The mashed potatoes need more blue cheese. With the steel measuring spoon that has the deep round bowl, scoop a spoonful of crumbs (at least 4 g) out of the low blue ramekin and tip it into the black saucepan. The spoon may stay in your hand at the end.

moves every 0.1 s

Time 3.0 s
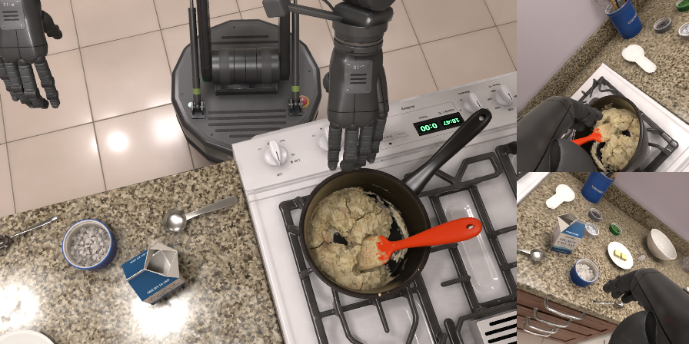C572 R419681351500600500502500400096t515488623i521606624m504606625r487607622l472604602e362672414 L525674323500600500498500600096t515512623i521394624m504394625r487393622l472396602e584663386

R501499501 L501499501
hold
L501500500499501500500
L500501499498503501500
L499503497498506501500
L499505496497508501500
L498507495496510502500e509509503
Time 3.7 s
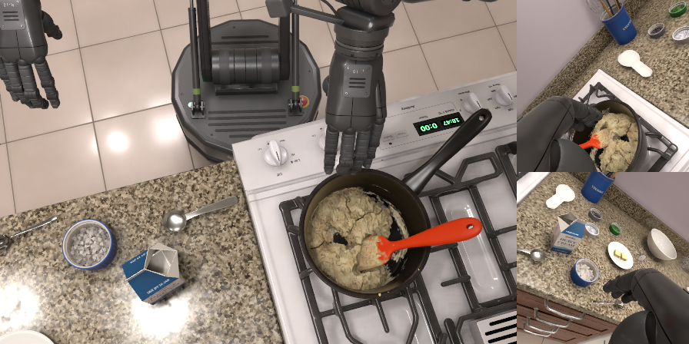C572 R419681351500600500502500400096t515488623i521606624m504606625r487607622l472604602e363672414 L524676322499600498505502600096t515512623i521394624m504394625r487393622l472396602e585665386

L497508493494512502500e511510504
L496509492493515502500e512510505
L496510492491517502500e514513506
L495510492489518502500e515515507
L495510493488518503500e515518507
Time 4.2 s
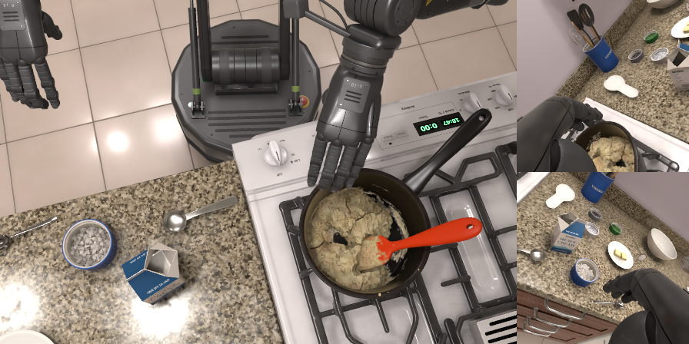C572 R419682351500600501502501400096t515488623i521606624m504606625r487607622l472604602e363673414 L522681317494599486530515594096t515512623i521394624m504394625r487393622l472396602e591670388

L495509494486519503500e516517509
L495509495483520503500e518519511
L496505495480519502500e518520512
L498501495476518501500e518521513
L500490493471516499500e517517514
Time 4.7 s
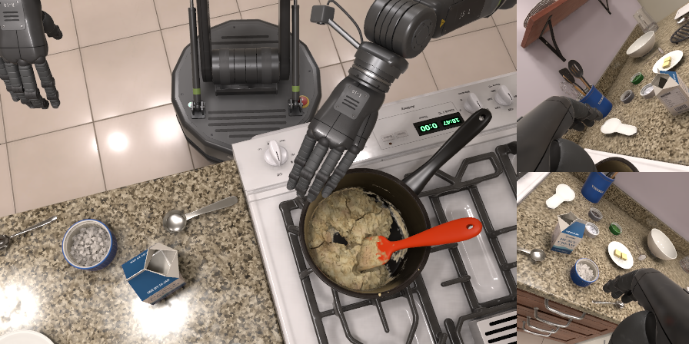C572 R419682351500600500502500400096t515488623i521606624m504606625r487607622l472604602e363673414 L519684313482590461556542571096t515512623i521394624m504394625r487393622l472396602e599679393

L503477490464514497500e515512514
L505461489457511493500e512508512
L506446492450508489500e510505510
L504438500448506486500e508503508
L500436510447506483500e506500507
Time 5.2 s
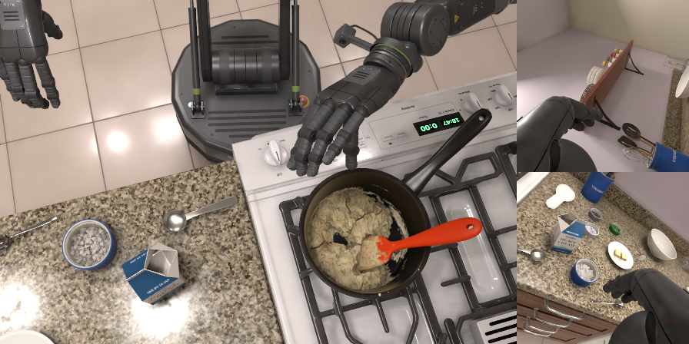C572 R419682351500600500502500400096t515488623i521606624m504606625r487607622l472604602e363673414 L520663307480544413573566516096t515512623i521394624m504394625r487393622l472396602e605683399

L495440521448507481500e506499507
L491448530448508478500
L487460538450508476500
L483469543451509474500e505499506
L482483546454509473500e505501506
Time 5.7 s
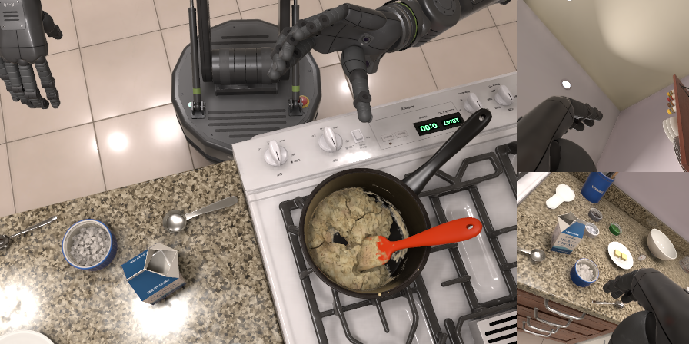C572 R419681351500600500502500400096t515488623i521606624m504606625r487607622l472604602e363672414 L515637321469470410589523461096t515512623i521394624m504394625r487393622l472396602e608682402

L481496546456509471500e505500506
L482508545458509470500e504500505
L484518541461509468500e504497506
L489527535465509468500e504497506
L493533530467508468500e504497506
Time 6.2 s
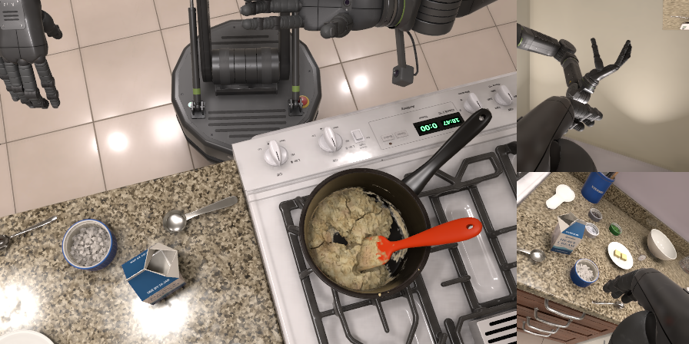C572 R419681351500600500502500400096t515488623i521606624m504606625r487607622l472604602e362672415 L506640344434444451575449457096t515512623i521394624m504394625r487393622l472396602e611682405

L497539524470508468500e504499505
L502539518473506469500e503500504
L507540512476505469500e503500504
L511539507479504471500e503500504
L514536504482504473500e502499503
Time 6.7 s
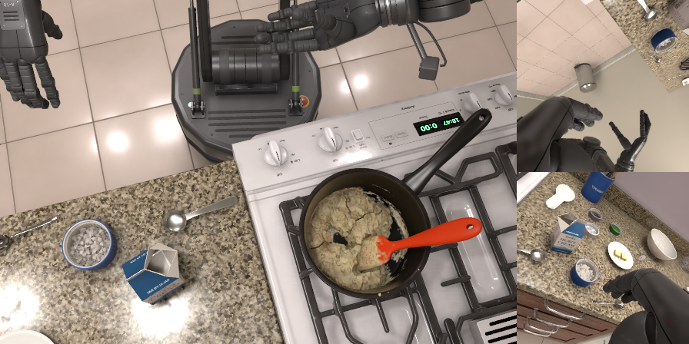C572 R419681351500600500502500400096t515488623i521606624m504606625r487607622l472604602e363672414 L507661353406470481532406487096t515512623i521394624m504394625r487393622l472396602e612682407

L516532501485503475500e502498503
L518528499487502477500e502499503
L518524498489501480500
L516519498491500483500
L514515498493500486500
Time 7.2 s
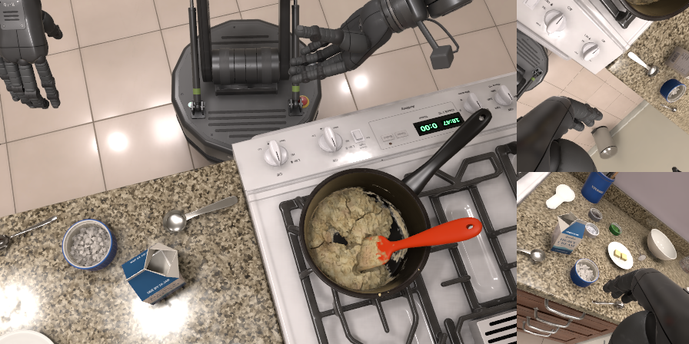C572 R419681351500600500502500400096t515488623i521606624m504606625r487607622l472604602e363672414 L515677352401503487496400508096t515512623i521394624m504394625r487393622l472396602e614681409

L512511498495500489500e500502500
L509508499497500492500e500502500
L505504499
hold
hold
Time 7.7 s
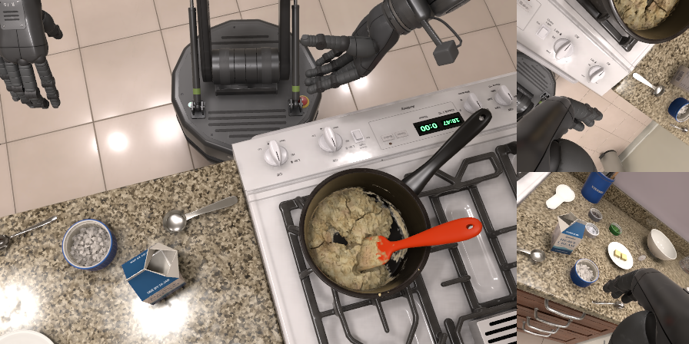C572 R419681351500600500502500400096t515488623i521606624m504606625r487607622l472604602e362672415 L519681351402514487485402514096t515512623i521394624m504394625r487393622l472396602e614681410

hold
hold
hold
L500499502
L500498502
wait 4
Rr500499500
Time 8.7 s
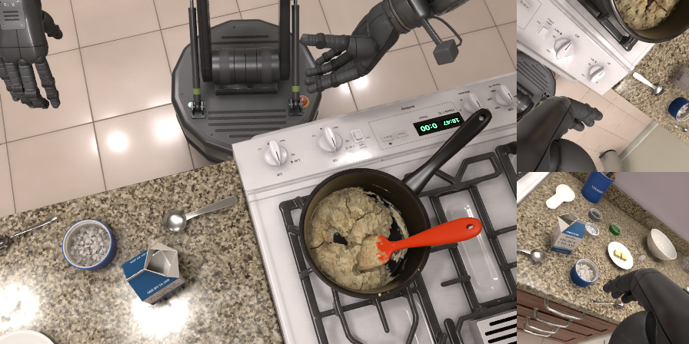C572 R419681351500600500502500400096t515488623i521606624m504606625r487607622l472604602e362672415 L518681351402513487485402513096t515512623i521394624m504394625r487393622l472396602e614681410

Ri501500500m501500500r500480501l501492504
Ri502500500m502500500r501448487l503463506
Rr502437457l507439486
Ri502500500r502456447l507444457
Rr502484459l505472452
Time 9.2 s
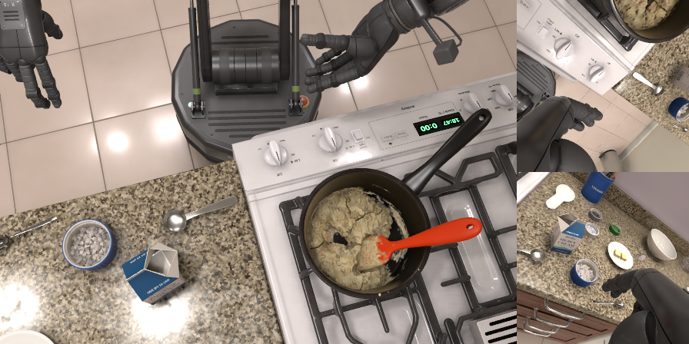C572 R419681351500600500502500400096t515488623i523605624m506606625r489540577l480539579e362672415 L518681351402513487485402513096t515512623i521394624m504394625r487393622l472396602e614681410

Rr501498486l501496470
Rr500500498l500501493
Rr500500498l500500498
Rr500500498l500500498 Lr500502500
Rr500500498l500500498 Li501500500m501500500r500520501l501508504
Rr500500498 Li502500500r501552487l503537506
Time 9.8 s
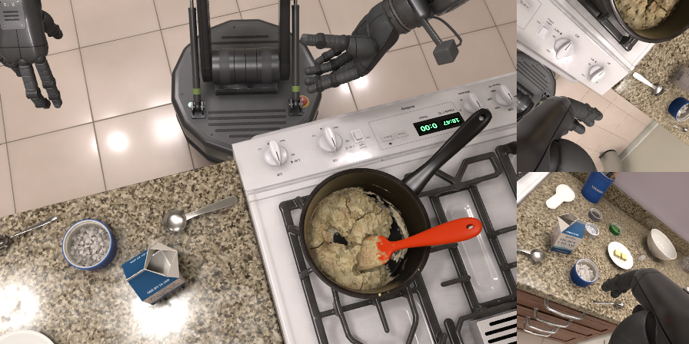C572 R419681351500600500502500400096t515488623i524605624m506606625r490540568l479539560e362672415 L518681351402513487485402513096t515512623i522394624m504394625r488405623l472400605e614681410

Lm502500500r502563458l507561486
Li502500500r502544447l507556457
Lr502516459l505528452
Lr501502485l501504470
Lr500500498l500499493
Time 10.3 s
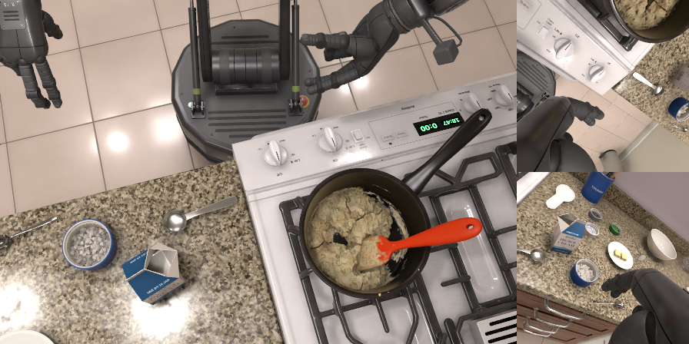C572 R419681351500600500502500400096t515488623i524605624m506606625r490540567l479539560e362672415 L518681351402513487485402513096t515512623i524395624m506394625r490460570l479461561e614681410

Rt500503501i500494501m500497500 Lt500498501i500506501m500503500r500500497l500500497
R502501499499503500500t500508501i500489501m500492500 Lt500492501i500511501m500508500l500500498
R504504496499506499500t500512501i500486501m500488500 Lt500489501i500514501m500512500
R508508492498511499500t500512501i500488500m500488500 Lt500488501i500512500m500512500
R511512489498516498500t500512500i500491500m500488500 Lt500488500i500511500m500512500
R513514487497519498500t500505500i500496500m501495500 Lt500488500i500511500m500512500
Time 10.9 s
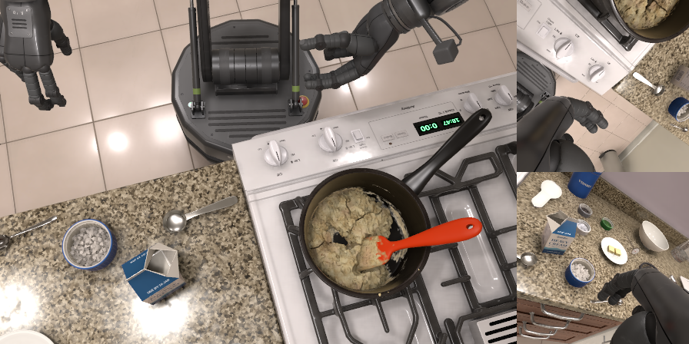C572 R422684348501600498488498401073t515502625i524588626m506592625r490540567l479539560e364672411 L518681351402513487485402513073t515498625i524412626m506408625r490460566l479461559e614681410

R514514486497520498500t500504500i500497500m501495500 Lt500488500i500511500m500512500
R514515486496520498500t500503500i500499500m500499500 Lt500488500i500511500m500512500
R514515487497520498500t500514500i499494500m500493500r500501498l500500498 Lt500489500i500512500m500512500
R513515487497520498500t500501500i500500499m500499500r500500499l500501500 Lt500490500i500505500m500512500
R513514486497520498500t500511499i500494499m500493499r500500498l500500499e518495479 Lt500490500i500506500m500505500
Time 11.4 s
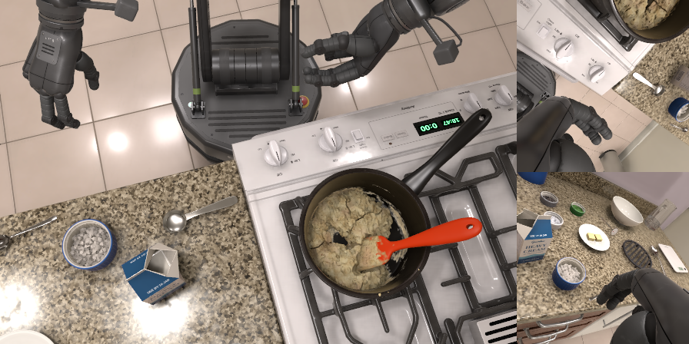C572 R428692341503600492455494411056t515513625i523583625m506585625r490540565l479539559e372672401 L518681351402513487485402513038t515481624i524429626m506427625r490460566l479461559e614681410

R513515486496520498500t500495500i500503500m500501500r500500501l500500501e519488483 Lt500497500m500505500e500499500
R513514486496520498500e519483485 Lt500497500
R513515487497521498500e521481485 Lt500498499i500503499m500503499
R513513487497520498500e525481484 Lt500490498i499505499m500505499r500500498l500500498
R514515486497520498500e528480484 Lt500498500i500501500m500501500r500500499l501500500
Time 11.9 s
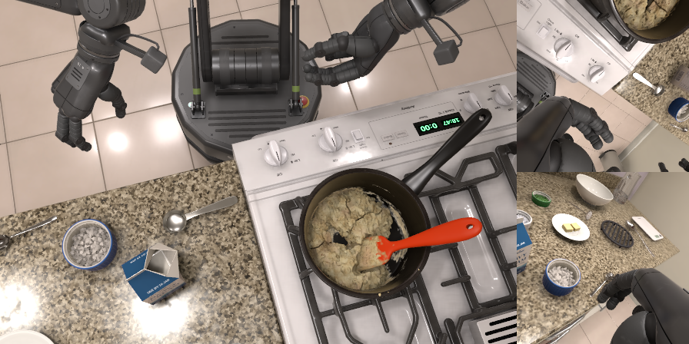C572 R435700333503599486428492431062t515509625i523585625m506585625r490540566l478539560e382665392 L519681351402513487485402513026t515474624i524434625m506433625r490460566l479461559e614681410

R514515486496520498500e529480485 Lt500495499i500502499m500503499r500500498l500500499
R513515486496521497500e531483485 Lt500504501i500497501m500498501r500500501l500500501
R513515487497521497500e533483486 Ll500500501
R513515486497520498500e536484486 Li500497501
R513513486496520498500e535491486
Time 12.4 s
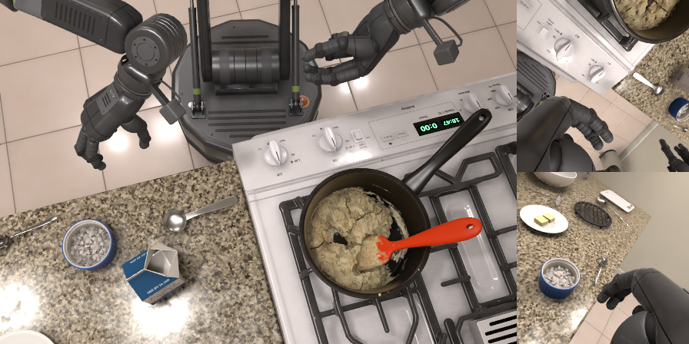C572 R441708325500598480408492461062t515508625i523586625m506585625r490540566l478539560e397656385 L519681351402513487485402513027t515474624i523432626m506433626r490460566l479461559e614681410

R513514487496520498500e533503484
R513515487497520498500e532512483
R513515486497520497500e532514484
R513516486497520497500e533516485
R513515486496520498500e535514487
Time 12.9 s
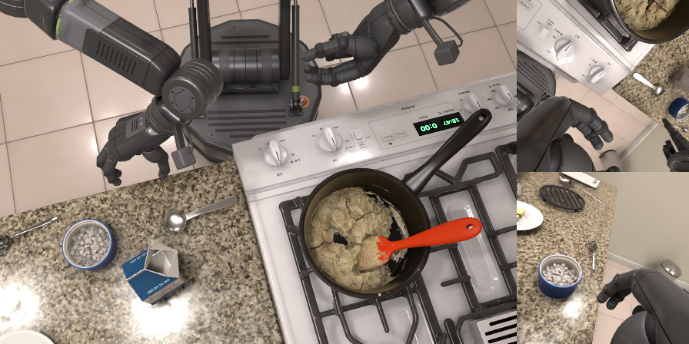C572 R448716317496597475400494495062t515508625i523586625m506585625r490540566l478539560e413660377 L519681351402513487485402513027t515474624i523432626m506433626r490460566l479461559e614681410

R513515486496520498500e536516488
R513515486496520498500
R513516486497519497500
R513515486497518498500 L499498501
R513518486497516498500
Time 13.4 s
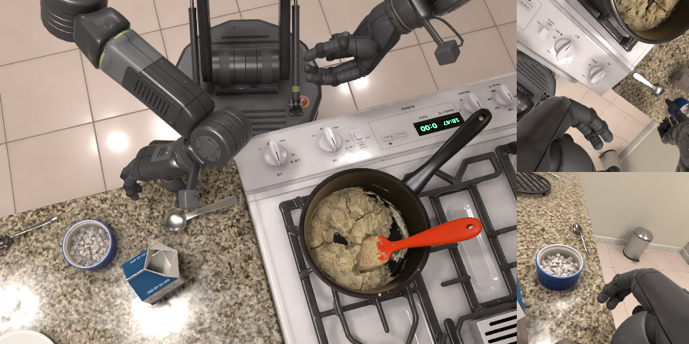C572 R455724309490596472404498529062t515508625i523586625m506585625r490540566l478539560e431669372 L519681351402513487485402513027t515474624i523432626m506433626r490460566l479461560e614681410

R512522487498511499500
R510523487498506499500
R507520490e524523500
R504514494e516518500
R502507498500500500500e510512501
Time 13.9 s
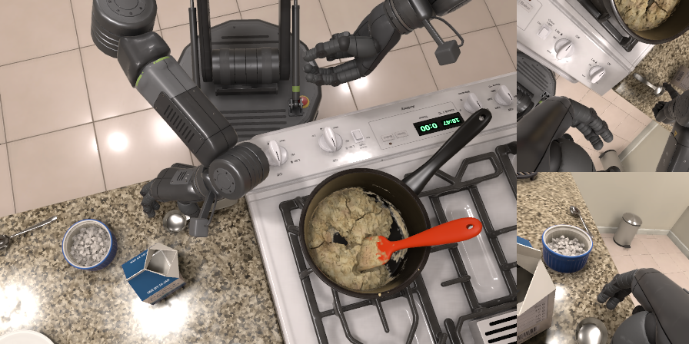C572 R459734304488595471408500539062t515508625i523586625m506585625r490540566l478539560e445680371 L519681351402513487485402513027t515474624i523432626m506433626r490460566l479461560e614681410

hold
hold
hold
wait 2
R498499502 L498499501
R498498502
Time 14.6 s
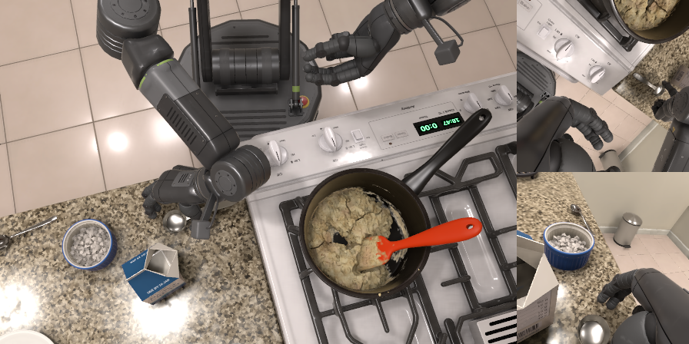C572 R460735303488595471408500539062t515508625i523586625m506585625r490540566l478539560e446681371 L519681351402513487485402513027t515474624i523432626m506433626r490460566l479461559e614681410

hold
hold
hold
R498501501
R498504502
R497507502e497509500
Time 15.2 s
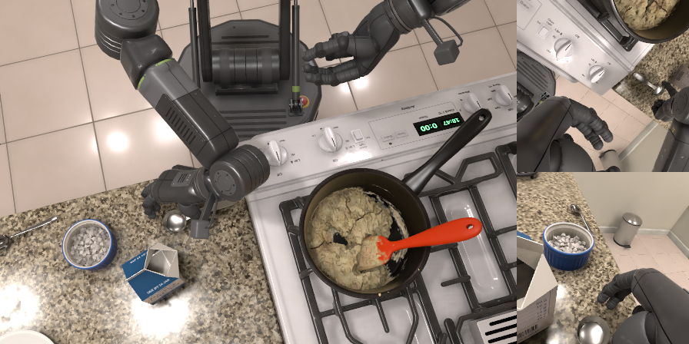C572 R459735303488595471408500539062t515508625i523586625m506585625r490540566l478539560e445681371 L519681351402513487485402513027t515474624i523432626m506433626r490460566l479461560e614681410

R498509502500499499500
R498511501
R498510501
R499507501
R499504502
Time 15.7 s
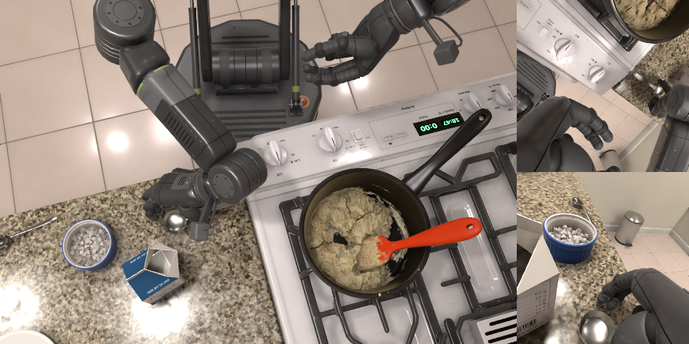C572 R459740304489595471408500538062t515508625i523586625m506585625r490540566l478539560e444685371 L519681351402513487485402513027t515474624i523432626m506433626r490460566l479461560e614681410

R499502502
hold
hold
Rt500504500i500495500m500495500
hold
hold
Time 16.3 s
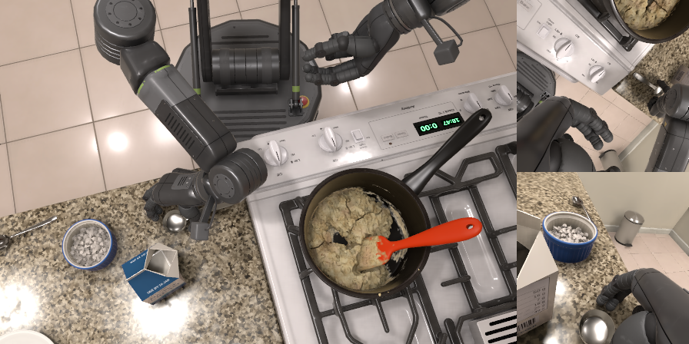C572 R459741304488595472408500538055t515512625i523581625m507582625r490540566l478539560e444685371 L519681351402513487485402513027t515474624i523432626m506433626r490460566l479461560e614681410

Rt500504500i500495500m499495500
Ri500495500m499495500
Rt500503500i500495500
Rt500504500i500495500m500495500
Rt500504500i500495500m500495500
Rt500504500i500495500m500495500
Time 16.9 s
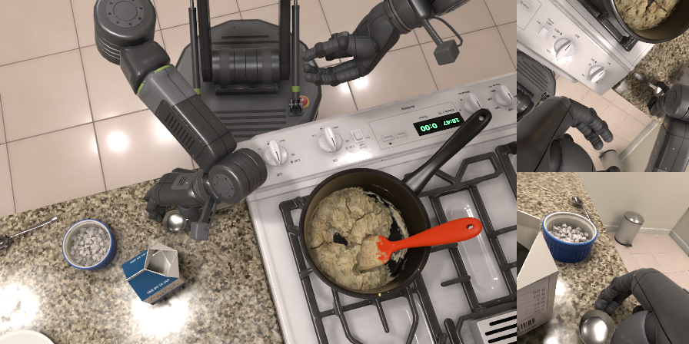C572 R459741304488595472408500538044t515517625i523574625m507577625r490540566l478539560e444685371 L519681351402513487485402513027t515474624i523432626m506433626r490460566l479461560e614681410

Rt500505500i500495500m500495500
Rt500500499i501500500m500495500
Rm500495500
Rm500495500
Rm500495500
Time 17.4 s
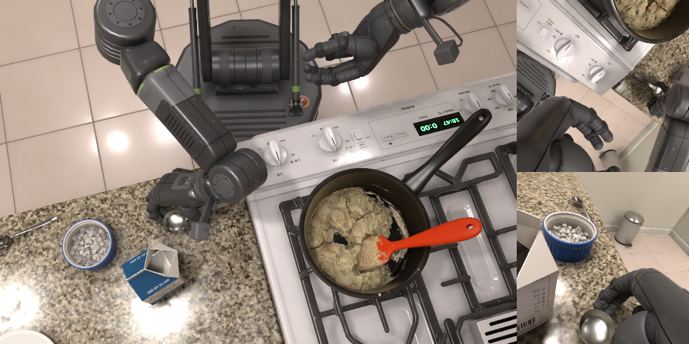C572 R459741304488595472408500538040t515517624i524573626m507571625r490540566l478539560e444685371 L519681351402513487485402513027t515474624i523432626m506433626r490460566l479461560e614681410

Rm499495500
Rm499495500
Rt500503501i499498500m499499500
Rt500508499i499495499m500498499r500500498l501500499
Rt501514498i499493498m500496498r500500497l501500497
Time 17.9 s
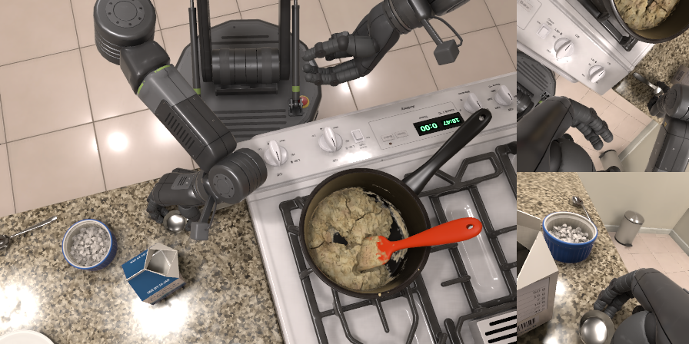C572 R459741304488595472408500538038t515517624i524572626m506569625r490540566l479539560e444685371 L519681351402513487485402513027t515474624i523432626m506433626r490460566l479461560e614681410

Rt501514498m500495499
Ri499493499m500493498r500500497
Rt500511499m500494499r500500497l501500497
Rt500512498
Rt500508499i500495499m499496499r500500497
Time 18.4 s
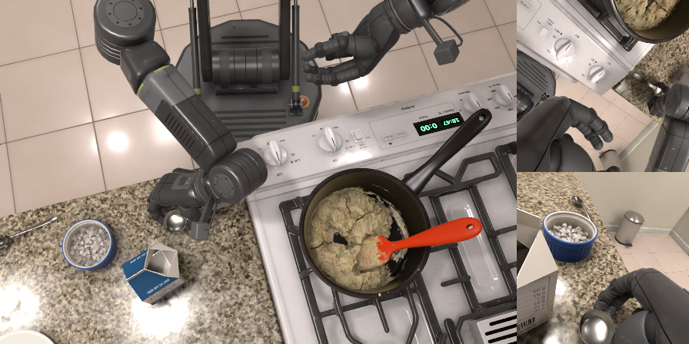C572 R459741304488595472408500538036t515519624i524571625m507569625r490540561l479539555e444685371 L519681351402513487485402513027t515474624i523432626m506433626r490460566l479461560e614681410

Rt501510498i500494499m499495499r500500497l500500498
Rt501511498l500500498
Rt501513498i499493499m500494499r500501497
Rl500501498
hold
Rm500494498r499501499
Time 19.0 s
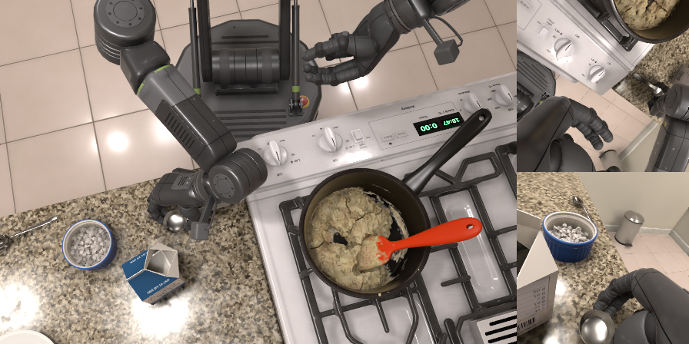C572 R459741304488595472408500538035t515519624i524571626m507569625r491541557l479540552e444685371 L519681351402513487485402513027t515474624i523432626m506433626r490460566l479461559e614681410

hold
Rr499502499l500501500
hold
R499499501 L498499501
R499496501 L493500500
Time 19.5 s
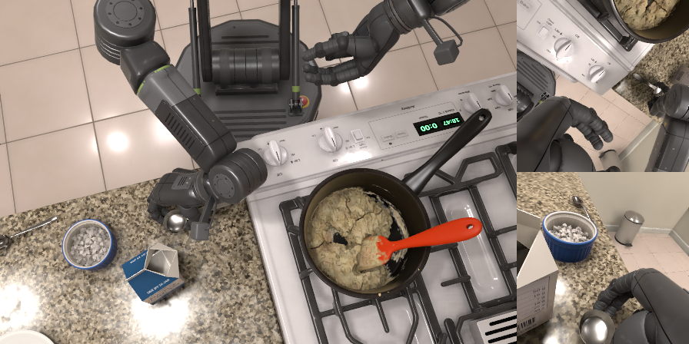C572 R459741304488595472408500538035t515519624i524571626m507568625r490543556l478541551e444685371 L518681351402513487485402513027t515474624i523432626m506433626r490460566l479461560e614681410

R499490501 L487501500499500499500
R499481501500499500500t501509499i499495499m500497499l500501499 L479502499
R500471502500498500500 L474502498
R503461504500495500500 L476502498
R507452506500491500500 L482501499
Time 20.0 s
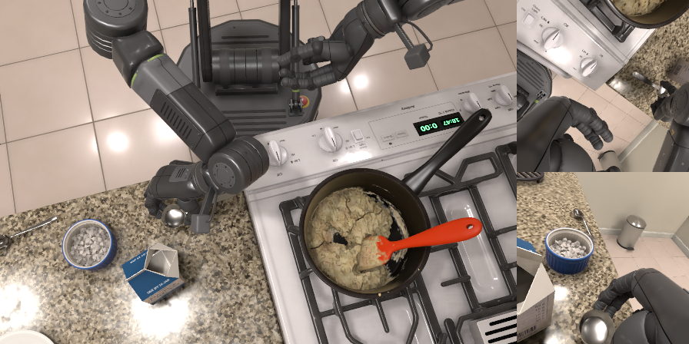C572 R460728304490595471406500534036t515519624i524571626m507569625r490543556l478542551e442679371 L509682350402514487484402514027t515474624i523432626m506433626r490460566l479461560e610680404

R509446508500487500500e489460504 L491500500
R511445509500486500500e492455507
R510449509500485500500e493458509
R510453508500483500500e492463510
R509463507501482500500e491468511
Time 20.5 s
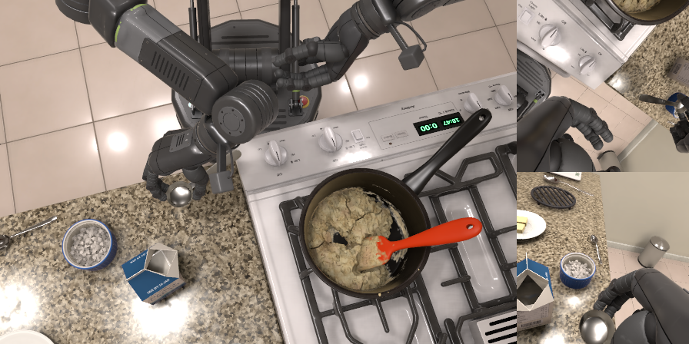C572 R466704308497595469400500508036t515519624i524571626m507569625r490543556l478542551e437660374 L508683350402514487484402514027t515474624i523432626m506433626r490460566l479461560e609680403

R509468506501481499500
R508472507501481499500 L498498501
R508475507500480499500
R508475507500480500500
R509476507500480500500
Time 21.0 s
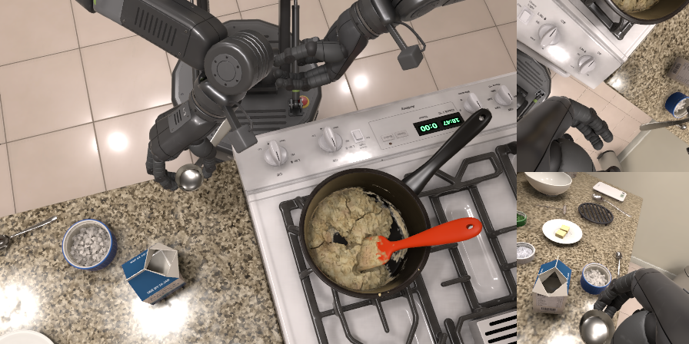C572 R471691311508596471403501475036t515519624i524571626m507569625r490543556l478542551e431649379 L507682350402514487484402514027t515474624i523432626m506433626r490460566l479461560e608680402

R512478509500480500500
R516482511500480499500
R520487513500480499500
R524490515500480499500
R526491516500480500500
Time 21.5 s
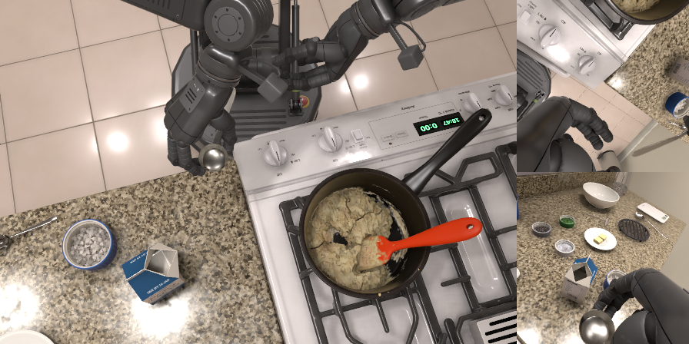C572 R482684316518595476417501444036t515519624i524571626m507569625r490543556l478542551e426644382 L507682350402514487484402514027t515474624i523432626m506433626r490460566l479461560e609680402

R526492517501480500500
R526493516501480500500
R524493515500482499500
R518494512500486499500
R512495509500490499500
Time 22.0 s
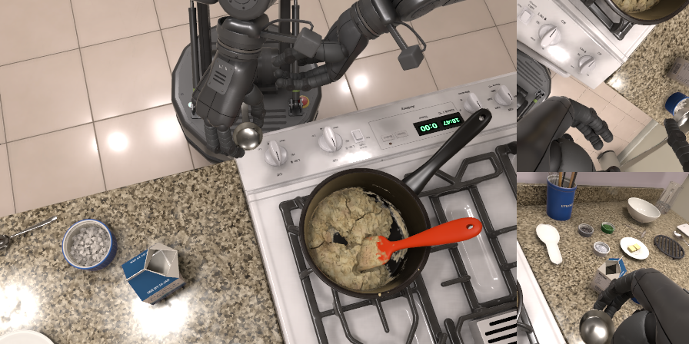C572 R494682323524596483437502422036t515519624i524571626m507569625r490543556l478542551e426642383 L507682350402514487484402514027t515474624i523432626m506433626r490460566l479461560e608680402

R506497505
hold
R499499501
R498499501500500500500
hold
Rt502509498 L497499501
R499499501 L494500501500499499500
L488500500500498499500
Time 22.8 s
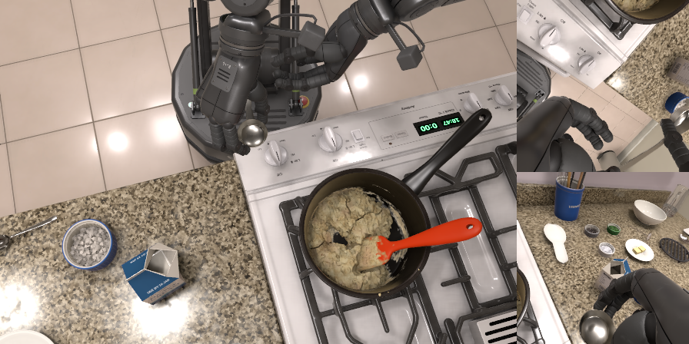C572 R495681323524596483439502421036t515519624i524571626m507569625r490543556l478542551e425642383 L507682350402514487484402514027t515474624i523432626m506433626r490460566l479461560e608680402

L481501500500497499500
L477501499500497499500
L476502499499497499500
L478502498
L481502498500499499500
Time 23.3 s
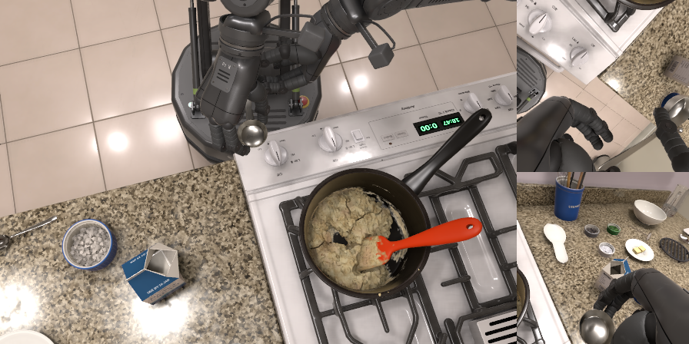C572 R495681323524596483439502421036t516519624i524571626m507569625r490543556l478542551e426642383 L497684349403516482482403514027t515474624i523432626m506433626r490460566l479461560e602678396

L485501498t500495500i500506500m500506500
L489500500
L494500500t500495500i500506500m500506500
L497499501t500496500i500506500m500506500
Lt500496500i500506500m500506500
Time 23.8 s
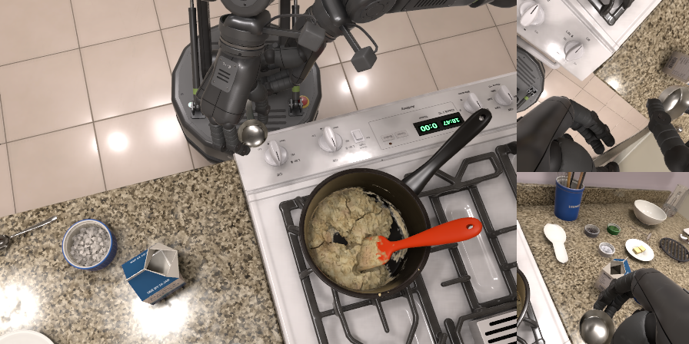C572 R495681323524596483439502421036t516519624i524571626m507569625r490543556l478542551e426642383 L493684348403516482481403513015t515469624i524439626m506440626r490460566l479461560e599678393

Lt500496500i500506500m500506500
L499499501t500496500i500507499m500506499
Lt500496500i500507499m500506499
Lt499496500
Lt499495500i500503500
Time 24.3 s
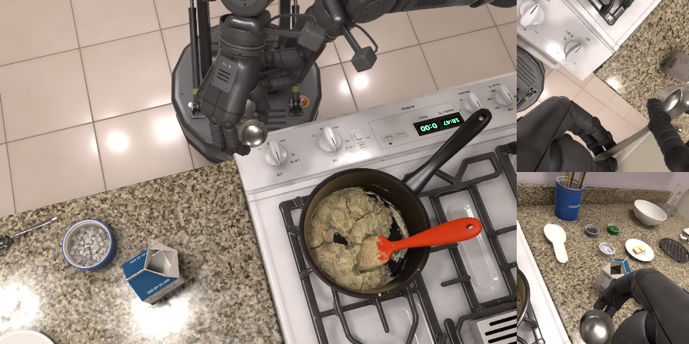C572 R495681323524596483439502421036t516519624i524571626m507569625r490543556l478542551e426642383 L493684348403516482481403513000t515464625i524449625m506449625r490460566l479461560e599678393

Rt500509499i500495499 Lt500499500i499500500m501500500
Lt501493498i499503499m500502499r500500499l500500499
Lt502488495i498506497m500505497r500500497l500500497
Lt502485494i498507497m499507496l501500497
Lm499507496r500500497
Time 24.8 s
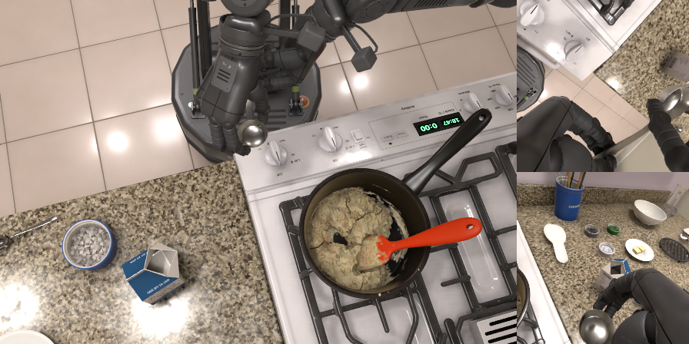C572 R495681323524596483439502421036t515519624i524571626m507569625r490543556l478542551e426642383 L493684348403516482481403513000t515461624i523449625m507449625r490460564l479461557e599678393

Rt500507499i499497499m500498500 Lt501486495i499508497m499508496r500500497l501499498
Rt500502500i500499500m500499500 Lr500500497l500500498
Rt500499500i500501500m500501500 Lr500500497l500500498
Ri500501500m500501500 Lm499507497r500500497l500500498
Rt500498500i500502500m500502500
Rt500498500i500502500m500503500 Lr500499497l500499498
Rt500494500i500507500m500508500r500499501l500499501
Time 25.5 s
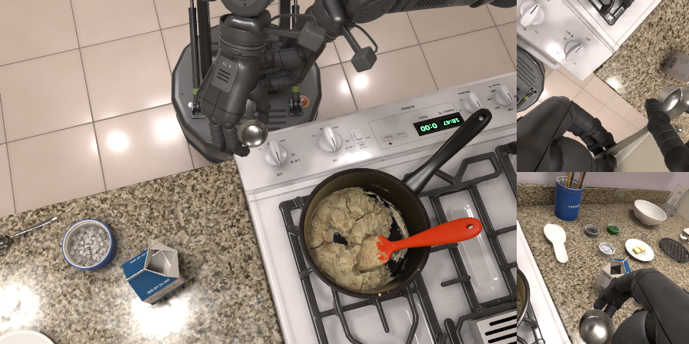C572 R495681323524596483439502421041t515516624i524573626m507571625r490543556l478542551e426642383 L493685348403516482481403513000t515461624i525450625m506450625r490460559l479460553e599678393

Rt500490500i500512500m500514500r500497503l501497503
Rt500486500i500516500m500517500r500498506l500499504 Lr499499499l500499499
Rt500483500i500517500m500519500r500499504l501498504
Rt500483500i500517500m500518500r500500503l501499505
Rt500485499i499513500m499517500r500500502l500500503 Li497507497r500498499l500499499
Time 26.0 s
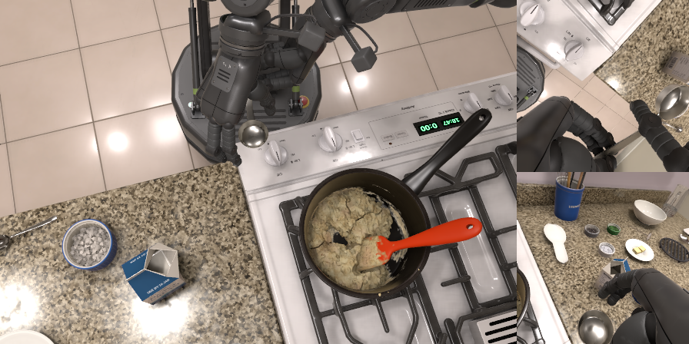C572 R495681323524596483439502421085t515496625i524596626m507595626r490540561l478539556e426642383 L493685348403516482481403513000t515461624i525450625m506450625r490459557l478459552e599678393

Ri499508499r500500502l500501503
Ri500505499r500500502l500500502
Rr500500502
Rr500500502
Rr500500502l501500501
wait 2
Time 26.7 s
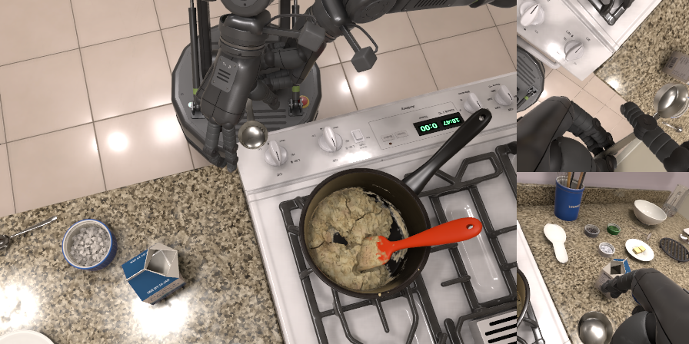C572 R495681323524596483439502421096t515488623i524604625m506606626r490540566l479539560e426642383 L493684348403516482481403513000t515461624i524450625m506450625r490457556l478458551e599678393

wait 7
R499498501
R499494501
R498488501
R496480501
R492476500499500499500
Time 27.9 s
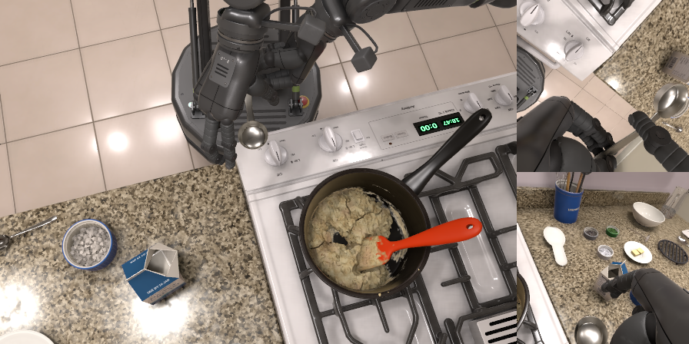C572 R494676323524596483439502421096t515488623i524604625m506606626r490540566l479539560e426641384 L493685348403516482481403513000t515461624i524450625m506450625r490457556l478458551e599678393

R481480497497500497500
R468489494495501494500
R455500491493501491500
R446507488492501489500
R443512488491501488500
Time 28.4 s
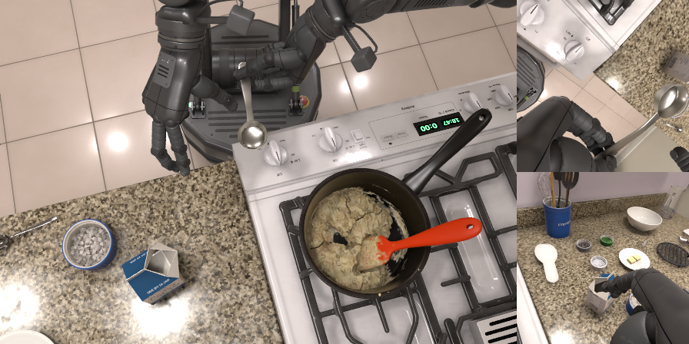C572 R476674319536589473438501421096t515488623i524604625m506606626r490540566l479539560e408643387 L492685348403516482481403513000t515461624i524450625m506450625r490457556l478458551e599678393

R442513488491501488500e438524517
R443513488491501489500e442526521
R444514488491501489500e447529523
R446517489492501491500e454531523
R446519489493501492500e460530524
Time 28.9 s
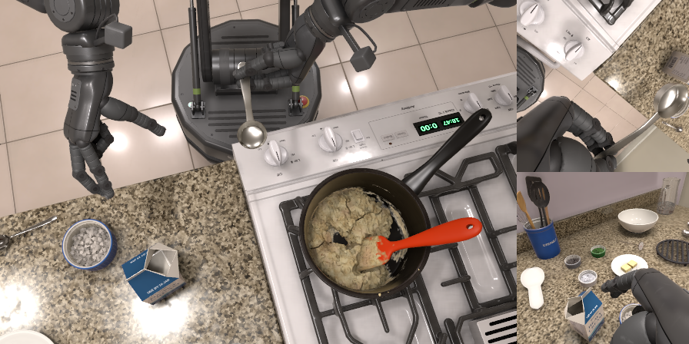C572 R449681312550577460437500422096t515488623i524604625m506606626r490540566l479539560e380657397 L492685348403516482481403513000t515461624i524450625m506450625r490457556l478458551e599678393

R446521490494501493500e464528526
R447522490495500494500
R448522491496500494500
R448524490496501495500
R449523491495501495500
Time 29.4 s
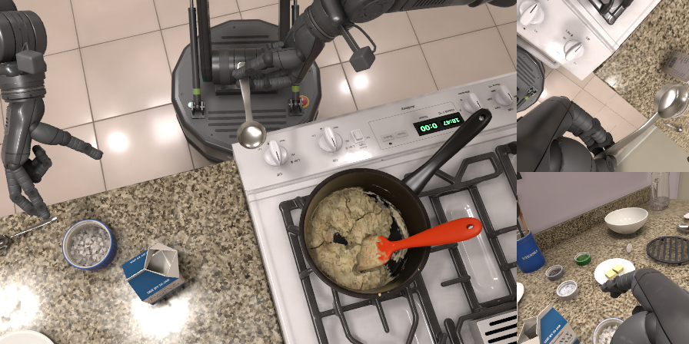C572 R423693307557568454437500422096t515488623i524604625m506606626r490540566l479539560e365670410 L492684348403516482481403513000t515461624i524450625m506450625r490457556l478458551e599678393

R450524491495501495500
R459525492496501495500
R470527493497501497500
R486530495
R497533496499500499500
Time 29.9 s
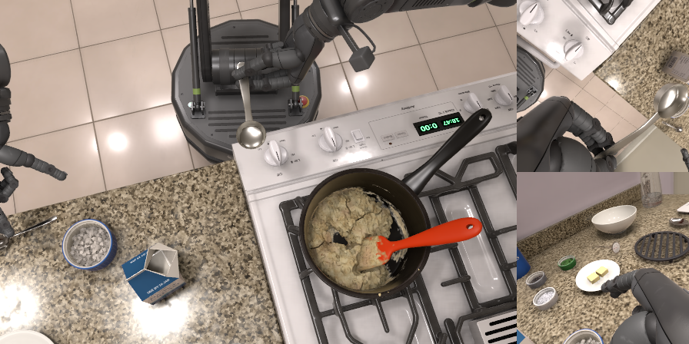C572 R407707303560562450436500423096t515488623i524604625m506606626r490540566l479539560e360678418 L492684348403516482481403513000t515461624i524450625m506450625r490457556l478458551e599678393

R503534497e502507495
R505532498500500500500
R505524500
R504516500
R502507500
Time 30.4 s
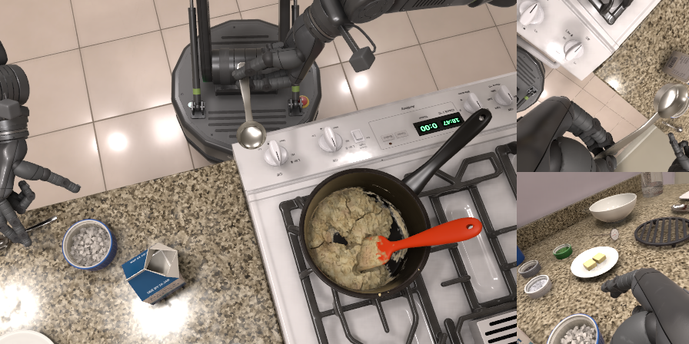C572 R409720302561562450436500423096t515488623i524604625m506606626r490540566l479539560e361682416 L492685348403516482481403513000t515461624i524450625m506450625r490457556l478458551e599678393

hold
hold
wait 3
R503498501
hold
hold
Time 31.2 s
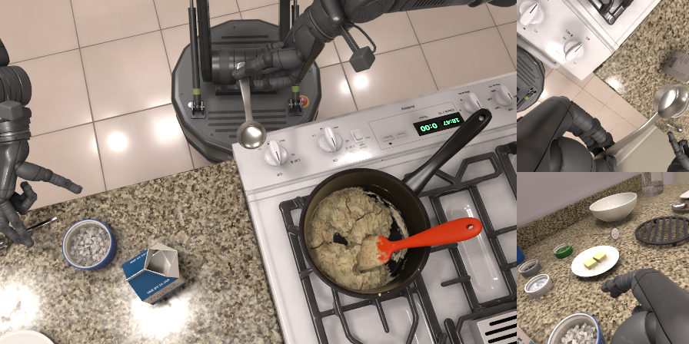C572 R409720302561562450436500423096t515488623i524604625m506606626r490540566l479539560e361682415 L492684348403516482481403513000t515461624i524450625m506450625r490457556l478458551e599678393

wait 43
R503501500
R505506498
R509513494
R512518490
R515521488
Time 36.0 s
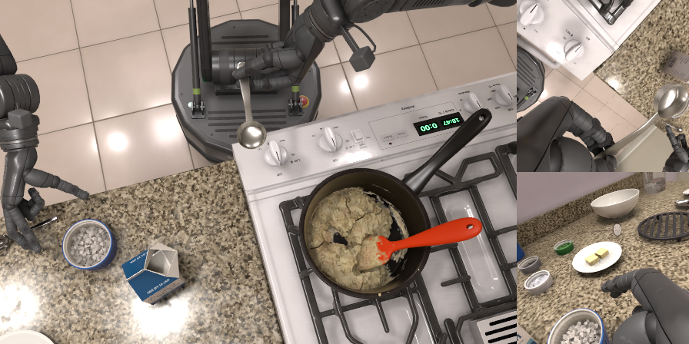C572 R412725300561562450436500423096t515488623i524604625m506606626r490540566l479539560e363684412 L492684348403516482481403513000t515461624i524450625m506450625r490457556l478458551e599678393

R515521489 Lt502486495i498509496m500506497
R514519490
R513516491
R512514492
R510512494t500509502i500497501m500498500
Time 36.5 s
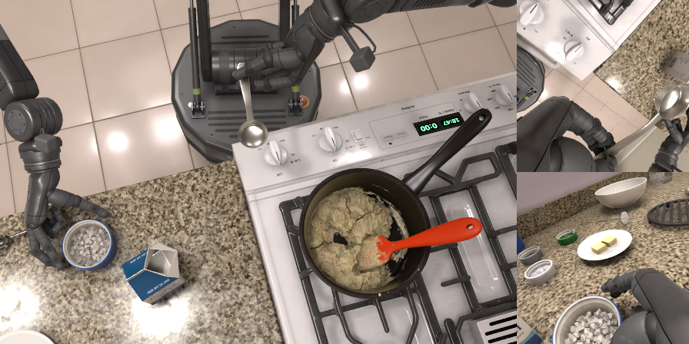C572 R418734294561562450436500423096t515488623i524604625m506606626r490540566l479539560e368689405 L492685348403516482481403513000t516462624i525450625m507450625r490457556l478458551e599678393

R508509496t500511502i500495501m500495500
R505505497
R503502499t499506501i500501500m500496500
Rt499501501i500504499m500496500
Rm500495500
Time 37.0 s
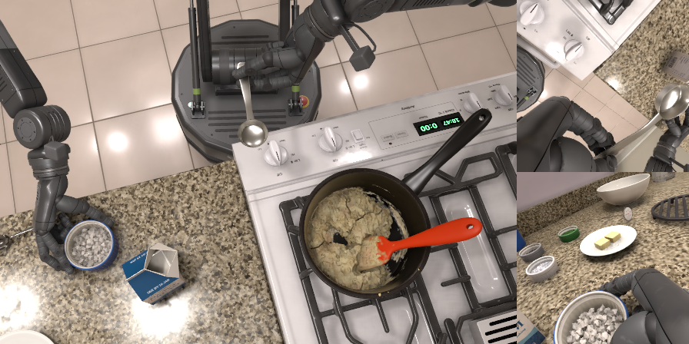C572 R420737292561561450436500423091t516495624i524601626m506600625r490540566l479539560e370691402 L492684348403516482481403513000t516462624i525450625m507450625r490457556l478458551e599678393

Rt499500500
Rt500499500m500495500
Rm500495500
hold
Rm501495500
R501498501t500510502i499495502r500500499l500500499
Rt500523503i499490503m500491500r500500497l500500497
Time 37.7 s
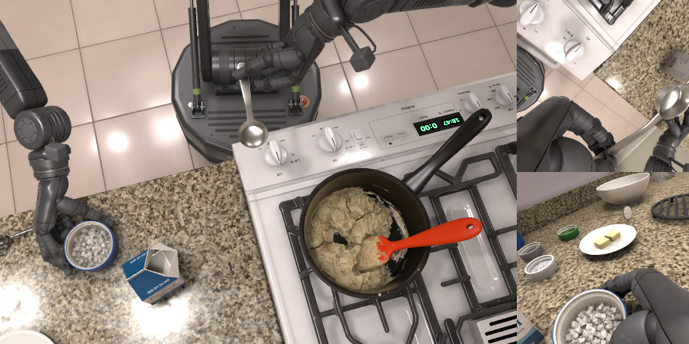C572 R420738292561562450436500423089t515494625i524603625m506593626r490540566l479539560e370691402 L492685348403516482481403513000t516462624i525450625m507450625r490457556l478458551e599678393

Rt501533502i499485504m500486499
Rt501529501m499485498r500500497l501500497 Lt502486495i497507497
Rm500484498r500500497l501501497
R501496501 L501497502501500501500
R501493501t502529501m500486498r500500497l500500498 L501494503503500501500
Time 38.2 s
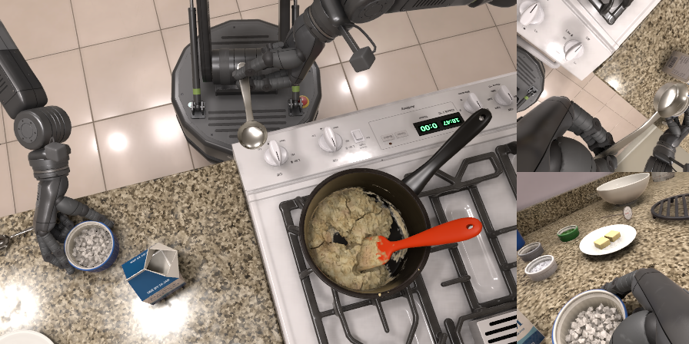C572 R420737292561562450436500423083t514497625i524599626m506591626r490540561l479540555e370691402 L492684348403516482481403513000t516461624i524450625m507450625r490457556l478458551e599678393

R501485501m500487498r500501497l500500498e499490500 L501488503507500502500
R502475502499499500500e498485501 L501481504510500503500
R504464503499496500500t503530501i499490502r500501498l500501498 L502476505513500503500
R507454504499493500500 L502473505515500504500
R509448505499490500500 L502474505516500504500
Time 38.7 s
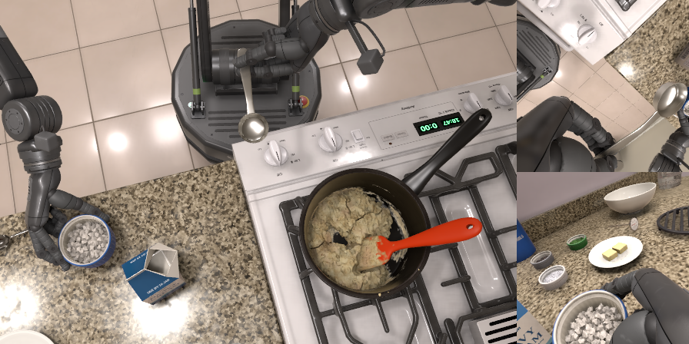C572 R422725293563561452440500420083t514497625i523599626m506591625r490541558l478541552e368684403 L492676350402515485485401495000t516461624i524450625m507450625r490457556l478458551e597674391

R512443505499487500500t504530501r500501499l500501499 L502473504516500504500
R514443506499486501500 L502473503516500504500
R518443507498485501500 L502473502516500504500
R523447510498484501500r500501499l500500499 L503473501516500504500
R529450513498482500500 L503474500516500504500
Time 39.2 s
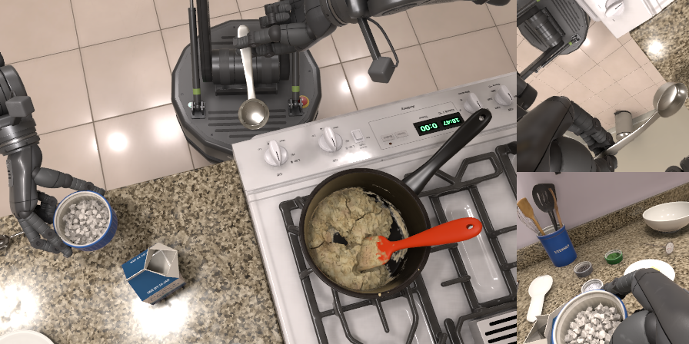C572 R429698296572561467460497408083t515497625i523599626m506591625r490542557l478542551e369672405 L493663350402513488491406467000t516461624i524450625m507450625r490457556l478458551e591670388

R534454516499481500500 L503475499516500504500
R536455517498480500500 L503475499516500504500
R538458517498480501500e512493488 L504475498516500504500
R540465518498480501500e514491487 L504476498516500505500
R544474520498482500500 L504476497516500505500
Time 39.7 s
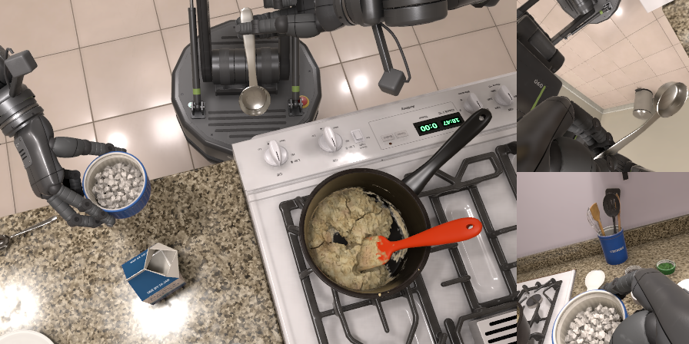C572 R447678304578561490492494400083t515497625i523599626m506591625r490543556l478541551e373668400 L494651349401510492497418442000t516461624i524450625m507450625r490457556l478458551e585666385

R549484523497483500500 L504477496516500504500
R552493524497484500500 L504477495516500504500
R553497524496484500500 L504478495516500504500
R553498524496485500500 L504478495516500504500
R552498523497486500500 L504478494516500504500
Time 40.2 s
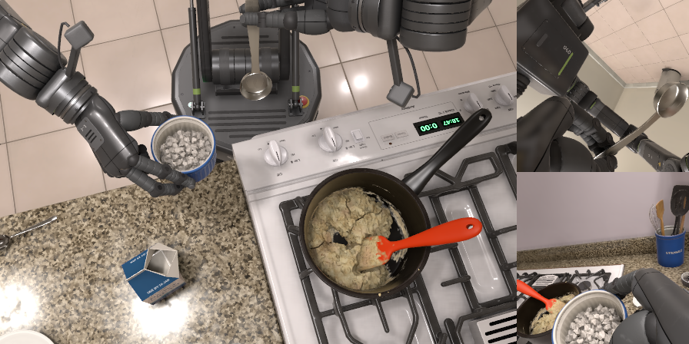C572 R472675315578562509520489403083t515497625i523599626m506591625r490543556l478541551e380668393 L496640346400506494501438422000t516461624i524450625m507450625r490457556l478458551e578663383

R548496522497489500500e520496485 L504479494516500504500
R542494518497493499500e518494488 L504481494515500504500
R537493515497496499500e516491491 L504484495513500504500m498507496
R533493512497498499500e515489493 L502489497509500503500
R526492509e513488495 L502496498505499502500
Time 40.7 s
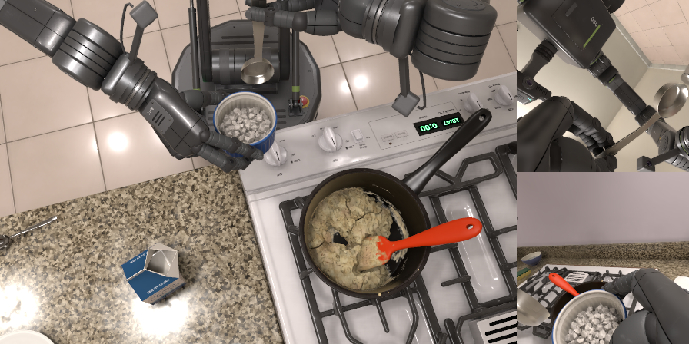C572 R493673323577562515531484406083t515497625i523599626m506591625r490543556l478541551e389664387 L498632343400501495504458409000t516461624i524450625m506450625r490457556l478458551e571660381

R519495507 L501506499m500506497
R511496504499501499500 L501510499
L500511499500500500500
R500498502 L500508500
hold
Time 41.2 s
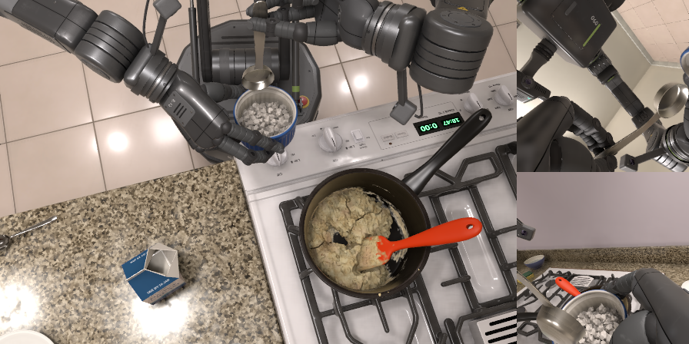C572 R498672324578562514531482406083t515497625i523599626m506591625r490543556l478541551e391662386 L498636341400501495505460408000t516461624i524450625m507450625r490457556l478458551e572663380

hold
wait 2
L500499501
hold
R499499501
Rt502530501i500491502m499487499
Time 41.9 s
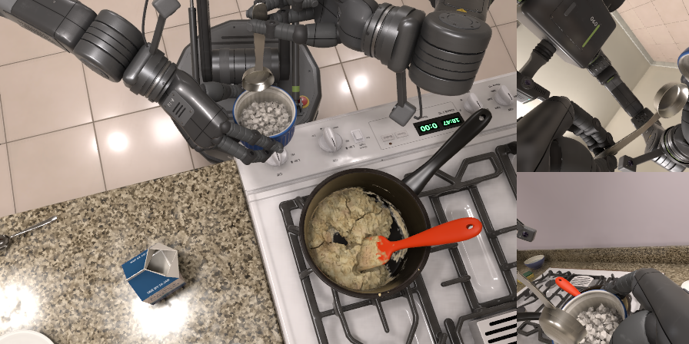C572 R498672324578562514531482406083t515497625i523599626m506591625r490543556l478541551e391662387 L498636341400501495505460408000t516461624i524450625m507450625r490457556l478458551e572663380

hold
hold
L500501501499500499500
L500504500499499499500
L500508499498498499500
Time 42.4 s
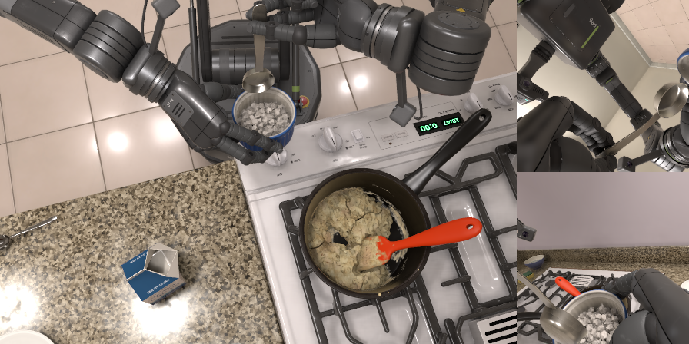C572 R498672324578562514531482406083t515497625i523599627m505591626r490543556l478541551e391662387 L498637341400502494505459409000t516461624i524450625m507450625r490457556l478458551e572663380

R500497502500499500500 L501511498
L501513498499499499500
L501514497499499499500
R499498502499500500500 L501514497499501499500
R499498502498500500500 L502513498500503498500
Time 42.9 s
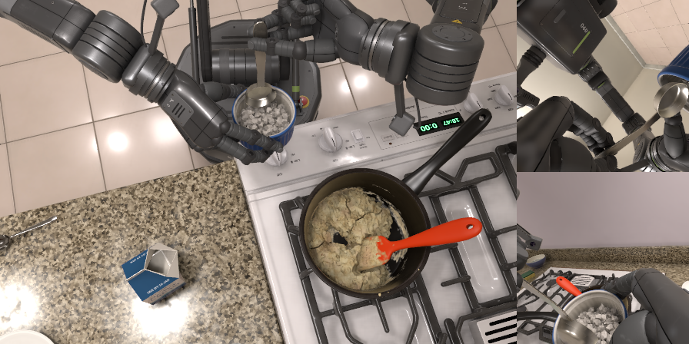C572 R498672324577562514531482407083t515497625i523599627m505591626r490543556l478541551e391662386 L498643339400503493506457410000t516461624i524450625m507450625r490457556l478458551e575667380

R499498503496500499500 L501511499500505498500
R499498503495500499500 L500509501499504498500
R499499504492500498500 L498510505496497500500e514506504
R499499505490500497500 L497510509493490501500e533510513
R500499506487500496500 L498511513489487502500e541514518
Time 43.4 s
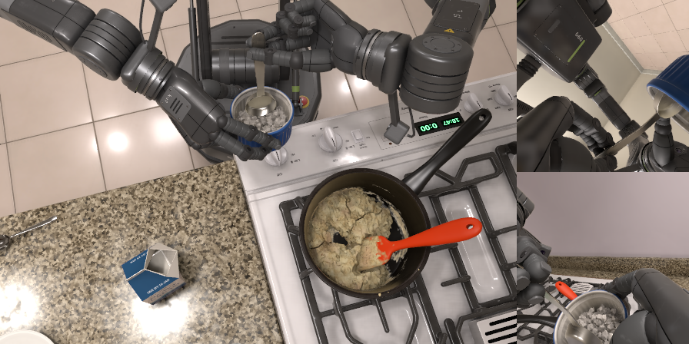C572 R497672325579561508531472409083t513497625i523599627m505591626r490543556l478541551e388663388 L498649340400504491506453412000t516461624i524450625m507450625r490457556l478458551e578669381

R500498507485500496500 L497511516486488501500e536513518
R498499507483500496500 L497513517483493499500
R498500508483500495500e491506505 L496514516482499496500
R498502508483500495500t506529502e490526500 L496515515482502494500e505504501
R499503508482499495500 L496515514482503493500e509501506
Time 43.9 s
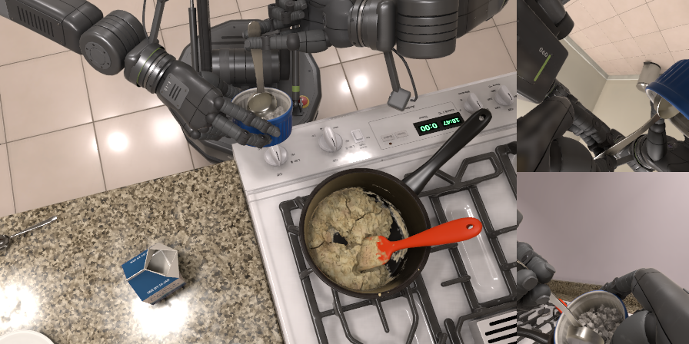C572 R497673327582556491528446421083t512497625i523599627m505591626r490543556l478541551e384667390 L496655347402502482512431429000t516462624i524450625m507450625r490457556l478458551e590674387

R498501507482500495500 L497515513481502493500e510495508
R498502508482500495500 L498516513481502493500
R499500508481500495500 L498516513481502492500
R499503507482499495500 L499518511482502492500
R499503506482499495500 L499518509482502492500
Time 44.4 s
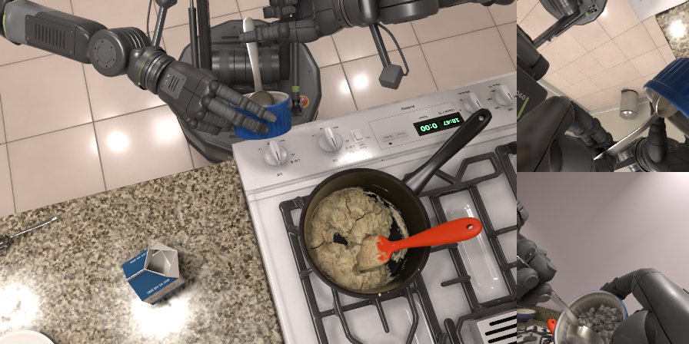C572 R497674329586545476523423441083t513497625i523599627m504591626r490543556l478541551e383692389 L495663353402507484501411454000t516462624i524450625m507451625r490457556l478458551e595673391

R499503505483500495500t507529501m501487499 L499518507482502492500
R500502505485500496500e509540503 L499517506481501493500
R500501505489500497500 L500515505481501493500
R500500504492499497500 L500514503481500494500
R501499504495499498500 L500512501481500494500
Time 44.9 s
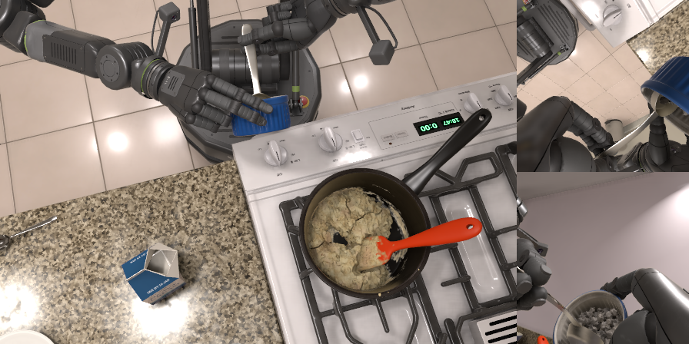C572 R496676329588533467519410460083t514497625i524599627m505591626r490543556l478541551e386709391 L494672356402513483490402483000t515462624i524450625m507451624r490457556l478458551e599673394

L501511499481499495500
R501498504499499500500 L501510498482499495500
L502509497483499496500
L502507495484499496500
R501498503500500500500 L502504495486500496500i498506498
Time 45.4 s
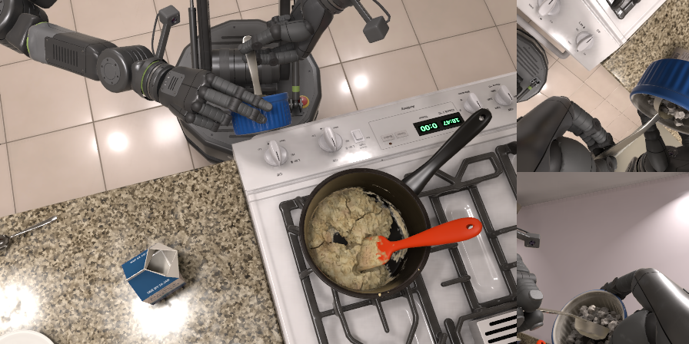C572 R496676330589531466518409463083t517497625i523599627m505591626r490543556l478541551e386710391 L495677355403514479483402512000t515462624i524450625m507451625r490457556l478458551e602674397

Rt502530501i499492502 L501502496488500497500
L501500497490500498500
L501499500491499498500
L500497503493499498500e502495503
Re501502500 L498496507495499499500
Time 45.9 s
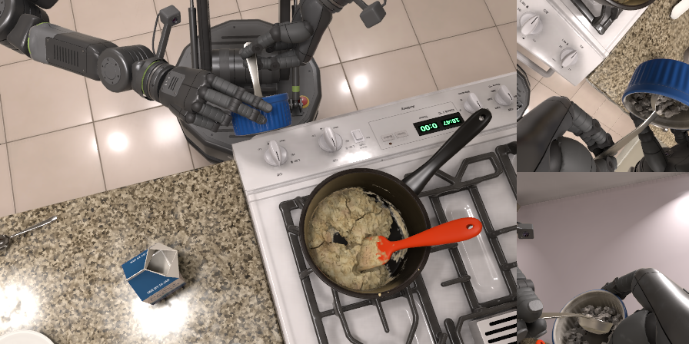C572 R496676329589531466518409462083t516497625i523599626m505591626r490543556l478541551e386710391 L495678354404514476479407529000t516462624i523449625m507451624r490457556l478458551e603674398

R500498503501499500500t501529501i500491502 L497495511497500499500
R500499502502500501500 L496496514
R500497500503500501500 L496493515
R500497500504500501500 L496492517i498509496
R500497500505500501500 L496490517501500501500
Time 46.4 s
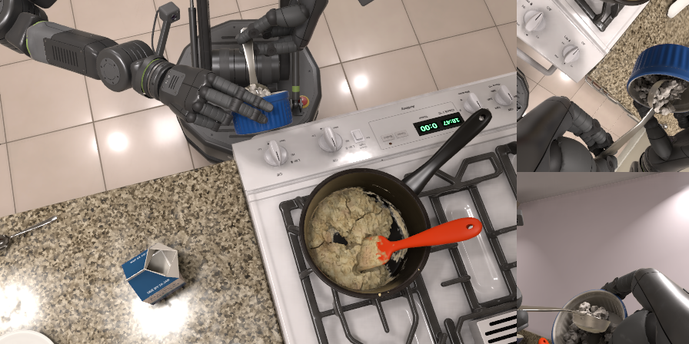C572 R496676330589533468519411459083t516497625i523599626m505591626r490543556l478541551e386709391 L494676360404515476478407531000t516462624i523449626m507451624r490457556l478458551e604671398

R500497501505500502500t499529501 L496490517
R500497500505500502500 L496491516
R500497500505500501500 L496491515501500500500
R500497500504500501500 L497492511
L498493508501501500500
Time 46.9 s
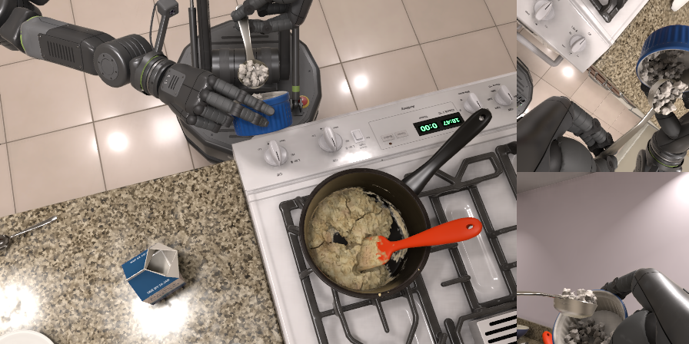C572 R497675329588538471521415451083t515497625i523599626m505591626r490543556l478541551e385705390 L492672366404514476479407529000t516462624i523449625m507451624r490457556l478458551e603668398

R499497501501500500500
hold
hold
hold
hold
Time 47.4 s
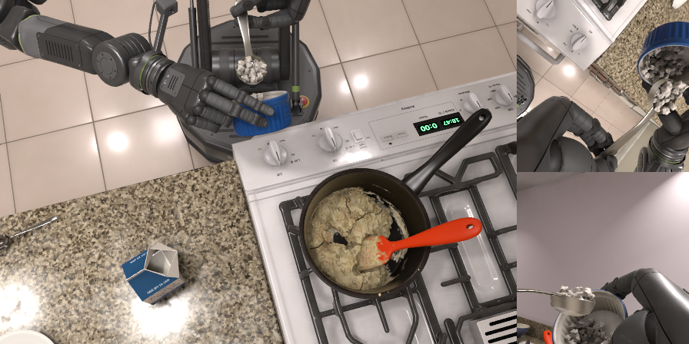C572 R496675329588539471521416451083t515497625i523599626m505591626r490543556l478541551e385704390 L492671367404514477479407529000t516462624i523449625m507451624r490457556l478458551e603668398

hold
hold
hold
Re503505499
Re505511500 Le501497503
R500499501e508517500 Lt500486495i498508497m499504498
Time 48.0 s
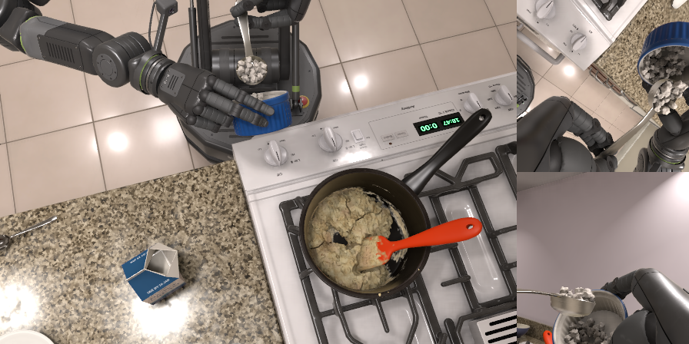C572 R496675329588539471521416451083t515497625i523599626m505591626r490543556l478541551e386706390 L492671367404514477479407529000t516462624i523449625m507451624r490457556l478458551e603668399

Re510520500
Re513523500
Re516526501
R498498501501500500500i501492502e513520501 L500498501500498500500
R494498500503500501500e501505502 L499497499500496500500
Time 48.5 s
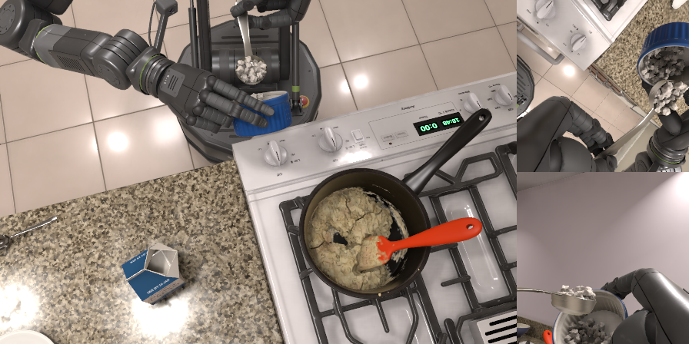C572 R496675329588539472521416450083t514497625i523599626m505591626r490543556l478541551e392716390 L492671367404514476479407529000t516462624i523449626m506451625r490457556l478458551e603667399

R487498498506501502500e488489502 L497495496500492500500
R478497494510501503500e480479504 L494492492500487500500
R472498491515500504500 L493492489501483499500
R469496490517500504500 L494491485501481499500
R470497490519500505500 L499494478501481499500
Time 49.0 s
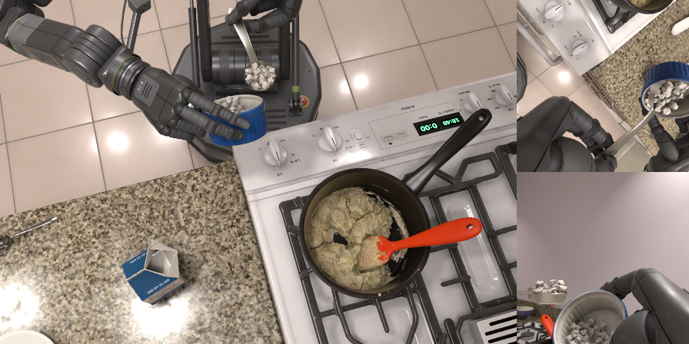C572 R486675326585548480525428435083t514497625i524599626m505591626r490543556l478541551e384708392 L490668361412516456472406522000t516462624i523449626m506451625r490457556l478458551e597660396

R471497489519500505500e493486501 L506497470501481499500
R472496488520500505500 L512500463501481499500
R472497488520500505500 L516502458501481500500
R471498488519502505500 L518502456501482500500
R470499487517504504500 L519503455501482499500
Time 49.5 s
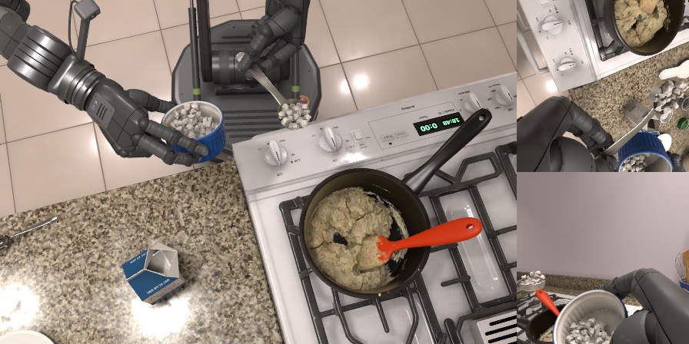C572 R471675321581558497529456415083t514497625i524599626m505591626r490543556l478541551e381700392 L495669342430518431466406510000t516462624i523449626m506451625r490457556l478458551e591657392

R469500486516507503500t503529501i499492502 L518504455500482499500e487498492
R467503484513512501500 L519506455500482499500e487498492
R465504483511516500500 L519511457500484499500
R465505482510518499500 L518519462501486500500
R465505482510518499500 L517528466501488500500
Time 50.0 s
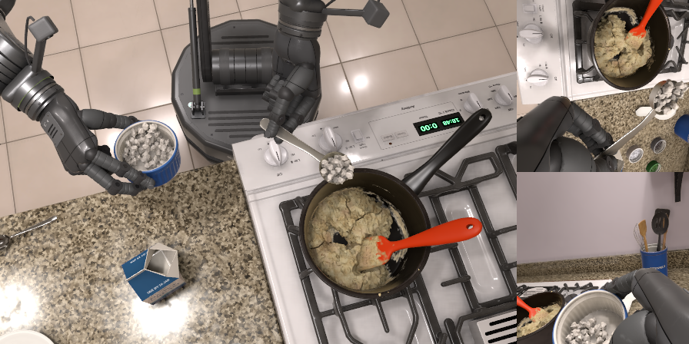C572 R454677313580559494510477403083t514497625i524599626m505591626r490543556l478541551e376695396 L505674319452520414464407499000t516462624i523449626m506451625r490457556l478458551e585658388

R467506482509518500500 L516533468500489500500
R468508483509518500500 L516534470500490500500
R470513484508519499500 L516533472501491501500
R473519487506519499500 L513524477501492504500
R477524489504520499500 L508513484502493509500
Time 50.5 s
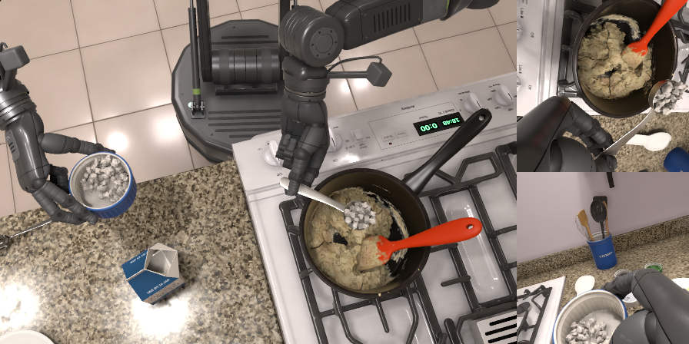C572 R438684303577560478479492403083t514497625i523599626m505591626r490543556l478541551e372694400 L512690303467521408466406491000t516462624i523449626m506451625r490457556l478458551e582666384

R479528490503520500500 L503500491503495514500
R480529490503520499500 L501492495504496518500
R481531491503519499500 L501488497504496520500
R483534491503517499500 L501487498504496520500
R485540492503514500500 L502487498504497521500
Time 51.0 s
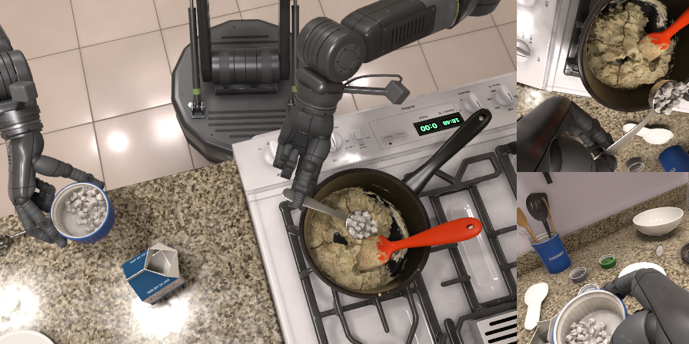C572 R427699297567561458449497414083t514497625i523599626m505591626r490543556l478541551e370698404 L512688299469518407495402483000t516462624i523449626m506451625r490457556l478458551e584670384

R487545493502510500500 L504488497505497520500e507505503
R489548495501507500500 L505488497504497520500t500487495i498509496m500503498e508504504
R490551495501505500500 L506489497504497520500e509508504
R491548496500504500500 L508490497504497520500
R493546497501504500500 L509492497504497521500
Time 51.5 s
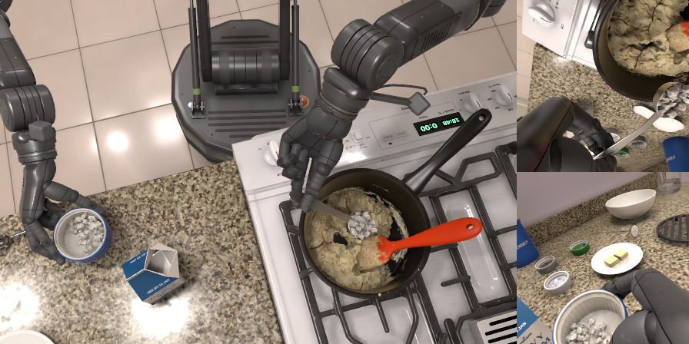C572 R421724294562562451438499421083t514497625i523599626m505591626r490543556l478541551e370707406 L514683297468515406529408475000t516462624i524450625m507450625r490457556l478458551e588674386

R496534498 L510490496504496521500
R498525500 L511492497504496520500
R499516501500501500500 L512491497504497520500
R500509501 L512490497504497520500i498507497m499505498
R501505501t502516502i500496501m500492500 L513490496504497520500
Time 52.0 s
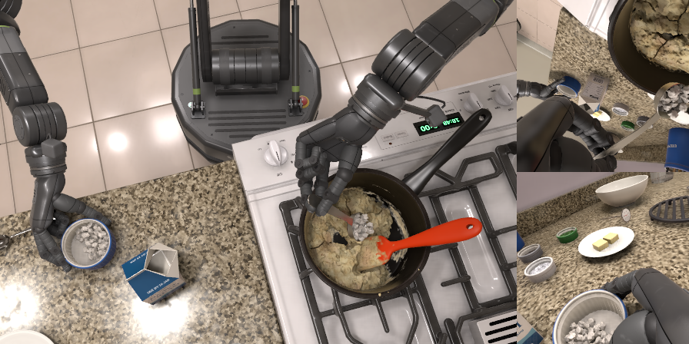C572 R419737293560562450436500423083t514497625i523599626m505591626r490543556l478541551e371712407 L519679295469512406561426471000t516462624i524450625m507450625r490457556l478458551e593680388

Rt500501500i500499500m500499500 L514490496504497520500
Rt500499500i500501500m500501500 L515491496504496520500
Rt500499500i500501500m500502500 L516491496504496521500
Rt501500501m500503500 L516492496504497520500
Rt501500500m500503500 L517492497504497520500
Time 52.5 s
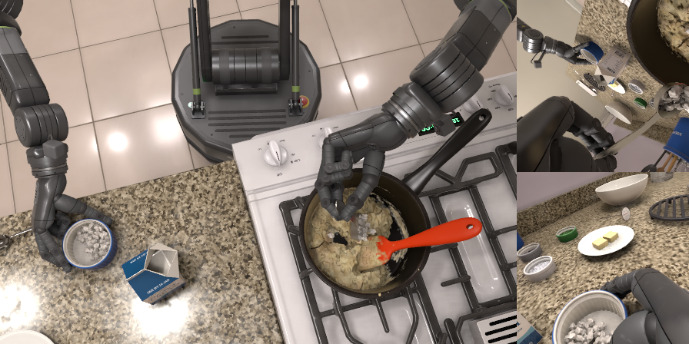C572 R420737293560562450436500423089t514493625i523601626m505594626r490543556l478541551e371712407 L526675292471510405583454470000t516461624i524450625m506450625r490457556l478458551e596686390

R500497501t501496499i500502499m500509499r500498502l500499501 L516491497504497520500
R498494503t501496499i500503499m501511499r500498506l501498505 L517491497504496520500
R494488506t502495499i500504499r500500505l500499504 L517491496504496520500
R490482509t501497499m501505500r500499504l501499503 L518492497504496520500
R488475511t500499500r500500502l500500502 L517493497504497520500
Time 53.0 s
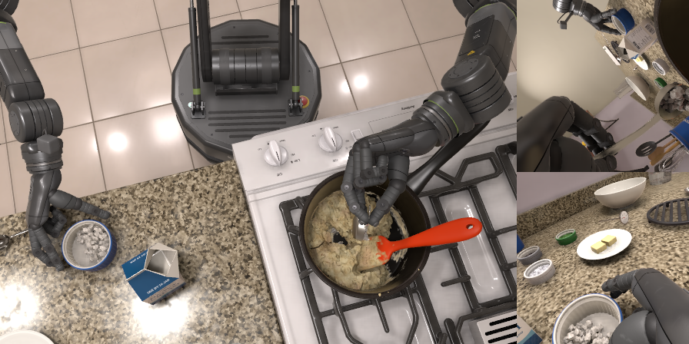C572 R417733295560562449436500423096t515487623i524605624m506605625r490541561l478540555e369710409 L535671289474508404596487474000t515462624i524450625m506450625r490457556l478458551e598692392

R488470511m500501500r500500502 L517493498504497520500
R491472509r500500502l500500502 L514494498504497517500
R495483505r500500502 L509496499502498510500
Rr500500502l500500502
Rr500500502
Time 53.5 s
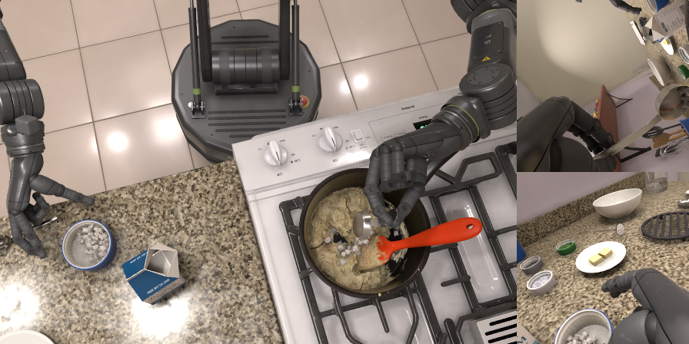C572 R414724298560562450436500423096t515488623i523605625m506606625r490541564l478540557e366706412 L540669288476508403597510477000t515462624i524450625m506450625r490457556l478458551e599697394

hold
Rl501500501
hold
R500493502 L503498501501499503500
R497479504e497489501 L508496500502498510500
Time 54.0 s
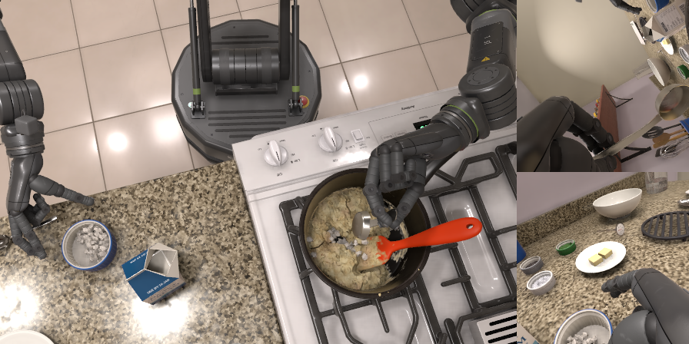C572 R414724298560562450436500423096t515488623i523605625m506606625r490541566l479540559e366705412 L540669288476508403597511477000t515462624i524450625m506450625r490457556l478458551e599697394

R495469505 L514494499503497517500
R496471505 L517493499504497520500t501487496m499506496
R499482504 L517495499505497520500
L515496499504497520500
R500496501 L515496499504496520500
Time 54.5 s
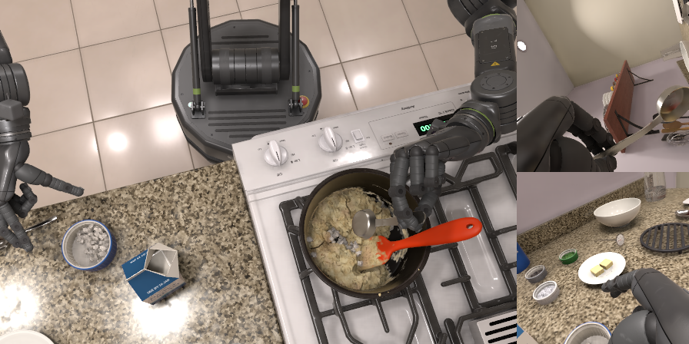C572 R412713299560562450436500423096t515488623i523605625m506606625r490541566l479540559e364701412 L548667287479508403589542484000t515462624i524450625m505450625r490457556l478458551e600702396

L514496500504496520500
R500498501 L514495500504496520500
L512496501504496521500
L511497501504496521500
L510498501504497520500
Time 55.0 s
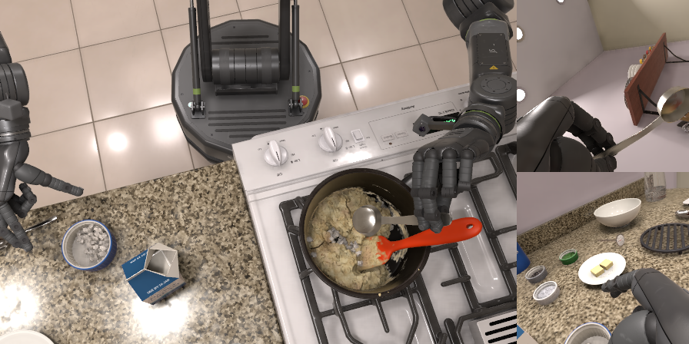C572 R412713299560562450436500423096t515488623i523605625m506606625r490541566l479540559e364701412 L554666286482510402570571494000t515461624i524450625m505450625r490457556l478458551e600709399

L509498501504497517500
L505498501503498512500
L504499501502498508500
L502499502500499504500
hold
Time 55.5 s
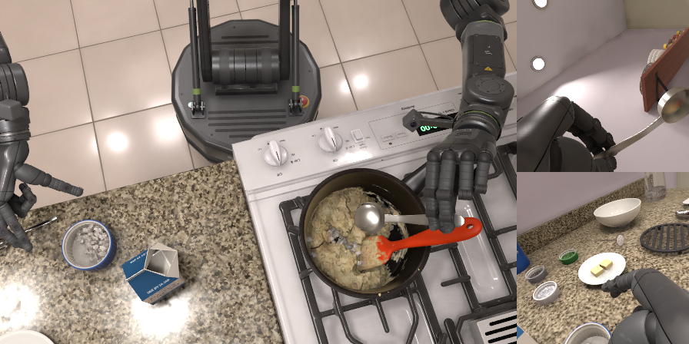C572 R412713299560562450436500423096t515488623i523605625m506606625r490541566l479540559e364701412 L557665286483511402555583500000t515462624i524450625m505450625r490457556l478458551e600712400

hold
hold
L500499501
L499498501500500499500
L498496502499500497500
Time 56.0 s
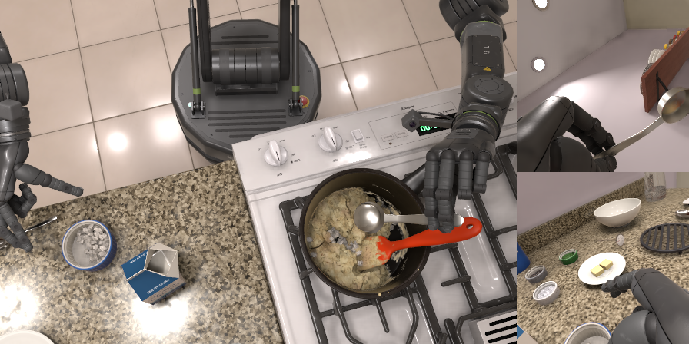C572 R412713299560562450436500423096t515488623i523605625m506606625r490541566l479540559e364701412 L556665286484511402556583500000t515462624i524450625m505450625r490457556l478458551e600712400

L496492503499500492500
L493488504498500487500
L491485505497500483500
L488485505496500480500
L486485506496500480500
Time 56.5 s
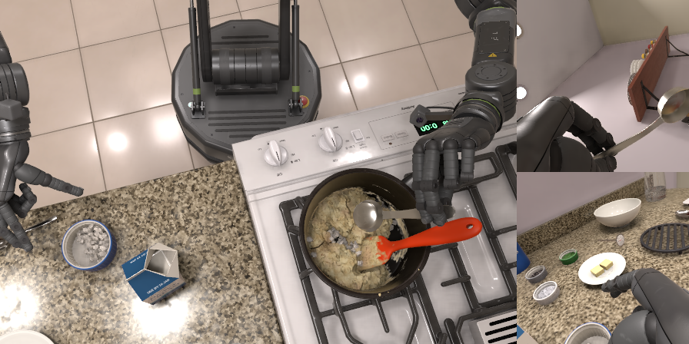C572 R412713299560562450436500423096t515488623i523605625m506606625r490541566l479540559e364701412 L552660288486509401575566496000t515462624i524450625m505450625r490457556l478458551e603702399

L485486506496500480500
L484487506496500480500
L484488506496500479500
L483489507496500479500
L482490507497501479500
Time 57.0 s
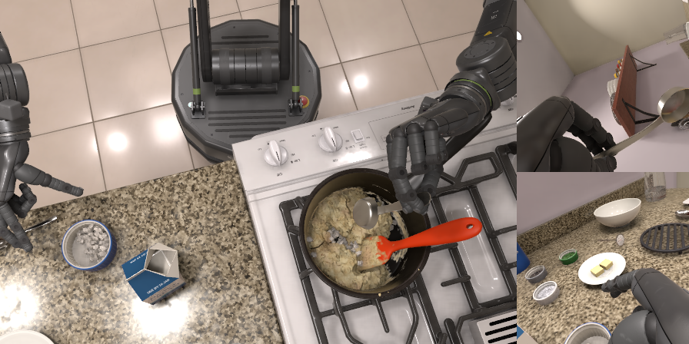C572 R412713299560562450436500423096t515488623i523605625m506606625r490541566l479540559e364701412 L544654290489506401593535492000t515462624i524450625m505450625r490457556l478458551e606688399

L482491507497500480500
L482493506496500480500
L481494507496500480500
L480495507496501480500
L480496507496500480500e492482494
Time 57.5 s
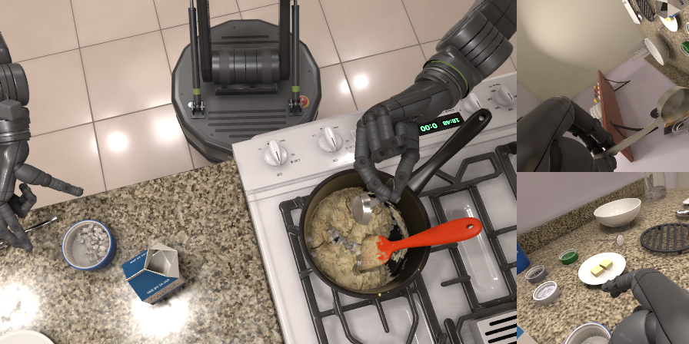C572 R412713299560562450436500423096t515488623i523605625m506606625r490541566l479540559e364701412 L535652293490502400600501490000t515461624i524450625m505450625r490457556l478458551e604676398

L481498507497500480500e493484496
L483498506497500482500
L488499505498500487500
L493500503498500492500
L497499502499500496500
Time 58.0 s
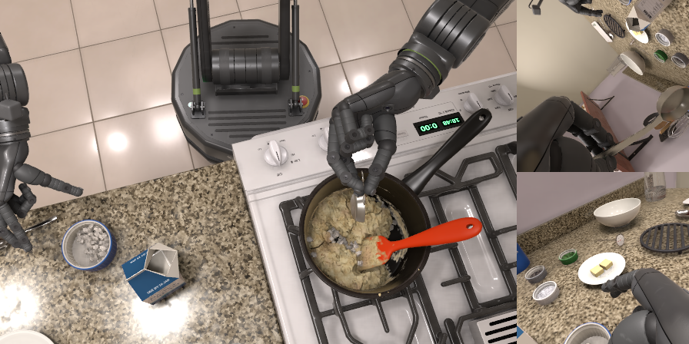C572 R412713299560562450436500423096t515488623i523605625m506606625r490541566l479540559e365701412 L528651295491500400597478491000t515461624i524450625m505450625r490457556l478458551e601669397

Lt502487496i497508497m500506498
hold
L501499502
hold
hold
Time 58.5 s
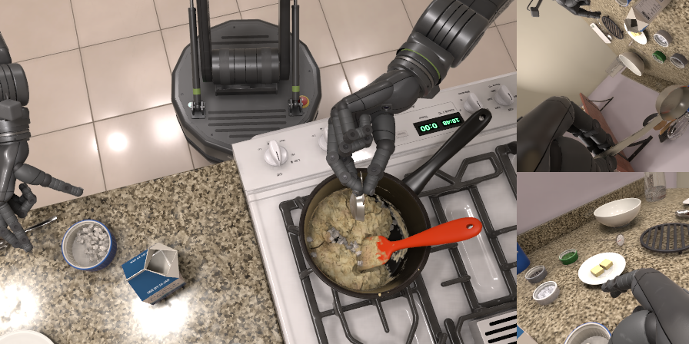C572 R412713299560562450436500423096t515488623i523605625m506606625r490541566l479540559e365701412 L528651295491500400597477491000t515462624i523450625m506450626r490457556l478458551e601669397

hold
hold
hold
hold
hold
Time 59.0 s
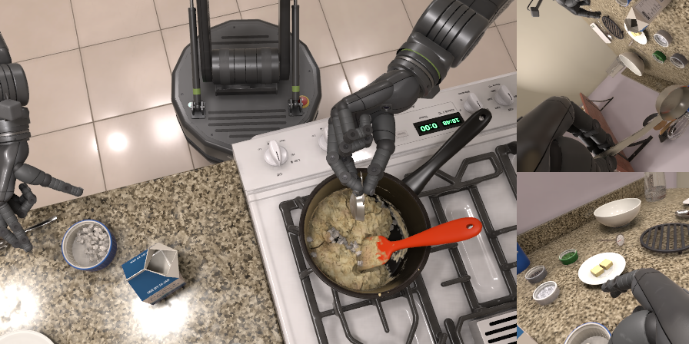C572 R412713299560562450436500423096t515488623i523605625m506606625r490541566l479540559e365701412 L528651295491500400597477491000t515462624i523450625m506450626r490457556l478458551e601669397

hold
hold
hold
hold
hold
hold
Lm500506496
hold
hold
hold
hold
hold
hold
hold
hold
hold
hold
hold
hold
hold
hold
hold
hold
hold
Li499507497m499507496
hold
hold
hold
hold
hold
hold
hold
hold
hold
hold
hold
hold
hold
hold
hold
hold
hold
hold
hold
hold
hold
hold
hold
hold
hold
hold
hold
Lt502486495i498506498
hold
hold
hold
hold
hold
hold
hold
hold
hold
hold
hold
hold
hold
hold
hold
hold
hold
hold
hold
hold
hold
hold
hold
hold
hold
Lt503487495i497507497m499506497
hold
hold
hold
hold
hold
hold
hold
hold
hold
hold
hold
hold
hold
hold
hold
hold
hold
hold
Lt501487496
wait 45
done
